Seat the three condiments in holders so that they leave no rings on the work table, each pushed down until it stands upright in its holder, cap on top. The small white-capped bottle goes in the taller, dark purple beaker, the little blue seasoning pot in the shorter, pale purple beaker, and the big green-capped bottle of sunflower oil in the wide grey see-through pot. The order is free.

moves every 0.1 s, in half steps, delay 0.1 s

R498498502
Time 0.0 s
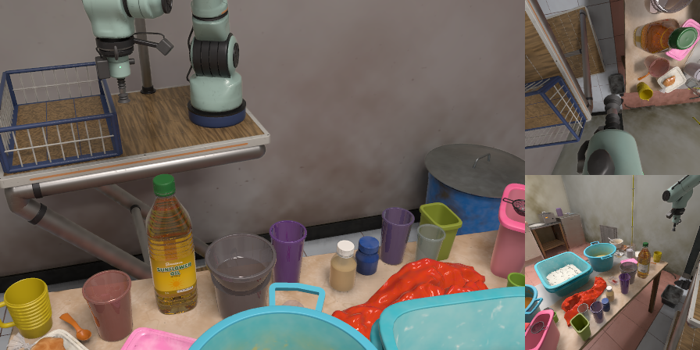C531 R431598481500600500535500406040e461510561

R502496496500506500500
R507494488500514500500
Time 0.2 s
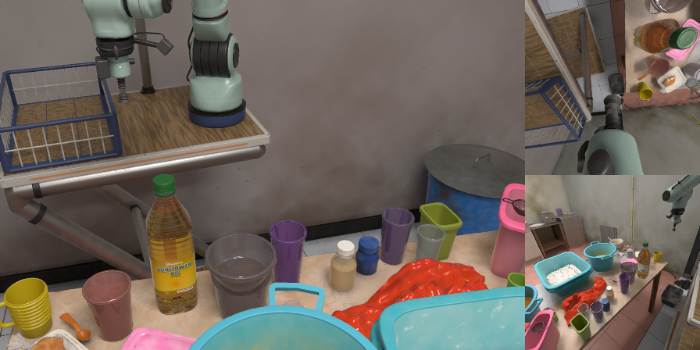C531 R431598481500600500535500406040e461510561

R515492475500522500500
R524488465500530500500
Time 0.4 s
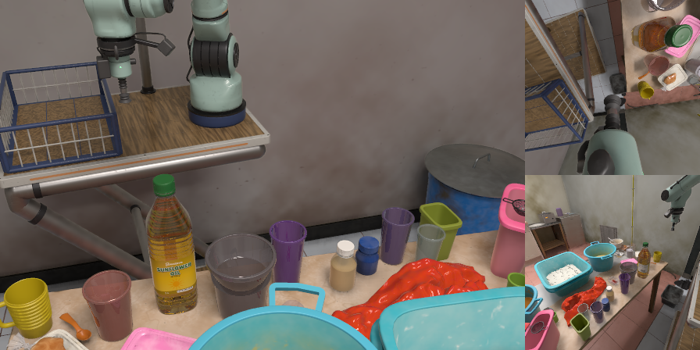C531 R432597479500600500530500405040e461510560

R534486452500534500500
R539486444500536500500
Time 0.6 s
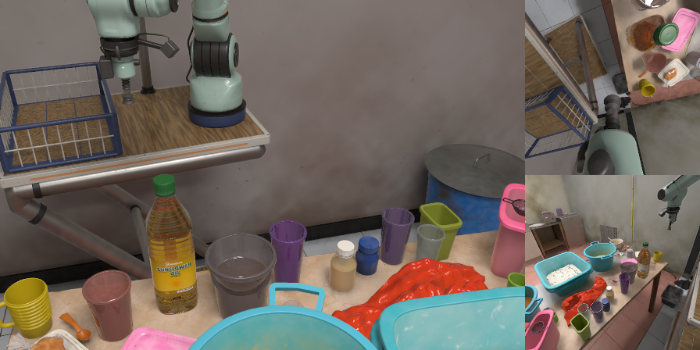C531 R436596474500600500516500401040e462511558

R541492438500536498500
R543498436498536498500
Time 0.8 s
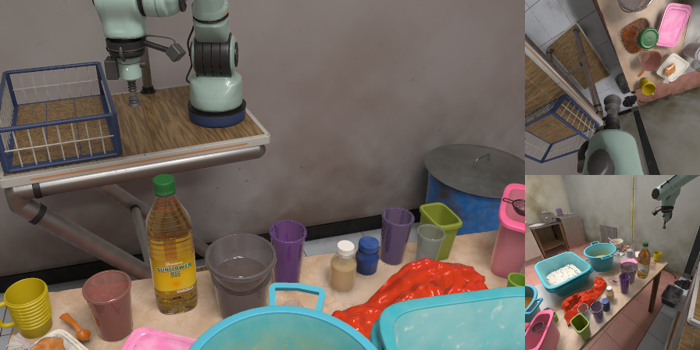C531 R439595469500600500506500400040e463513554

R541506438498536500500
R539516442500536500500
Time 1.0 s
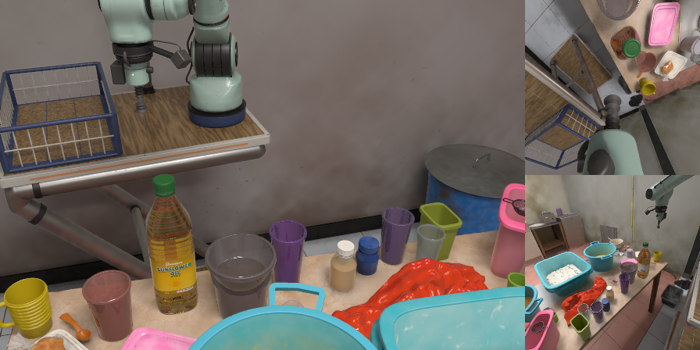C531 R445595460500600500488500401040e465515548

R534528448500536500500
R528540459500534500500
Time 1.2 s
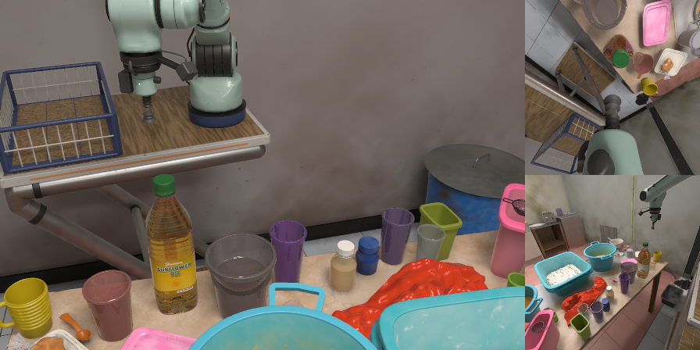C531 R450597453500600500475500403040e467518542

R521546471500534500500
R511550481498536500500
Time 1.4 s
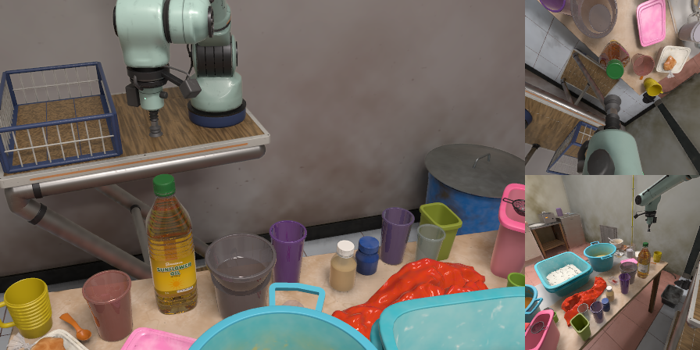C531 R453602449500600501462500407040e469521537

R506542492498532500500
R500532498500524498500
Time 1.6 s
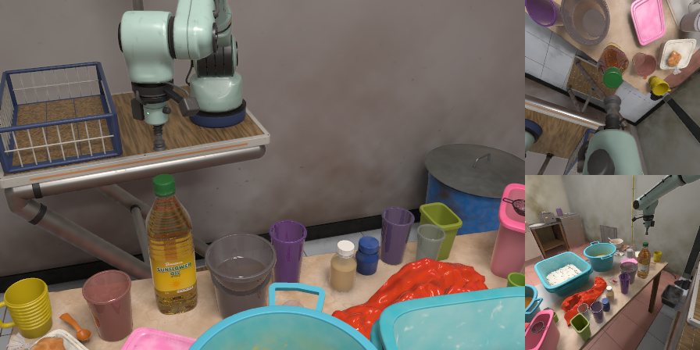C531 R454606447500600500453500412040e471524533

R498518502500516498500
R498506502
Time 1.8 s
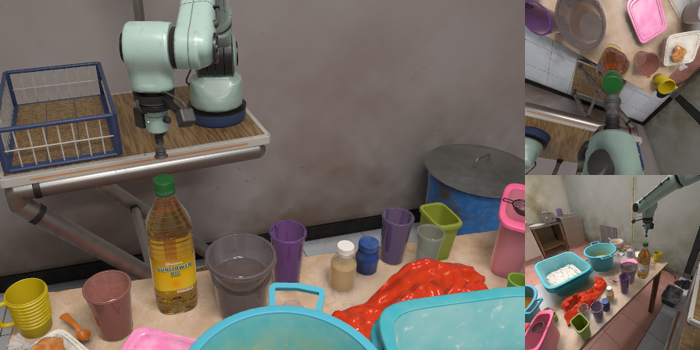C531 R454610447500600500444500417040e472525532

hold
hold
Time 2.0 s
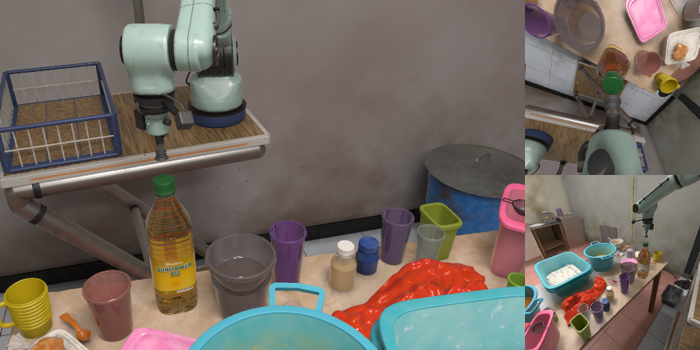C531 R454611447500600500442500419040e472525531

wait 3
R496496504
hold
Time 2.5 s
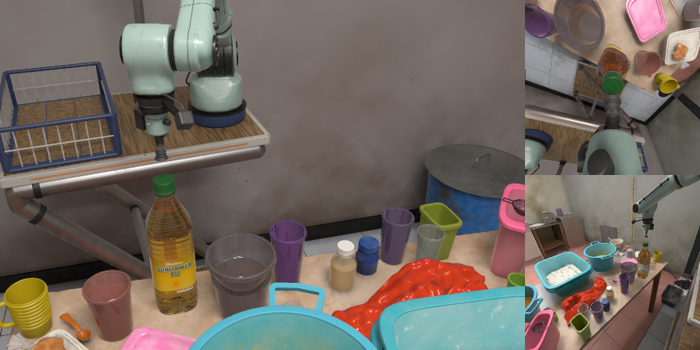C531 R454611447500600500442500419040e472525531

hold
hold
R496516502
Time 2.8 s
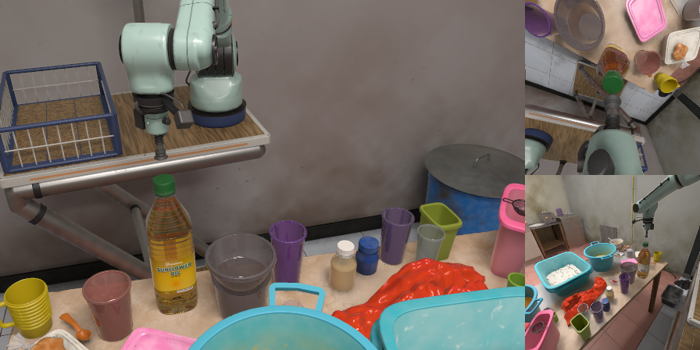C531 R454611447500600500442500419040e472525532

R496536502500500500460e495508488
R498546500e495512484
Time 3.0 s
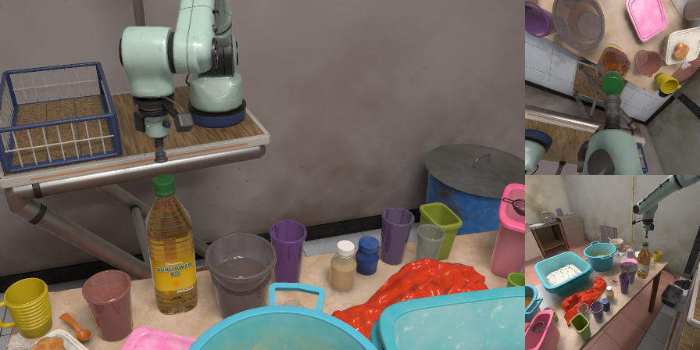C531 R454612447500600500442500419040e472525531

R498544502
R498536502
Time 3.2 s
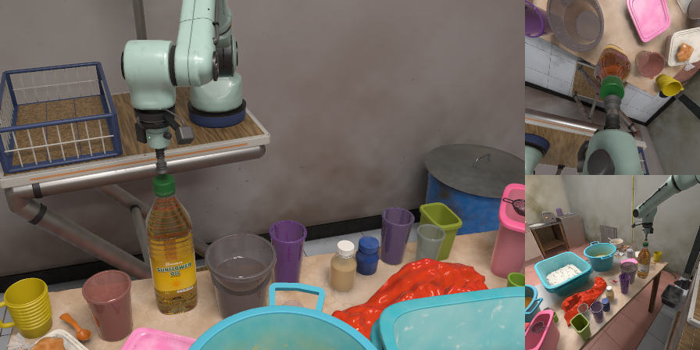C531 R454619447500600500442500419000e471527529

R498524502
R498512502
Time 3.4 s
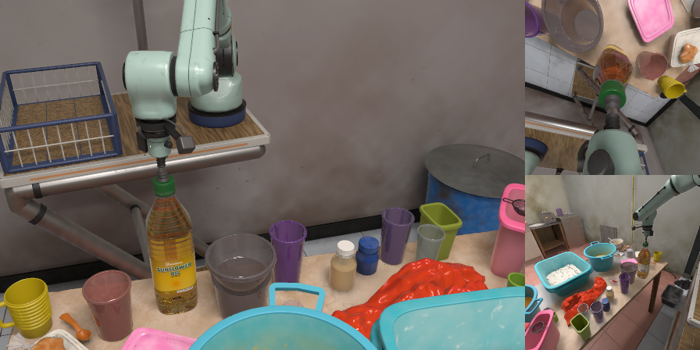C531 R454623447500600500442500419000e471528528

hold
hold
R498506502
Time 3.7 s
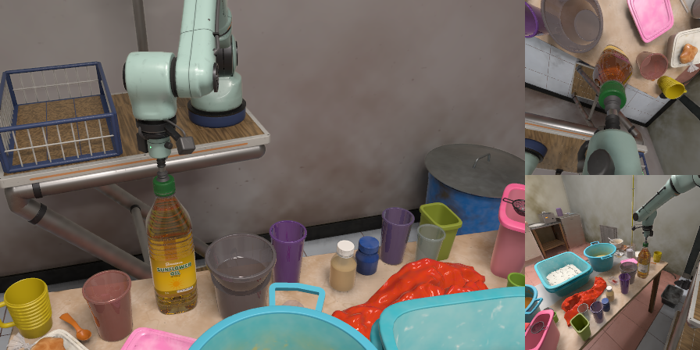C531 R454623447500600500442500419000e471528527

R498498502
R498488502
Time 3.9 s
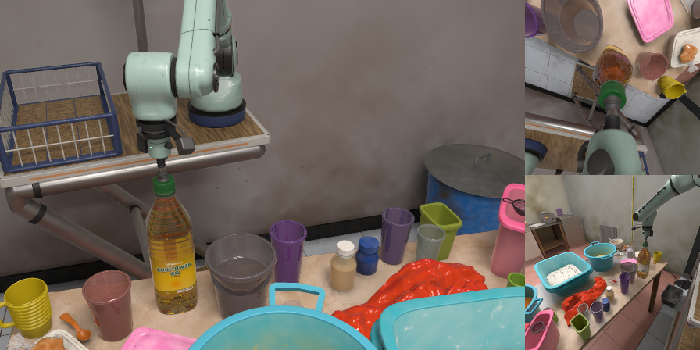C531 R454623447500600500442500419000e471528527

R498472500
R498452500
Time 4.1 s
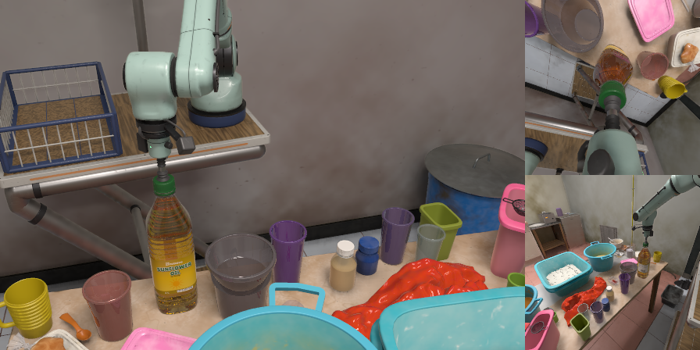C531 R454622447500600500442500419000e471528528

R498432500
R498412500
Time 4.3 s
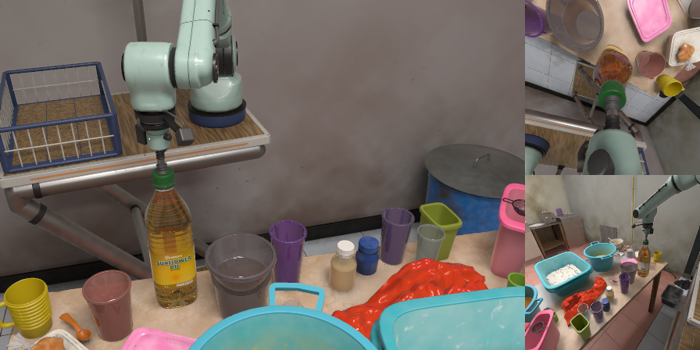C531 R454617447500600500442500419000e471527529

R498400500
R498398502
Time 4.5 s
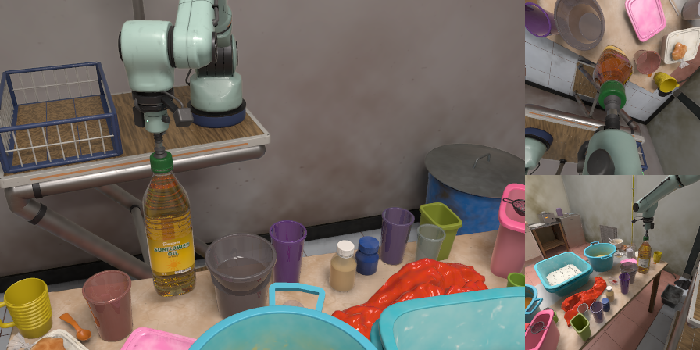C531 R454607447500600500442500419000e471525532

R498398502
R498402502
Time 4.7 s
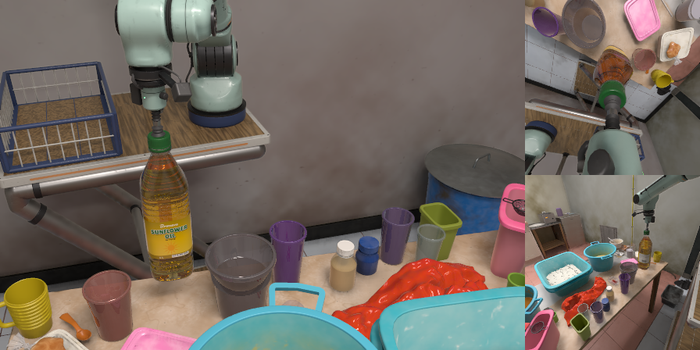C531 R454600447500600500442500419000e471523535

R502414500
R510426500
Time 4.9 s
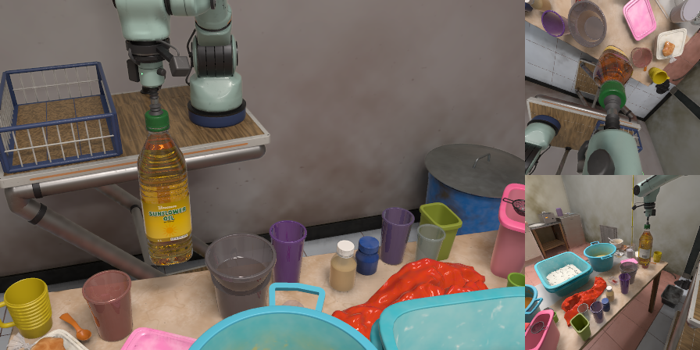C531 R454589447500600500442500419000e471521537

R526440497
R546452496
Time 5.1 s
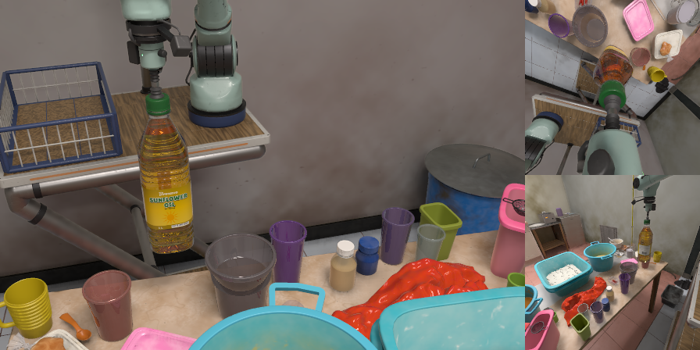C531 R456580447500600500442500419000e471520539

R566468493
R582480490
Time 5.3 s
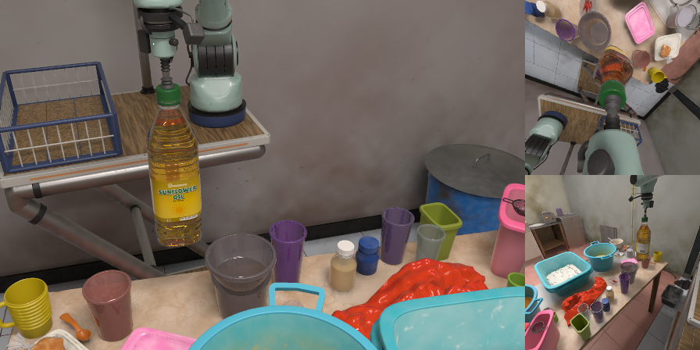C531 R462576446500600500442500419000e473520539

R588494490
R588502490
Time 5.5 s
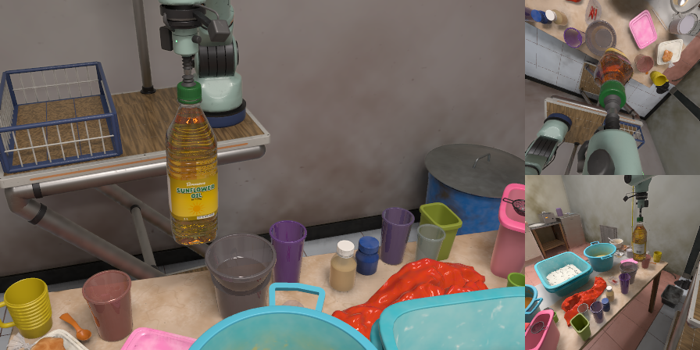C531 R469575445500600500442500419000e476521538

R574510492
R558516495
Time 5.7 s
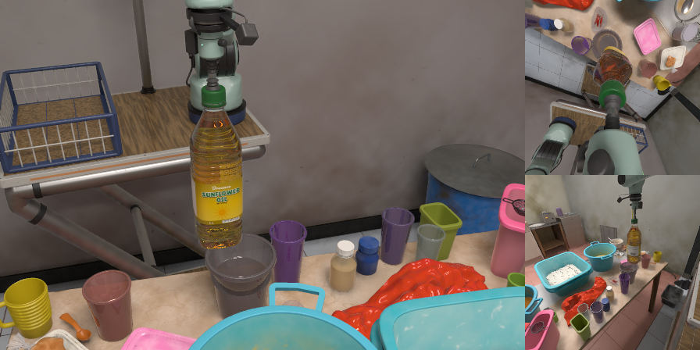C531 R479576444500600500442500419000e479522537

R536518498
R518516499
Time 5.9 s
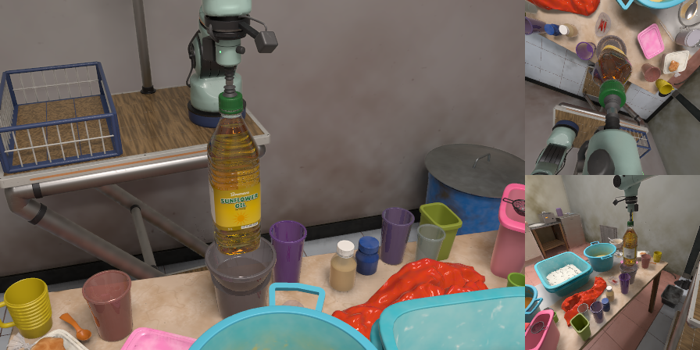C531 R487580443500600500442500419000e482523536

R504506500
hold
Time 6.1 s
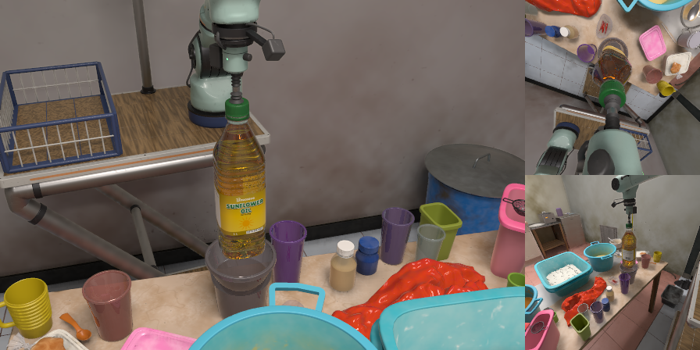C531 R489582442500600500442500419000e483524536

hold
hold
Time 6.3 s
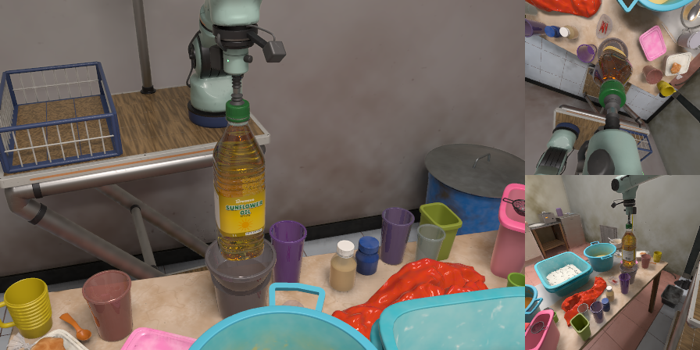C531 R489582442500600500442500419000e483524535

hold
hold
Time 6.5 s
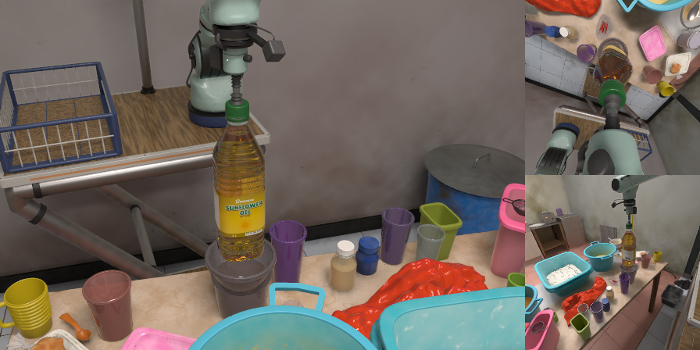C531 R489582442500600500442500419000e483524536

R496506498e494500496
R496520496e494504492
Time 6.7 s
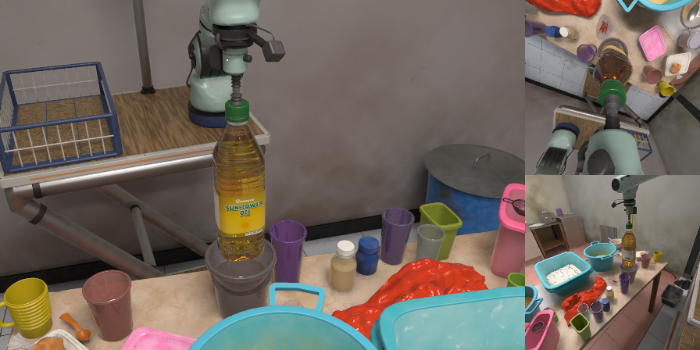C531 R489582442500600500442500419000e483524536

R498540496
R498556500
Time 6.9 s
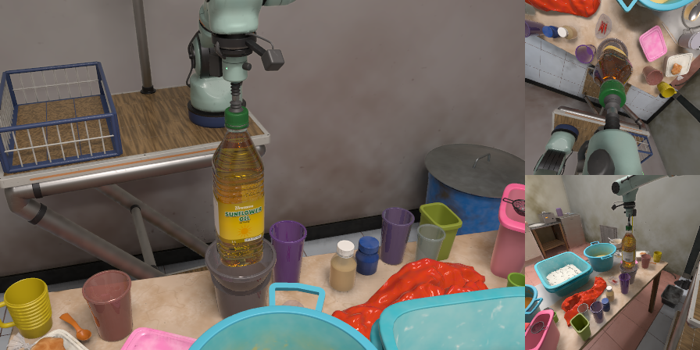C531 R489586441500600500442500419000e483524535

R496568500
R496572502
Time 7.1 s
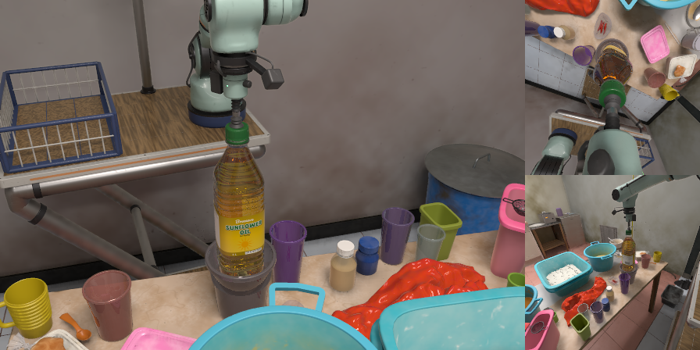C531 R488594441500600500442500419000e483525533

R498564502
R500550502
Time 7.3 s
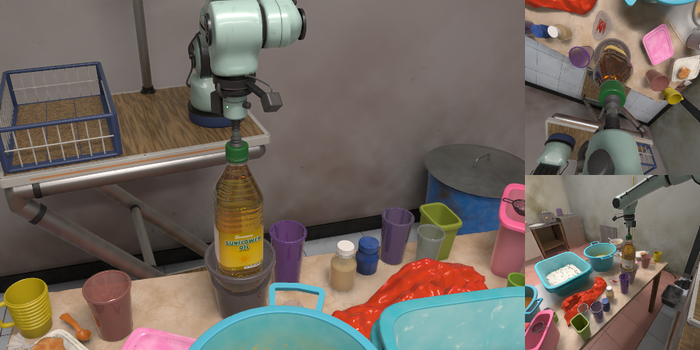C531 R488601441500600500442500419000e484527532

R498536502
R498522502
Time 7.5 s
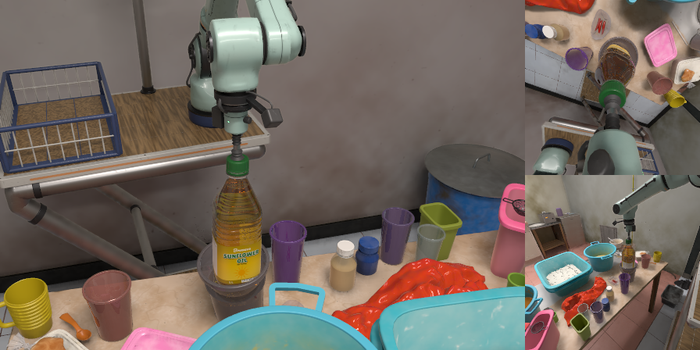C531 R489609441500600500442500419000e485528530

R496514500
R498520502
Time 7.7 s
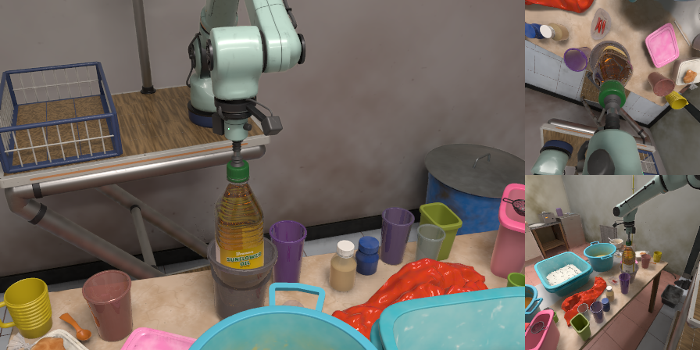C531 R488611441500600500442500419000e485529529

R500528504
R500534504
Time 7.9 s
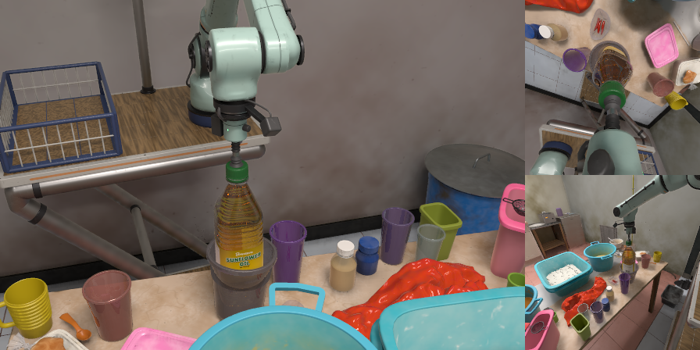C531 R488612441500600500442500419000e485529529

R500530504
hold
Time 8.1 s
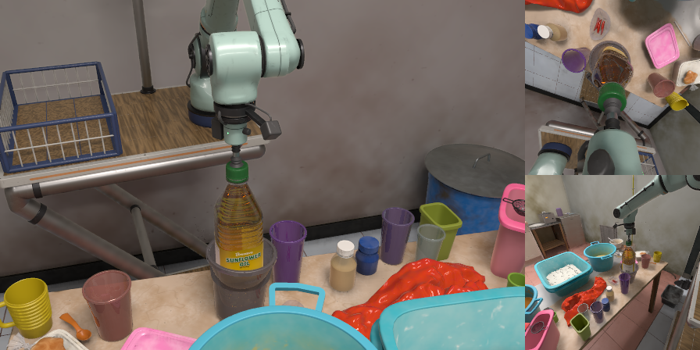C531 R488613441500600499442500419000e485529528

hold
hold
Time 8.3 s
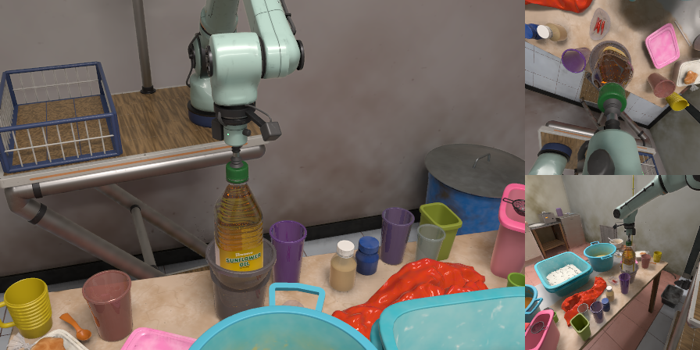C531 R488613441500600499442500419000e485530528

hold
hold
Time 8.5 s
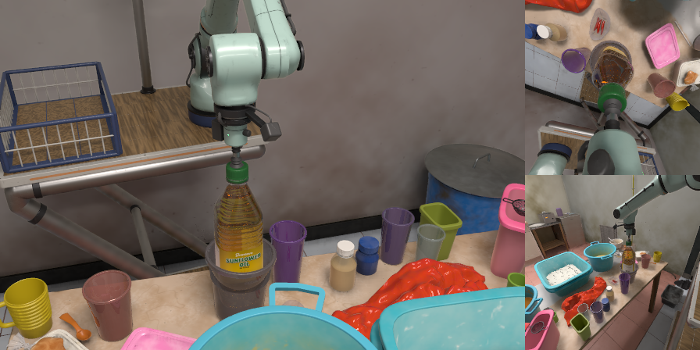C531 R488614441500600499442500419000e485530528

hold
hold
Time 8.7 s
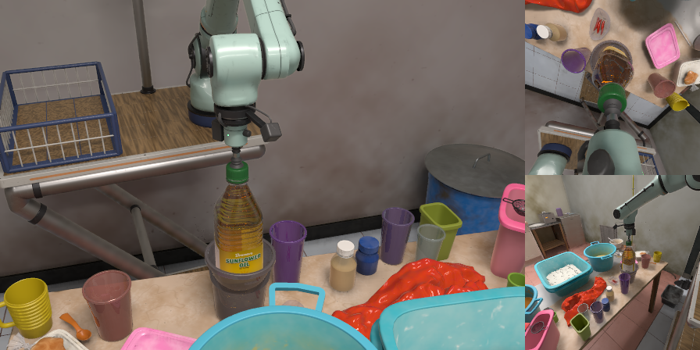C531 R488614441500600499442500419000e485530528

hold
hold
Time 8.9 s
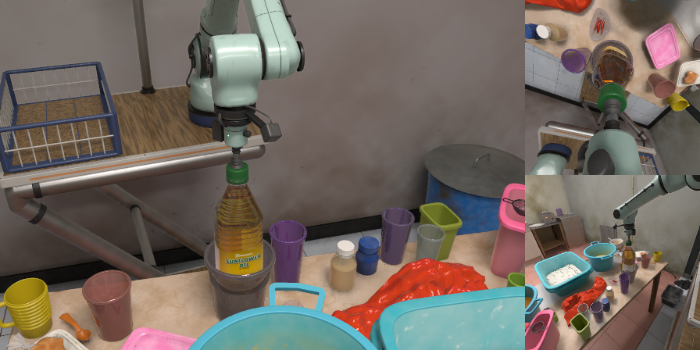C531 R488614441500600499442500419000e485530528

hold
hold
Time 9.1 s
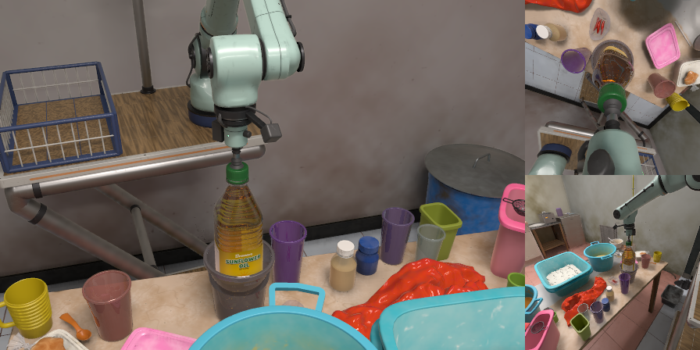C531 R488614441500600499442500419000e485530528

hold
hold
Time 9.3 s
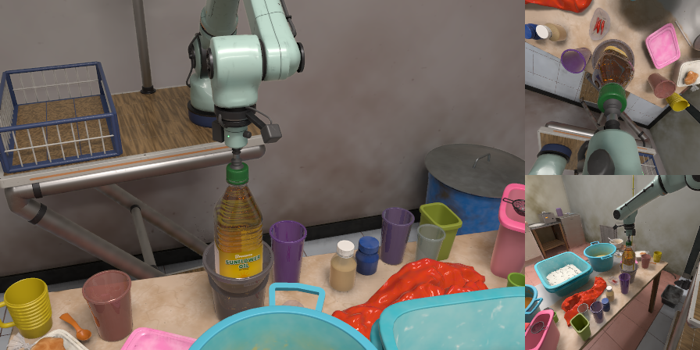C531 R488614441500600499442500419000e485530528

hold
R500498502502500500530
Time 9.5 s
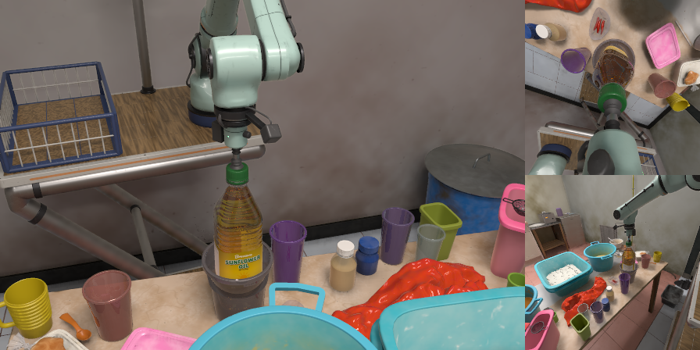C531 R488614441500600499442499419000e485530528

R500492502
R498484500
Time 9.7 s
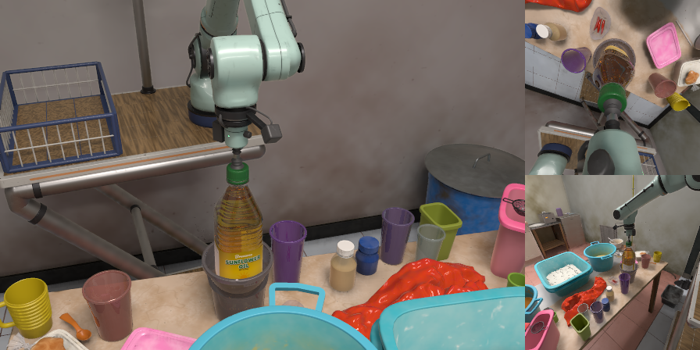C531 R488614441500600500442500419000e485530528

R498480502
R498474502
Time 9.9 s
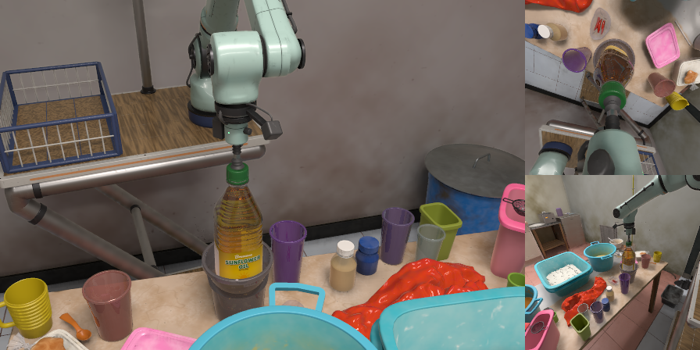C531 R488612441500600500442500419040e485529529

R500464504
R508462506
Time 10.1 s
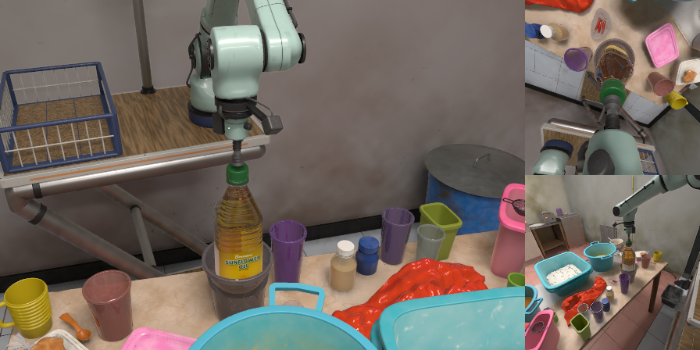C531 R489610441500600500442500419040e485529529

R520468509
R541492516
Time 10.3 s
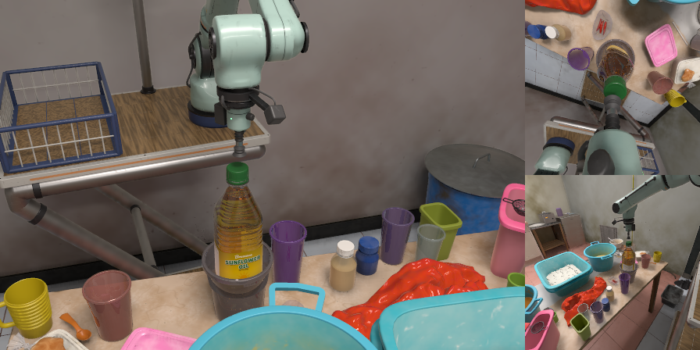C531 R490606442500600500442500419040e485528531

R559518525
R573542528
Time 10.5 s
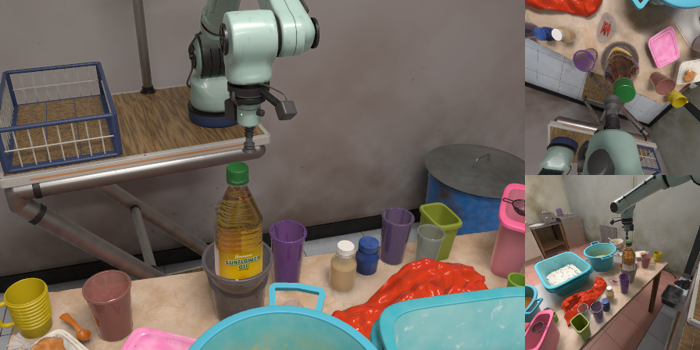C531 R494605443500600500442500419040e487527532

R577554528
R577562528
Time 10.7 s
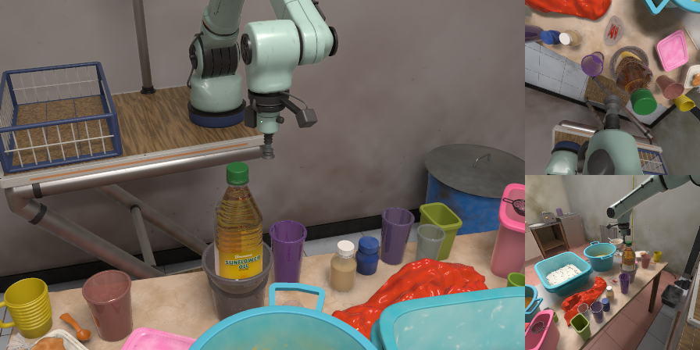C531 R504611447500600500442500419040e490527533

R575566528
R571568529
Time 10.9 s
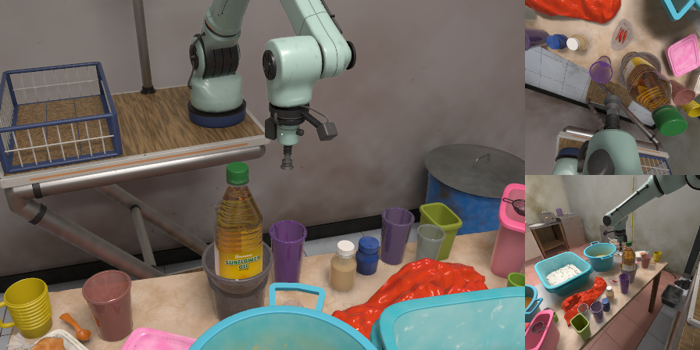C531 R513619449500600500442500419040e495529533

R569572529e538524490
R567574525
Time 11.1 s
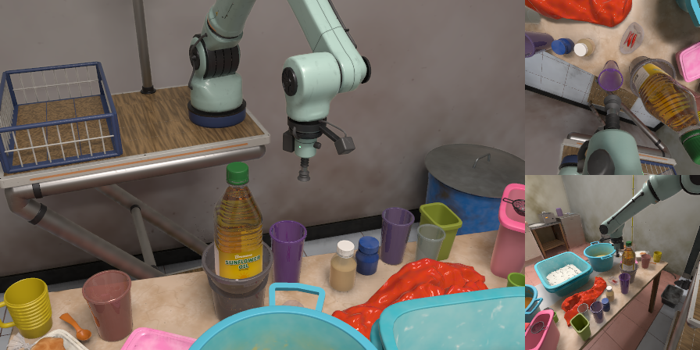C531 R521627452500600500442500419040e500531532

R565576525
R563578525
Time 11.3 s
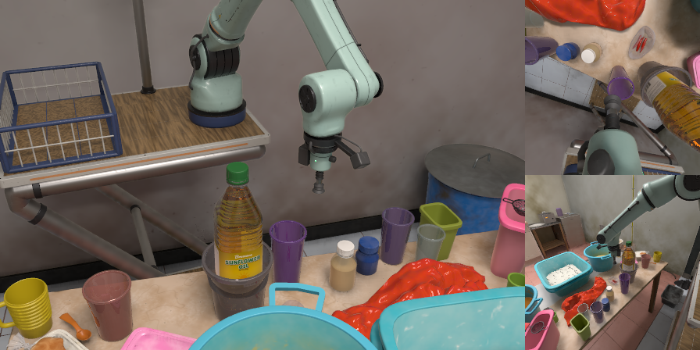C531 R529635455500600500442500419040e504534531

R559578523
R551578520
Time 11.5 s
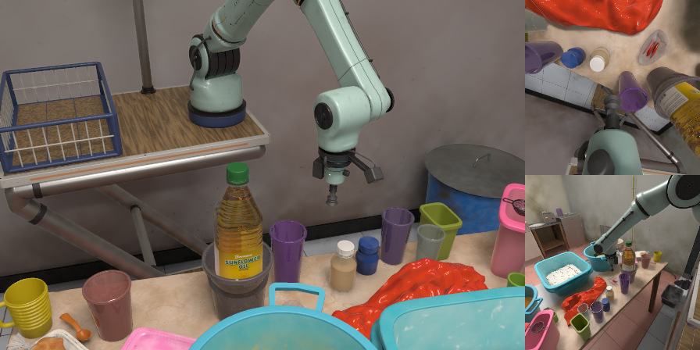C531 R534642457500600500442500419040e509539530

R541576516
R525560511
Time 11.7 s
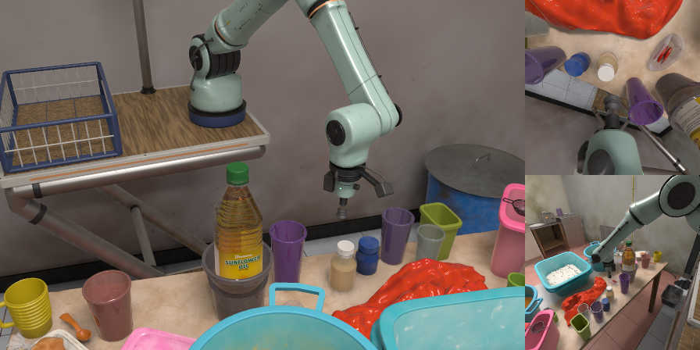C531 R542653459500600500442500419040e514543528

R510540506
R502518502
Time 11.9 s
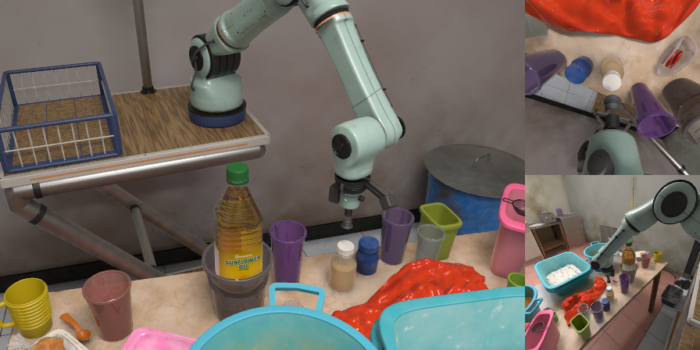C531 R544660460500600500442500419040e518548526

R500504502
R498498502
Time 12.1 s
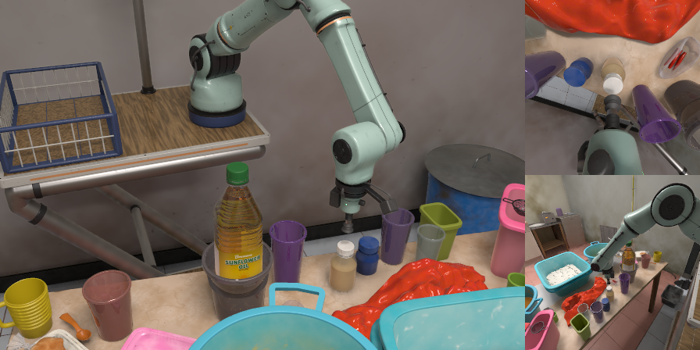C531 R545661460500600500442500419040e519549526

hold
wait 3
R496496500
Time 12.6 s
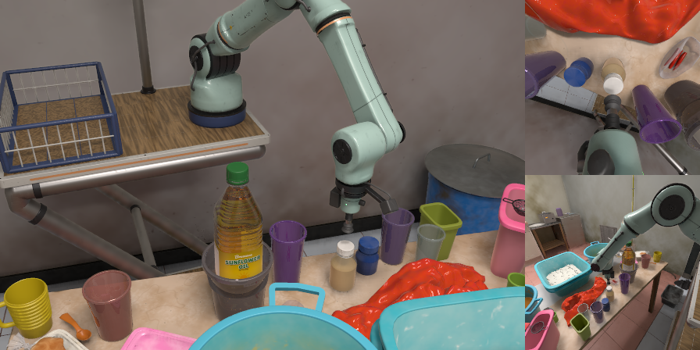C531 R545661460500600500442500419040e519549526

hold
hold
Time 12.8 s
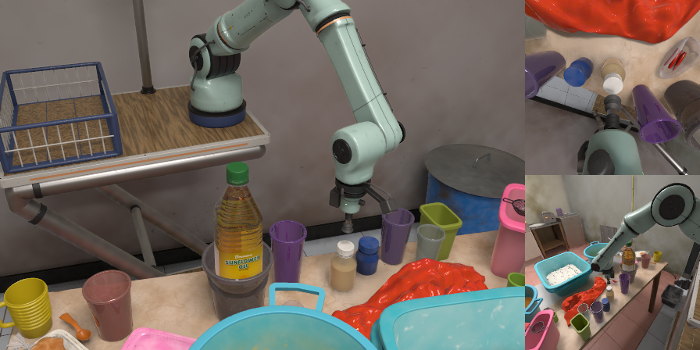C531 R544661460500600500442500419040e519549526

hold
R498514498
R498532498500500500460
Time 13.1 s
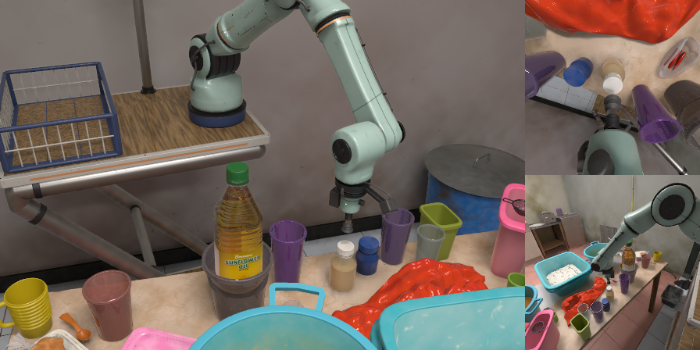C531 R544661460500600500442500419040e519549526

R498540498
R498540498
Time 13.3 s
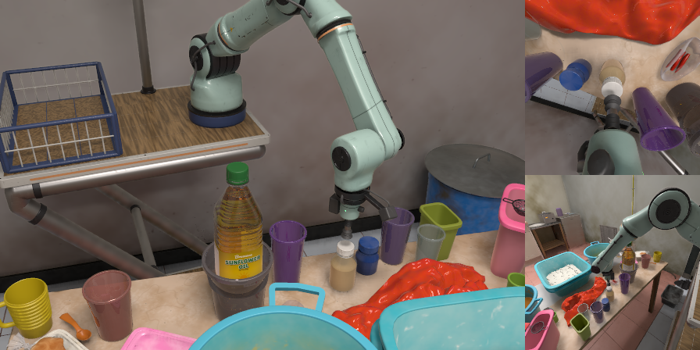C531 R544666460500600500442500419040e519552524

R498532500
R496522502
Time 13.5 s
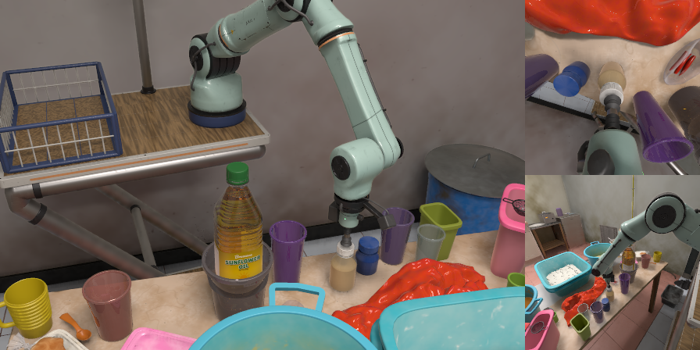C531 R544670459500600500442500419000e520555523

R498508500
R498504502
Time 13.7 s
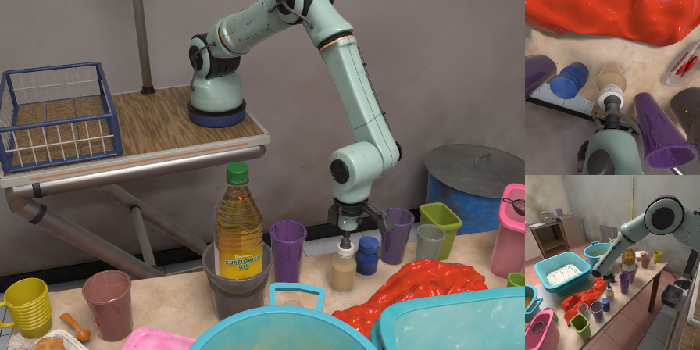C531 R544672459500600500442500419000e521556522

R498492502
R498472502
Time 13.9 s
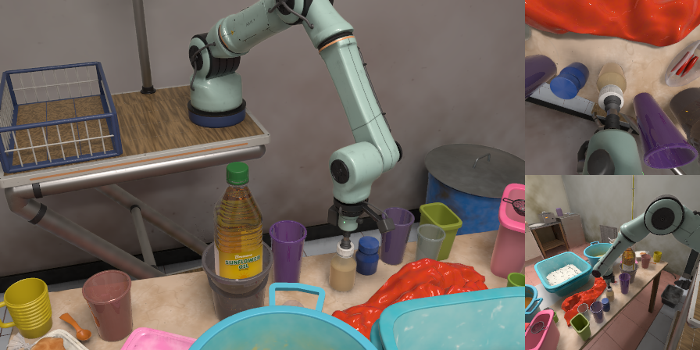C531 R544672459500600500442500419000e521556522

R498440500
R498416500
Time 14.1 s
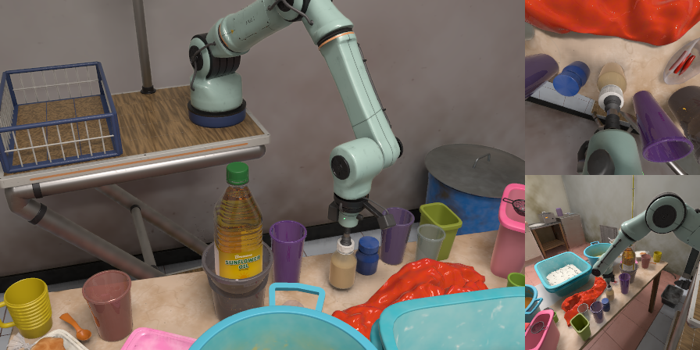C531 R544668459500600500442500419000e521555523

R498402502
R498398502
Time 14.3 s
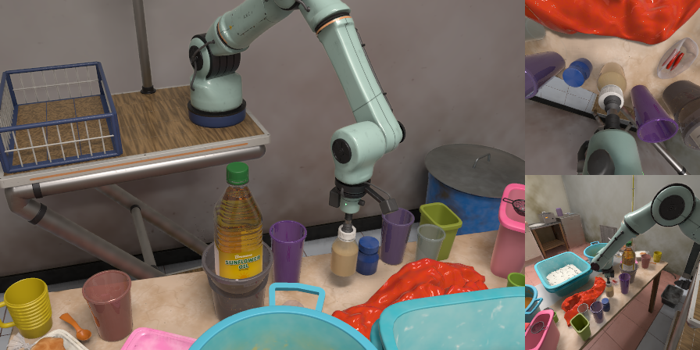C531 R544658459500600500442500419000e519550525

R494406500
R484418501
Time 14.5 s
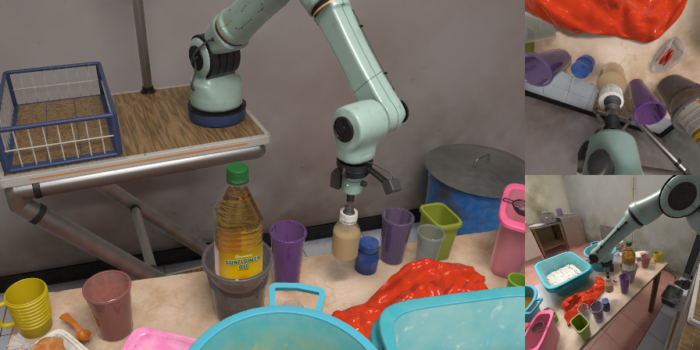C531 R544647459500600500442500419000e516544529

R460428502
R436436503
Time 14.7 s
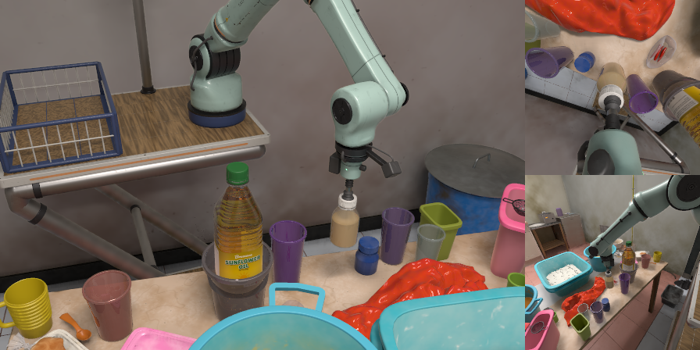C531 R543641459500600500442500419000e513539532

R416448504
R408462504
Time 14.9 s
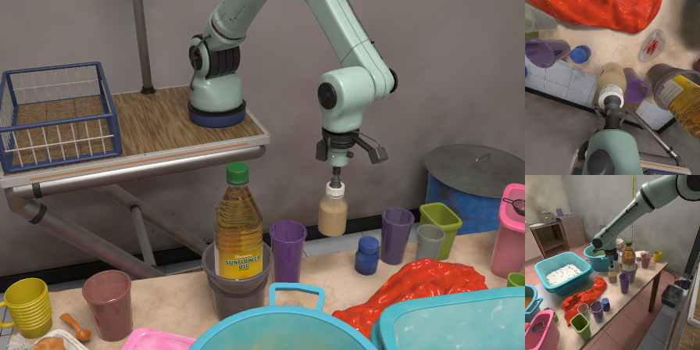C531 R534632460500600500442500419000e508534534

R410478502
R420494502
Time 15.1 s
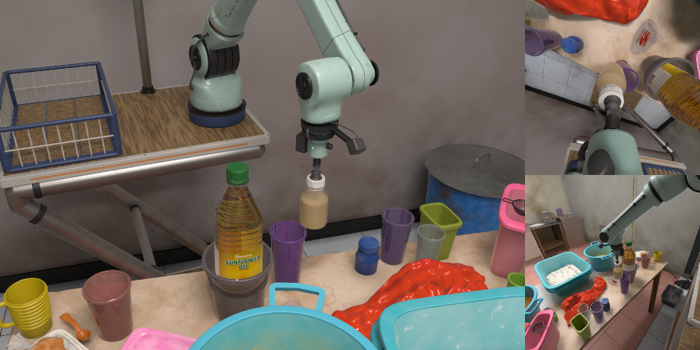C531 R524629460500600500442500419000e503530536

R444510503
R468520504
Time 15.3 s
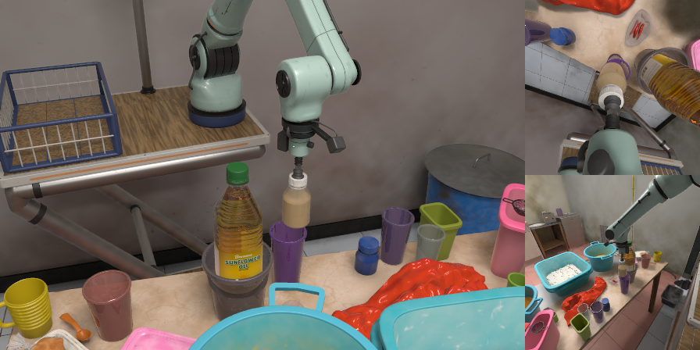C531 R517629460500600500442500419000e499528537

R486514503
hold
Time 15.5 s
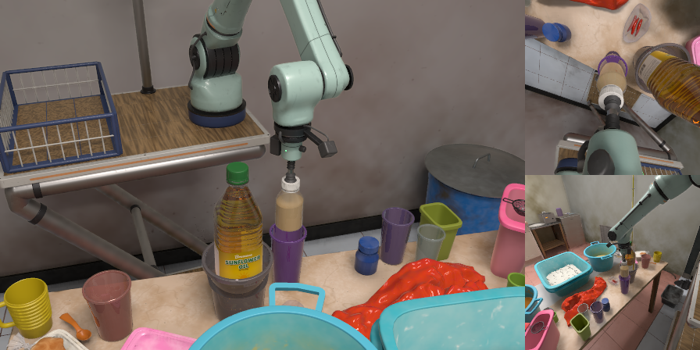C531 R514631461500600500442500419000e498528536

R500498500
hold
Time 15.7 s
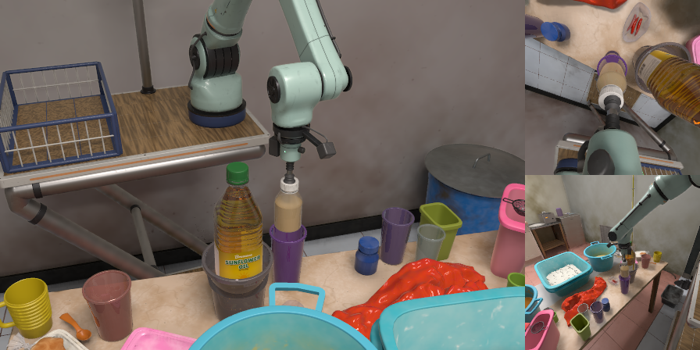C531 R513632461500600500442500419000e498528536

hold
hold
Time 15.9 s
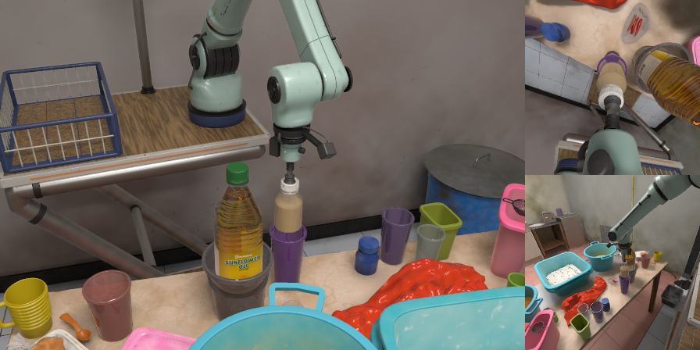C531 R513632461500600500442500419000e498528536

hold
hold
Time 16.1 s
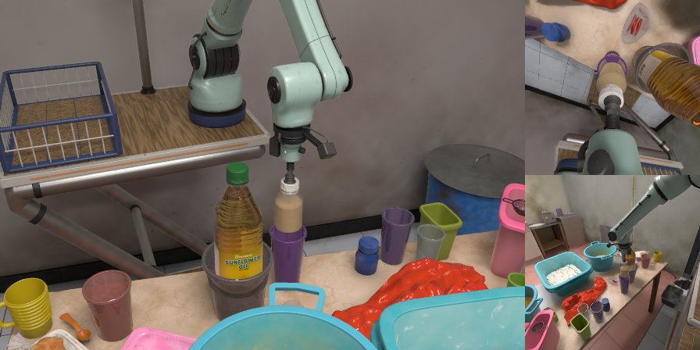C531 R513632461500600500442500419000e498528536

hold
R500512502
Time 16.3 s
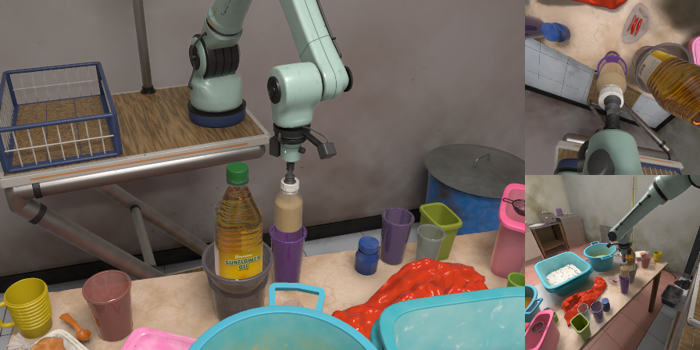C531 R513632461500600500442500419000e498528536

R500528502
R498546500e503518478
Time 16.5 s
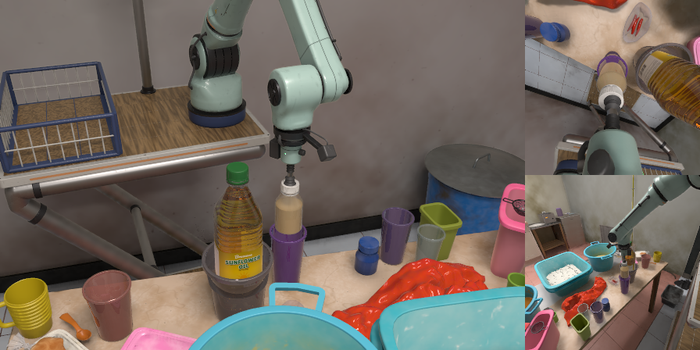C531 R513633461500600500442500419000e499529535

R498560500
R498566502
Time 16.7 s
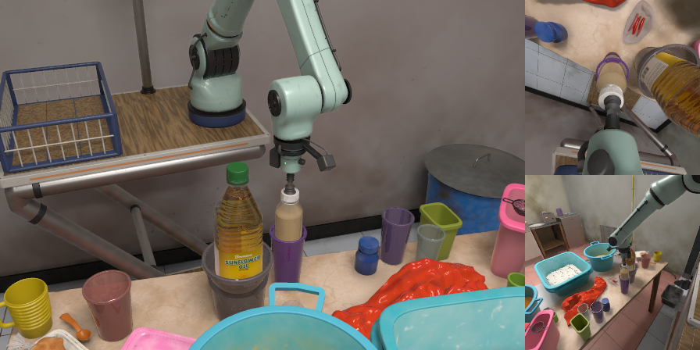C531 R513640461500600500442500419000e499531533

R498562502
R498546500
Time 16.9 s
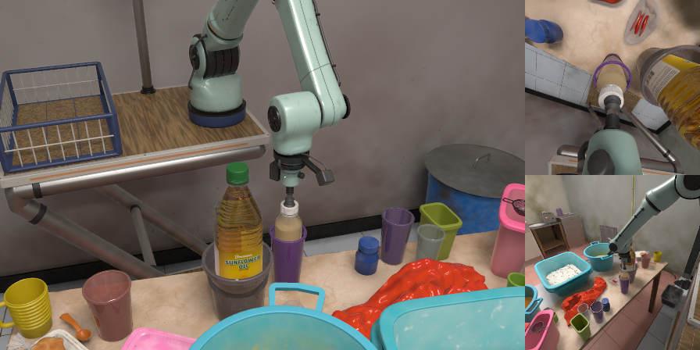C531 R513648461500600500442500419000e501534530

R498532500
R498526502
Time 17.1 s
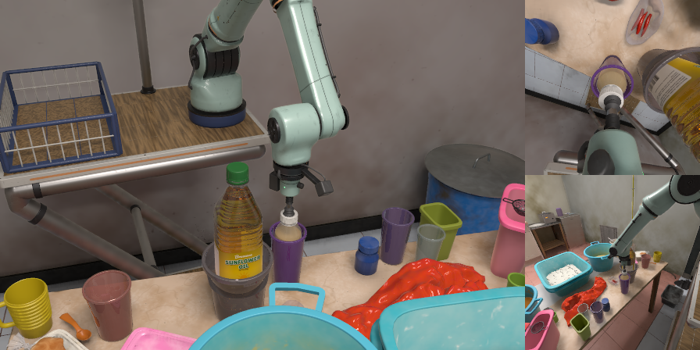C531 R513652461500600500442500419000e502537527

R498522502
R498522502
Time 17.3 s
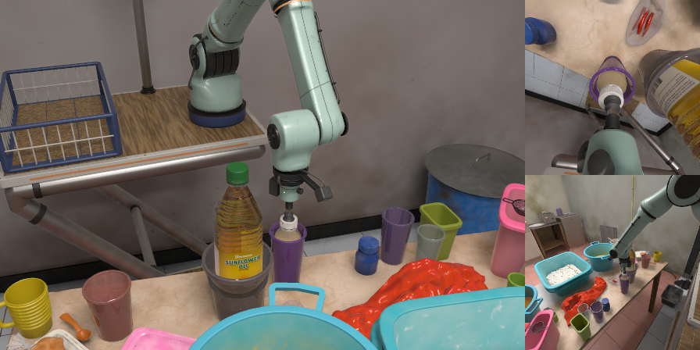C531 R513655461500600500442500419000e503538526

R498524502
R498524502
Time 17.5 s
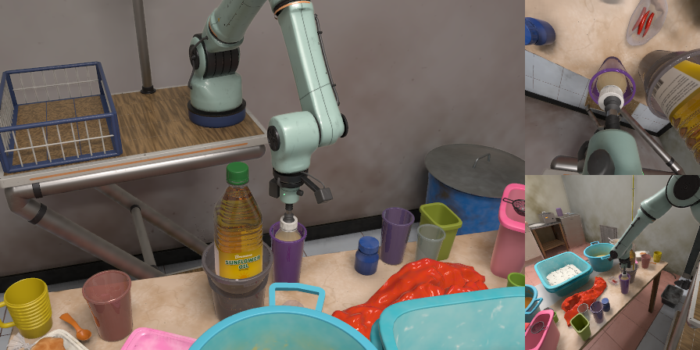C531 R513656461500600500442500419000e503539525

hold
hold
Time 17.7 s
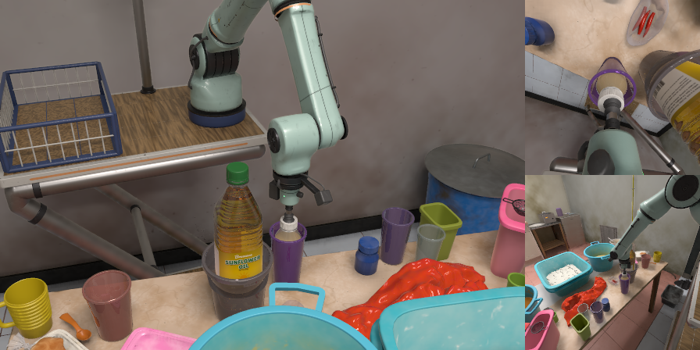C531 R513657461500600500442500419000e503540525

hold
R498508502500500500530
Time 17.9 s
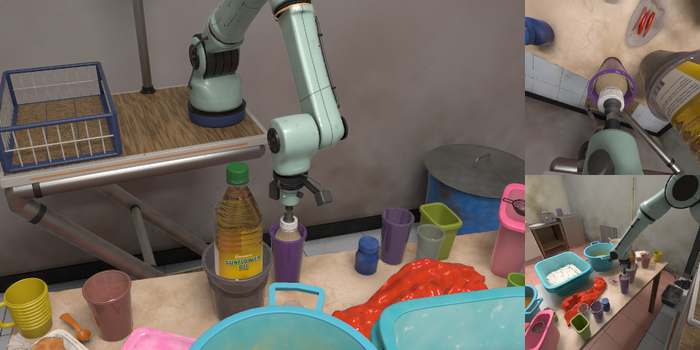C531 R513657461500600499442500419000e503540525

R498500502
R498494502
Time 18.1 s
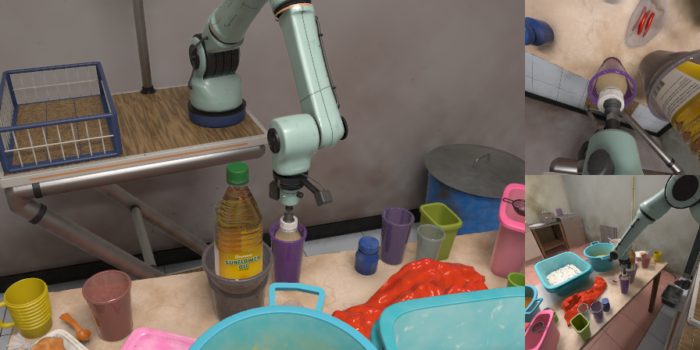C531 R513657461500600499442499419000e503540525

R498486502
R498472500
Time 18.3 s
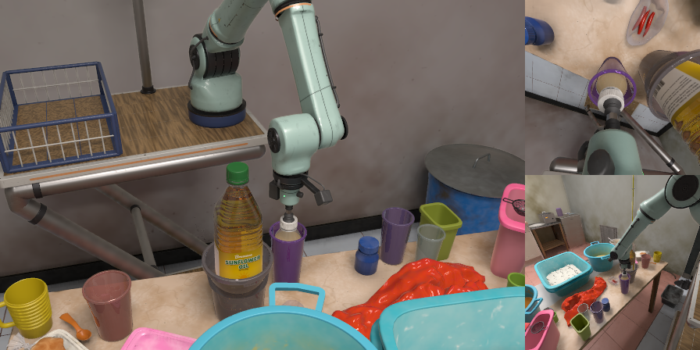C531 R513657461500600499442499419000e503540525

R502462502
R516462505
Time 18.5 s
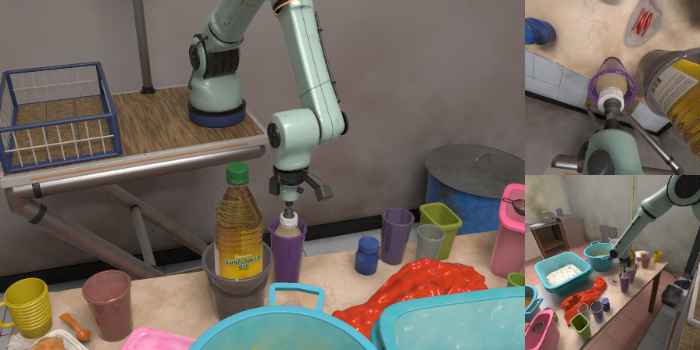C531 R513653461500600499442499419000e503538526

R537468512
R565482519
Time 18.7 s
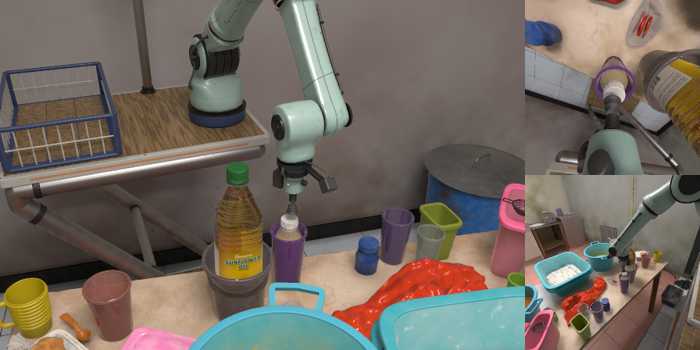C531 R516650461500600499442499419040e503536528

R587498524
R597512527
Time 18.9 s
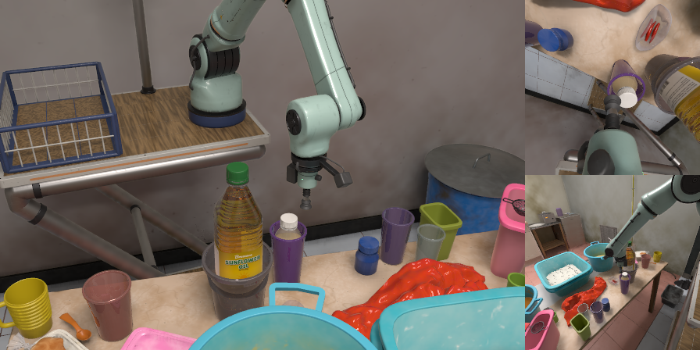C531 R525648463500600499442499419040e506536531

R600522529
R599532527
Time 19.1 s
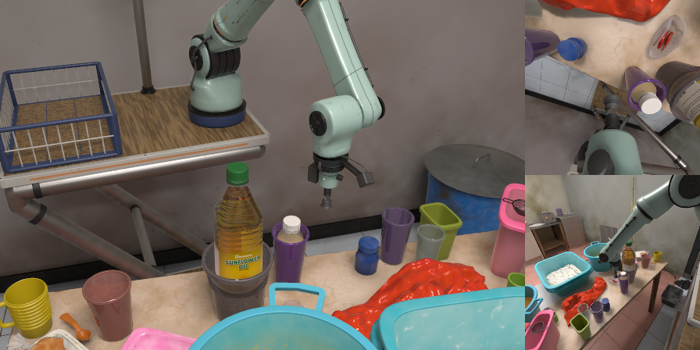C531 R533650465500600500442499419040e512538532

R593540525
R581550524
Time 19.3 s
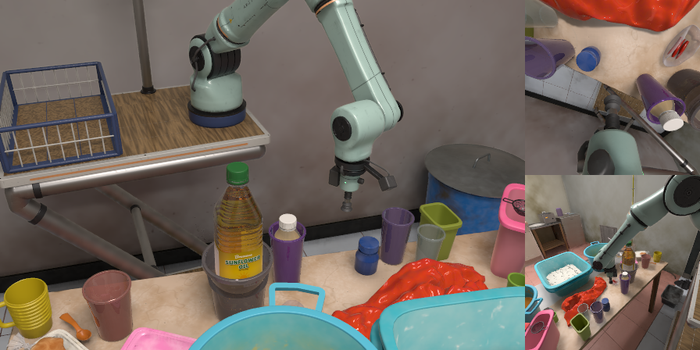C531 R545654468500600500442499419040e518541533

R569558521
R543552512
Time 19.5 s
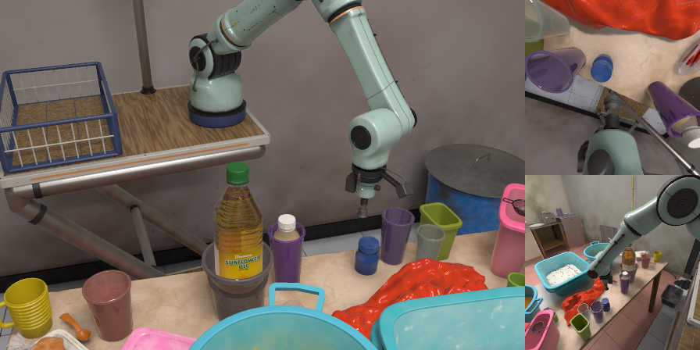C531 R556661471499600500442499419040e524546534

R518540505
R504520502
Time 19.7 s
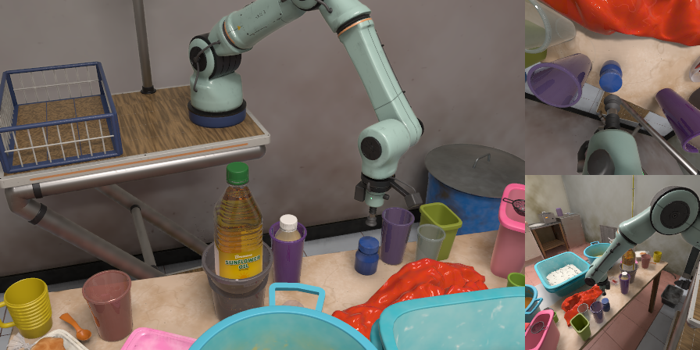C531 R560666472499600500442499419040e528551533

R500504502
hold
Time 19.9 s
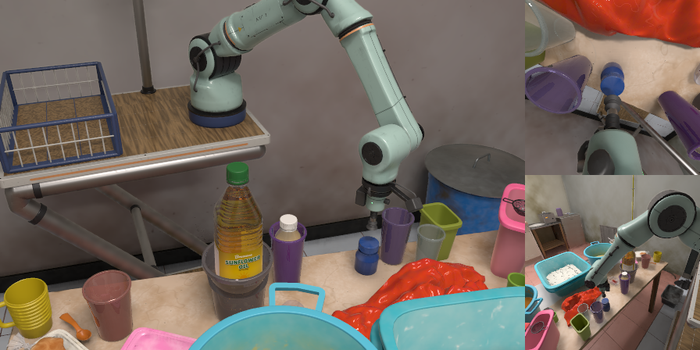C531 R561669472500600500442499419040e530553532

hold
hold
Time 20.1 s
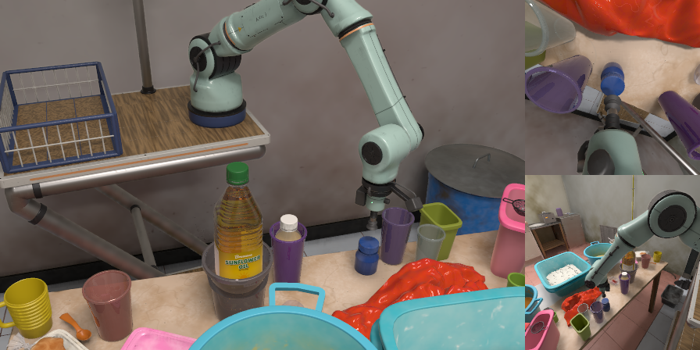C531 R561669472500600500442499419040e530553532

hold
hold
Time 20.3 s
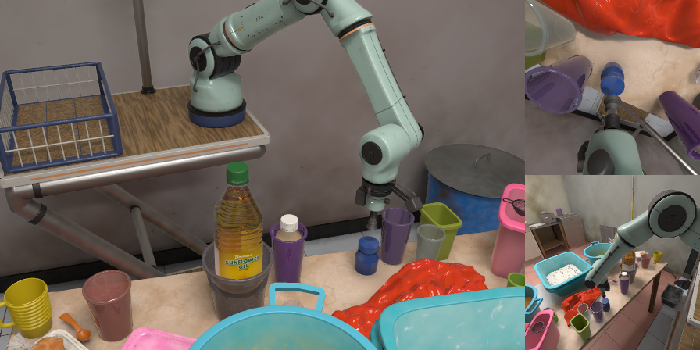C531 R561668472500600500442499419040e530553532

R496496500
hold
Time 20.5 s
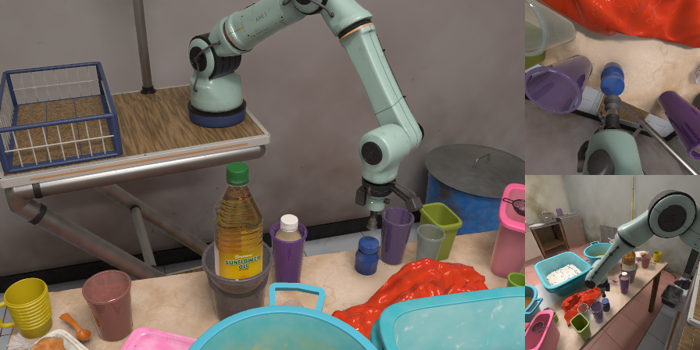C531 R561668472500600500442499419040e530553532

hold
hold
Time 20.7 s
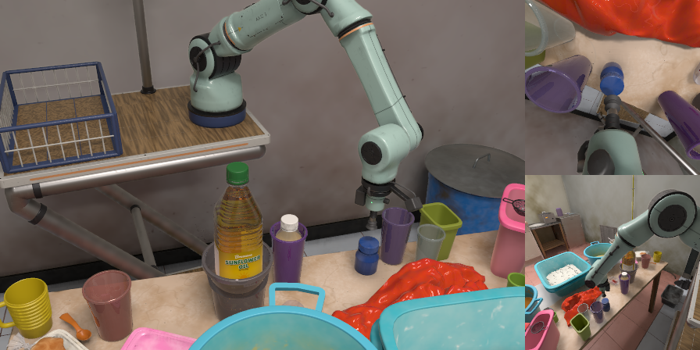C531 R560668472500600500442499419040e529553532

hold
R498516500
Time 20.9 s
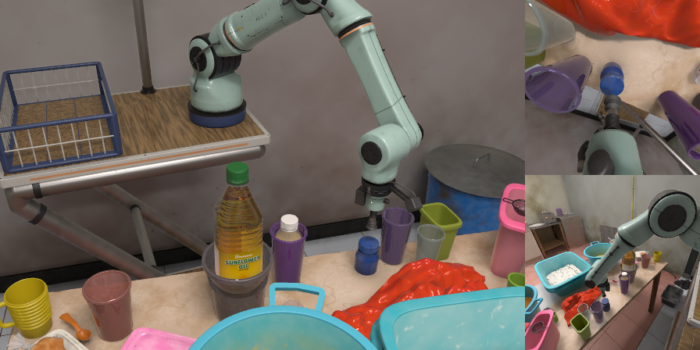C531 R560668472500600500442499419040e529553532

R498534500500500500460
R496544500
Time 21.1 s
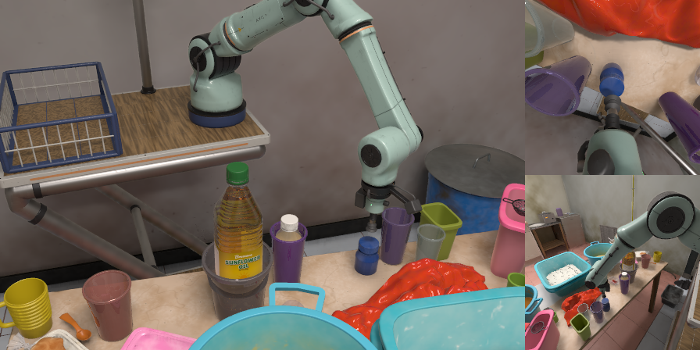C531 R560670472500600499442499419040e530554532

R496544502
R498536502
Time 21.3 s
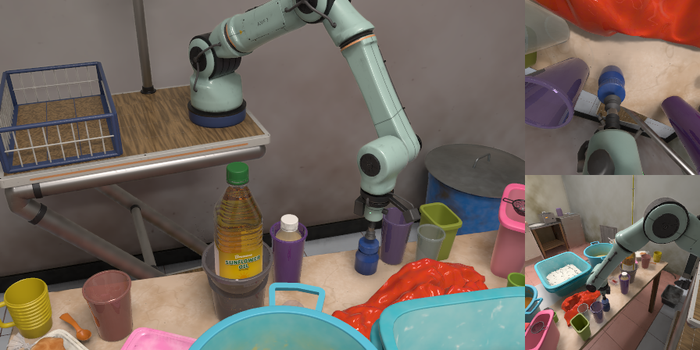C531 R560676472500600500442499419000e531557530

R498522502
R498510500
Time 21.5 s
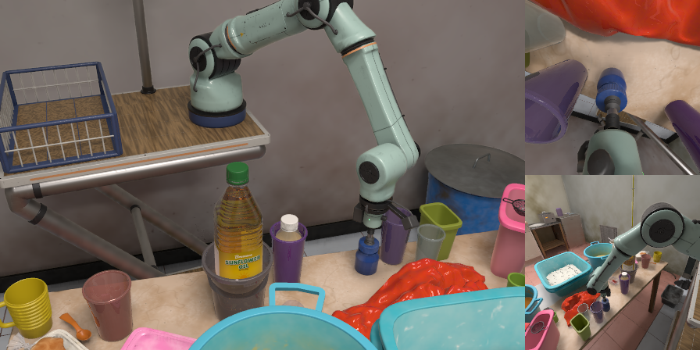C531 R560680472500600500442499419000e532560529

R498506502
R498492502
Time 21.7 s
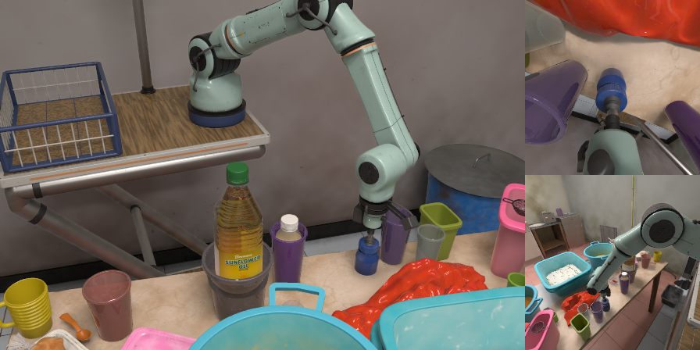C531 R560680472500600499442499419000e532561529

R498470502
R498436500
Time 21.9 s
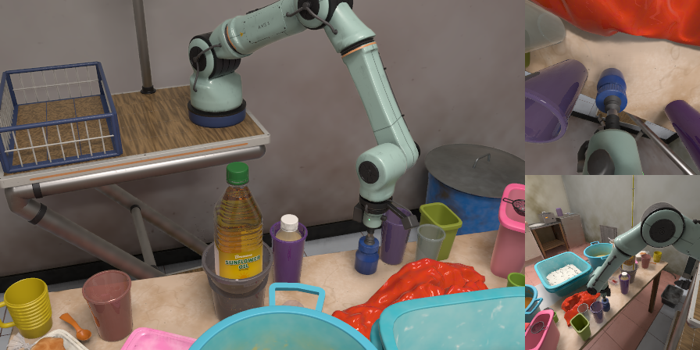C531 R560679472500600500442500419000e532560529

R498412500
R498398500
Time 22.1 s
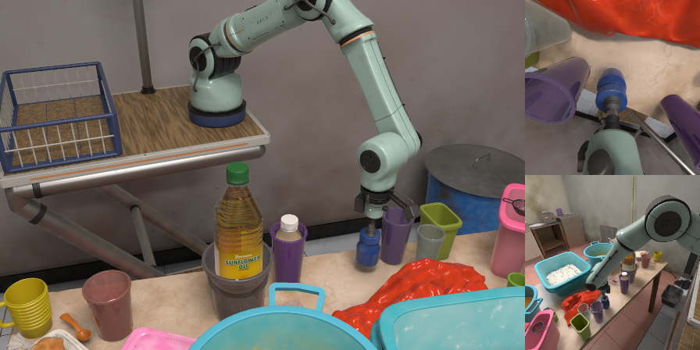C531 R560670472500600499442499419000e531556531

R498392502
R502398504
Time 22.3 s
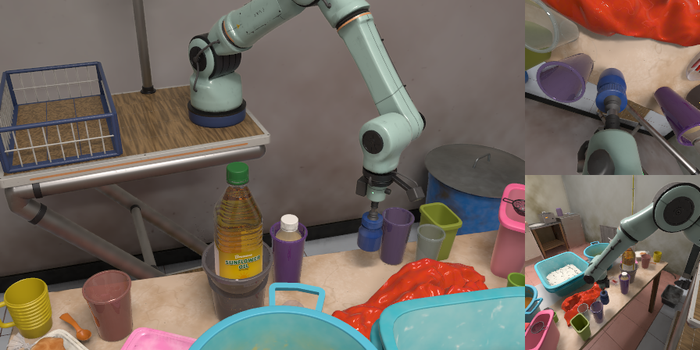C531 R560659472500600499442499419000e528550534

R508410506
R525432517
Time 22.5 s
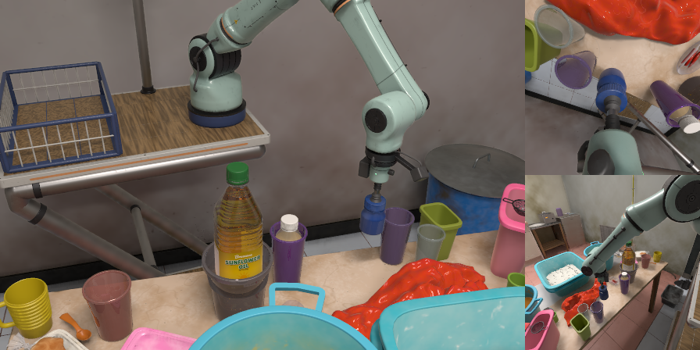C531 R560651472500600499442499419000e525543537

R546456530
R562486539
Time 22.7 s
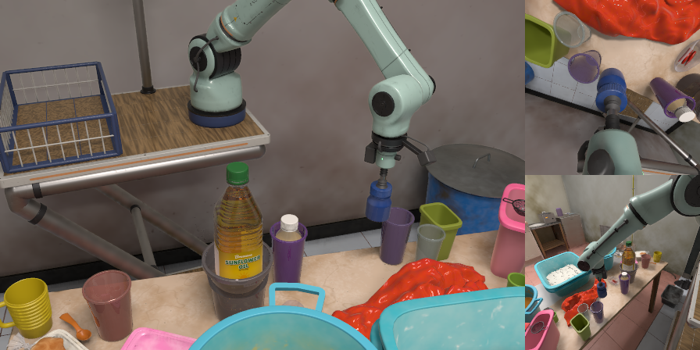C531 R565642475500600500442499419000e524540540

R566508541e527514513
R550522532e522518505
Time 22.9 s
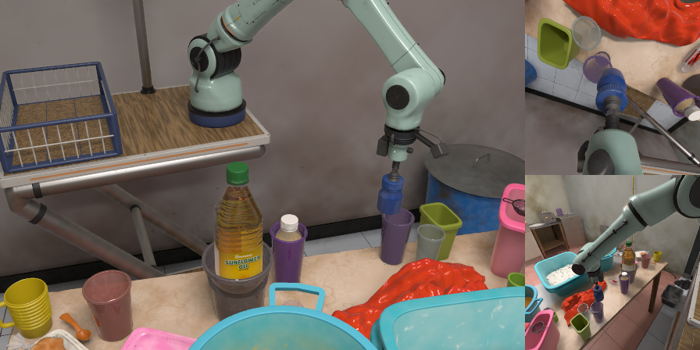C531 R572642479500600500442499419000e526540543

R527526517e518518501
R510518508e510512500
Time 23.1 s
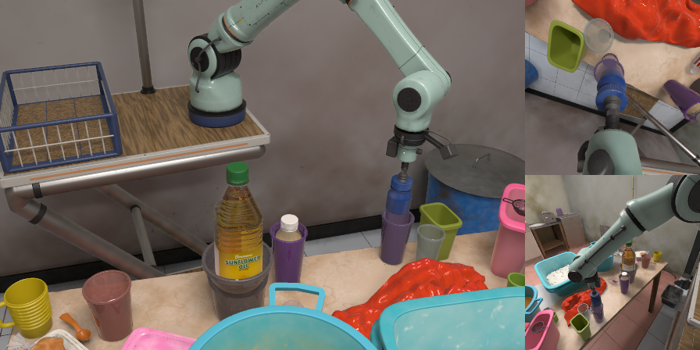C531 R576644482499600500442499419000e529542544

R500504502500500498500e502504500
hold
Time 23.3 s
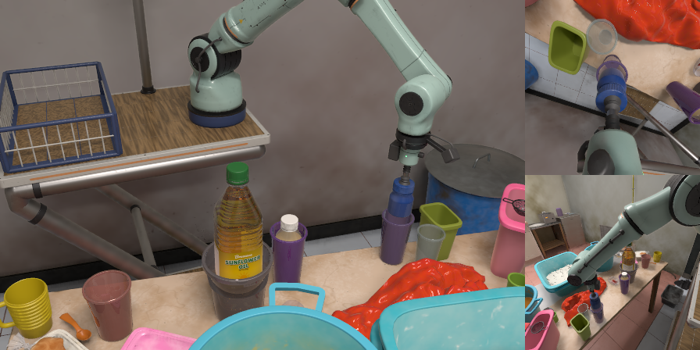C531 R578646482500600500442499419000e530543544

hold
R498514502
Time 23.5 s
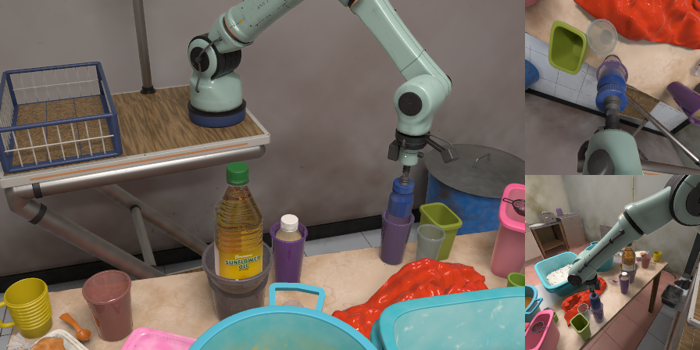C531 R578646482500600500442500419000e530543544

R500534502
R500556500
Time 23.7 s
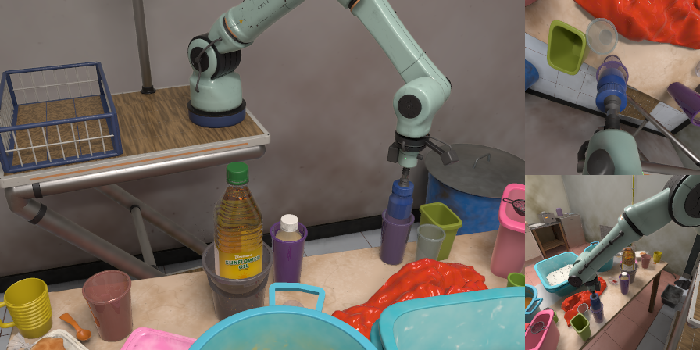C531 R578649483500600500442500419000e531544544

R498566500
R498562500
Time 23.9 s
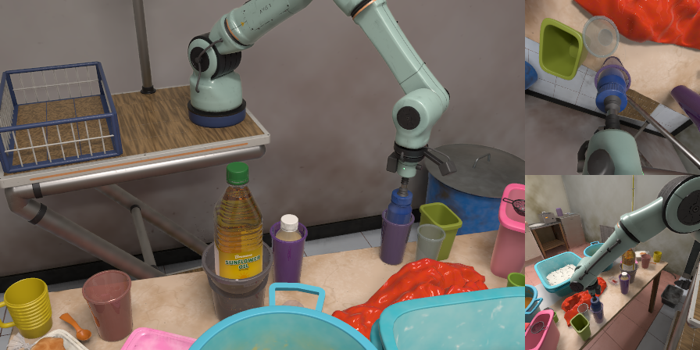C531 R578653482500600500442500419000e533547542

R498548500
R498536500
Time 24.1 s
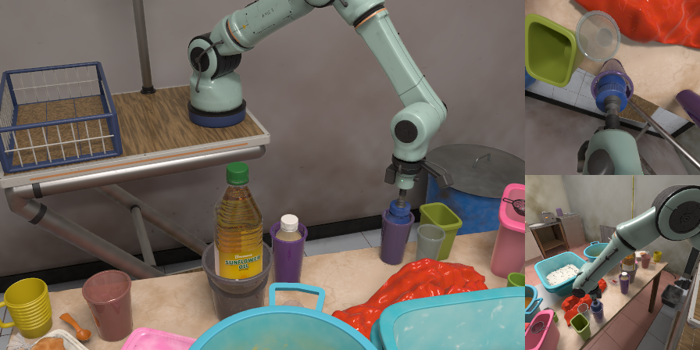C531 R578662482500600500442500419000e535551541

R498530502
R498526502
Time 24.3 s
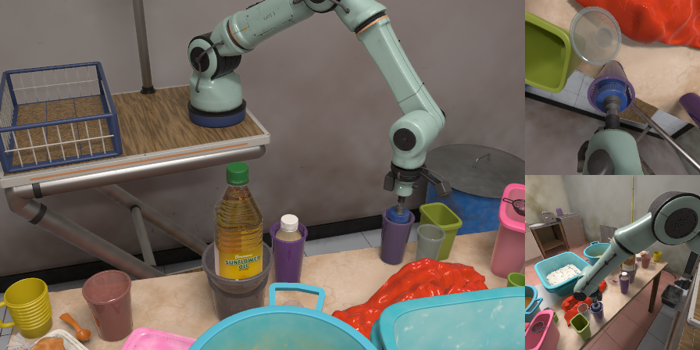C531 R578666482500600500442500419000e536554540

R498528502
R500526504
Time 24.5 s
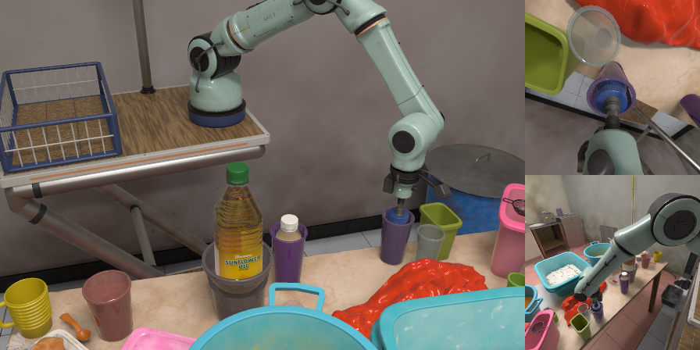C531 R578667482500600499442500419000e537555539

R500518504
hold
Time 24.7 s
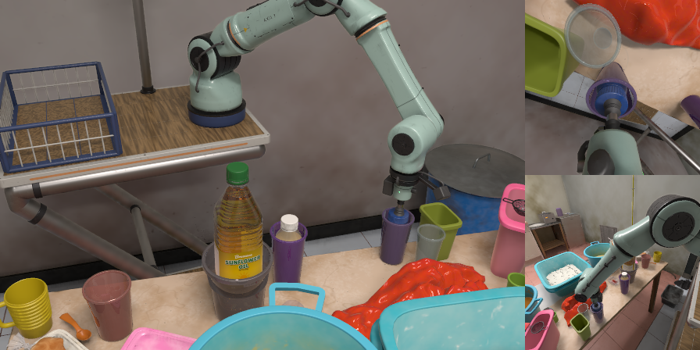C531 R578668482500600499442500419000e537556539

hold
R500506504502500500530
R498498504
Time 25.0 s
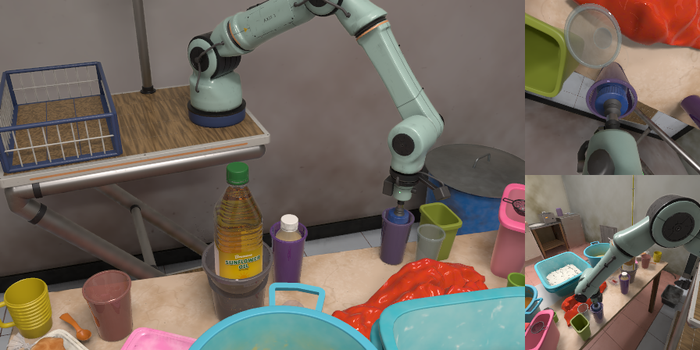C531 R578668482500600499442500419000e537556539

R498492502
R500484502
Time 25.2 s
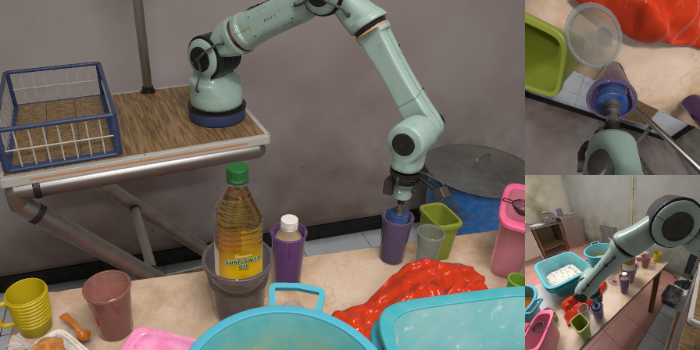C531 R578668482500600500442500419000e537555539

R498476502
R496466502
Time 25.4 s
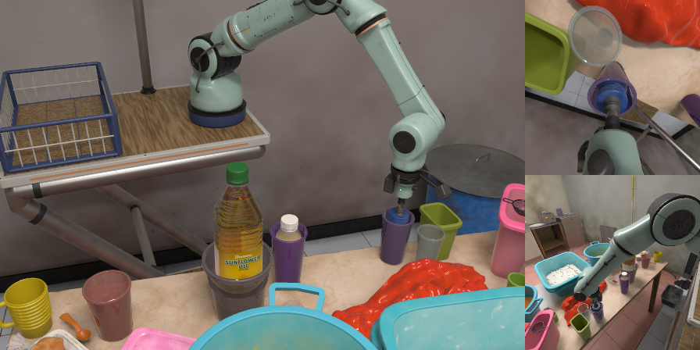C531 R578666482500600500442500419040e536554539

R492446506
R489430513
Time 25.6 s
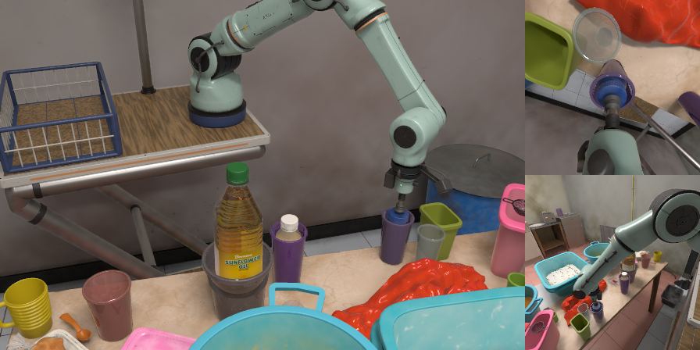C531 R578662483500600500442500419040e536553540

R479428521
R473436527
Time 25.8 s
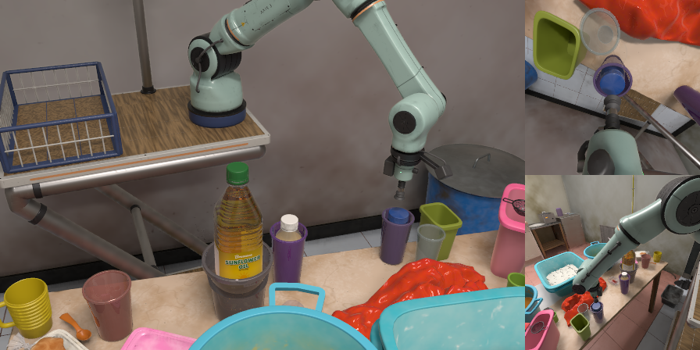C531 R576654484500600500442500419040e533547542

R475452527
R483468519
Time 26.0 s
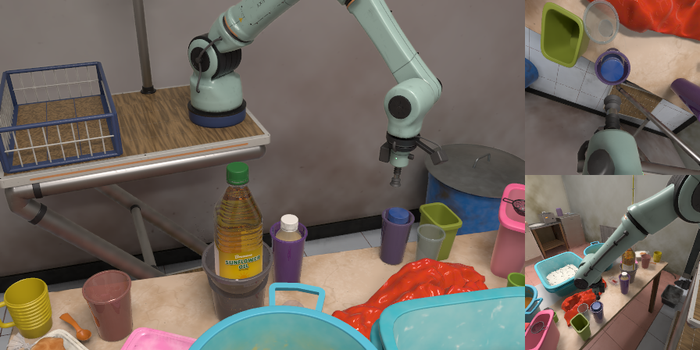C531 R574648487501600500442500419040e530542546

R490484510
hold
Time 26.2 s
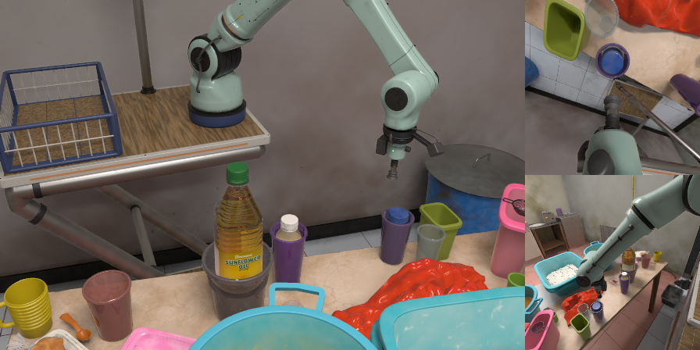C531 R572646489500600500442500419040e528538548

R496496502
hold
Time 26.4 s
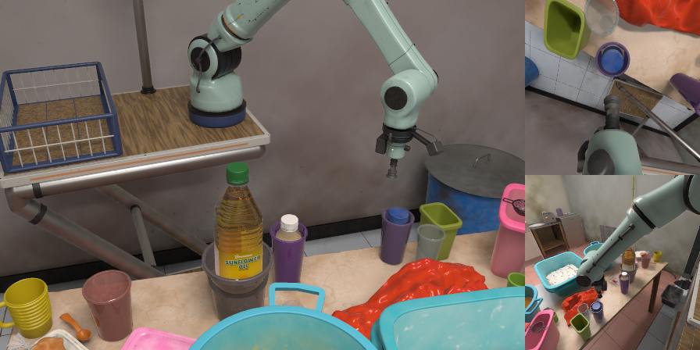C531 R572646489500600500442500419040e528538548

hold
hold
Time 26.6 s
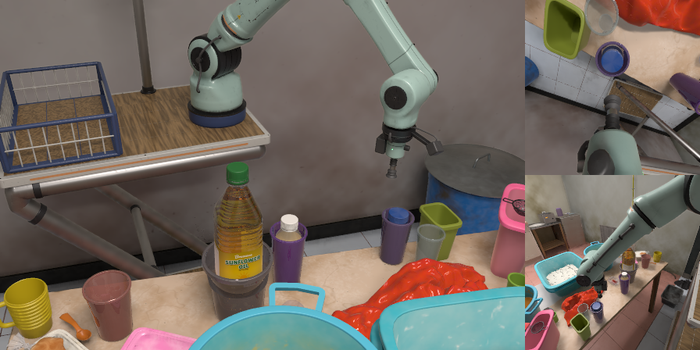C531 R572645489500600500442500419040e528538548

hold
hold
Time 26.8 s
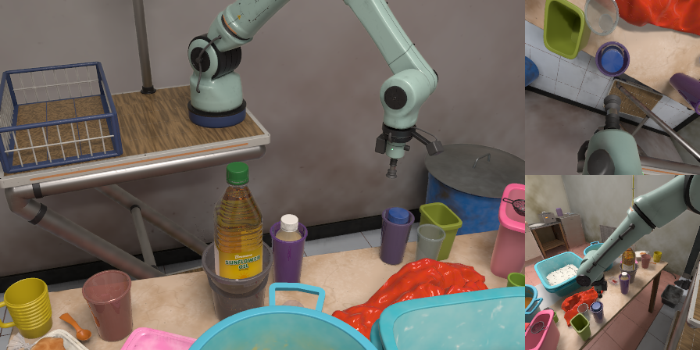C531 R572645489500600500442500419040e528538548

hold
hold
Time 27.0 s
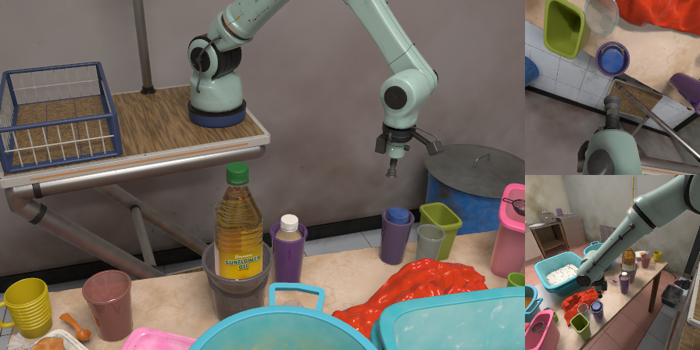C531 R572645489500600500442500419040e528538548

done
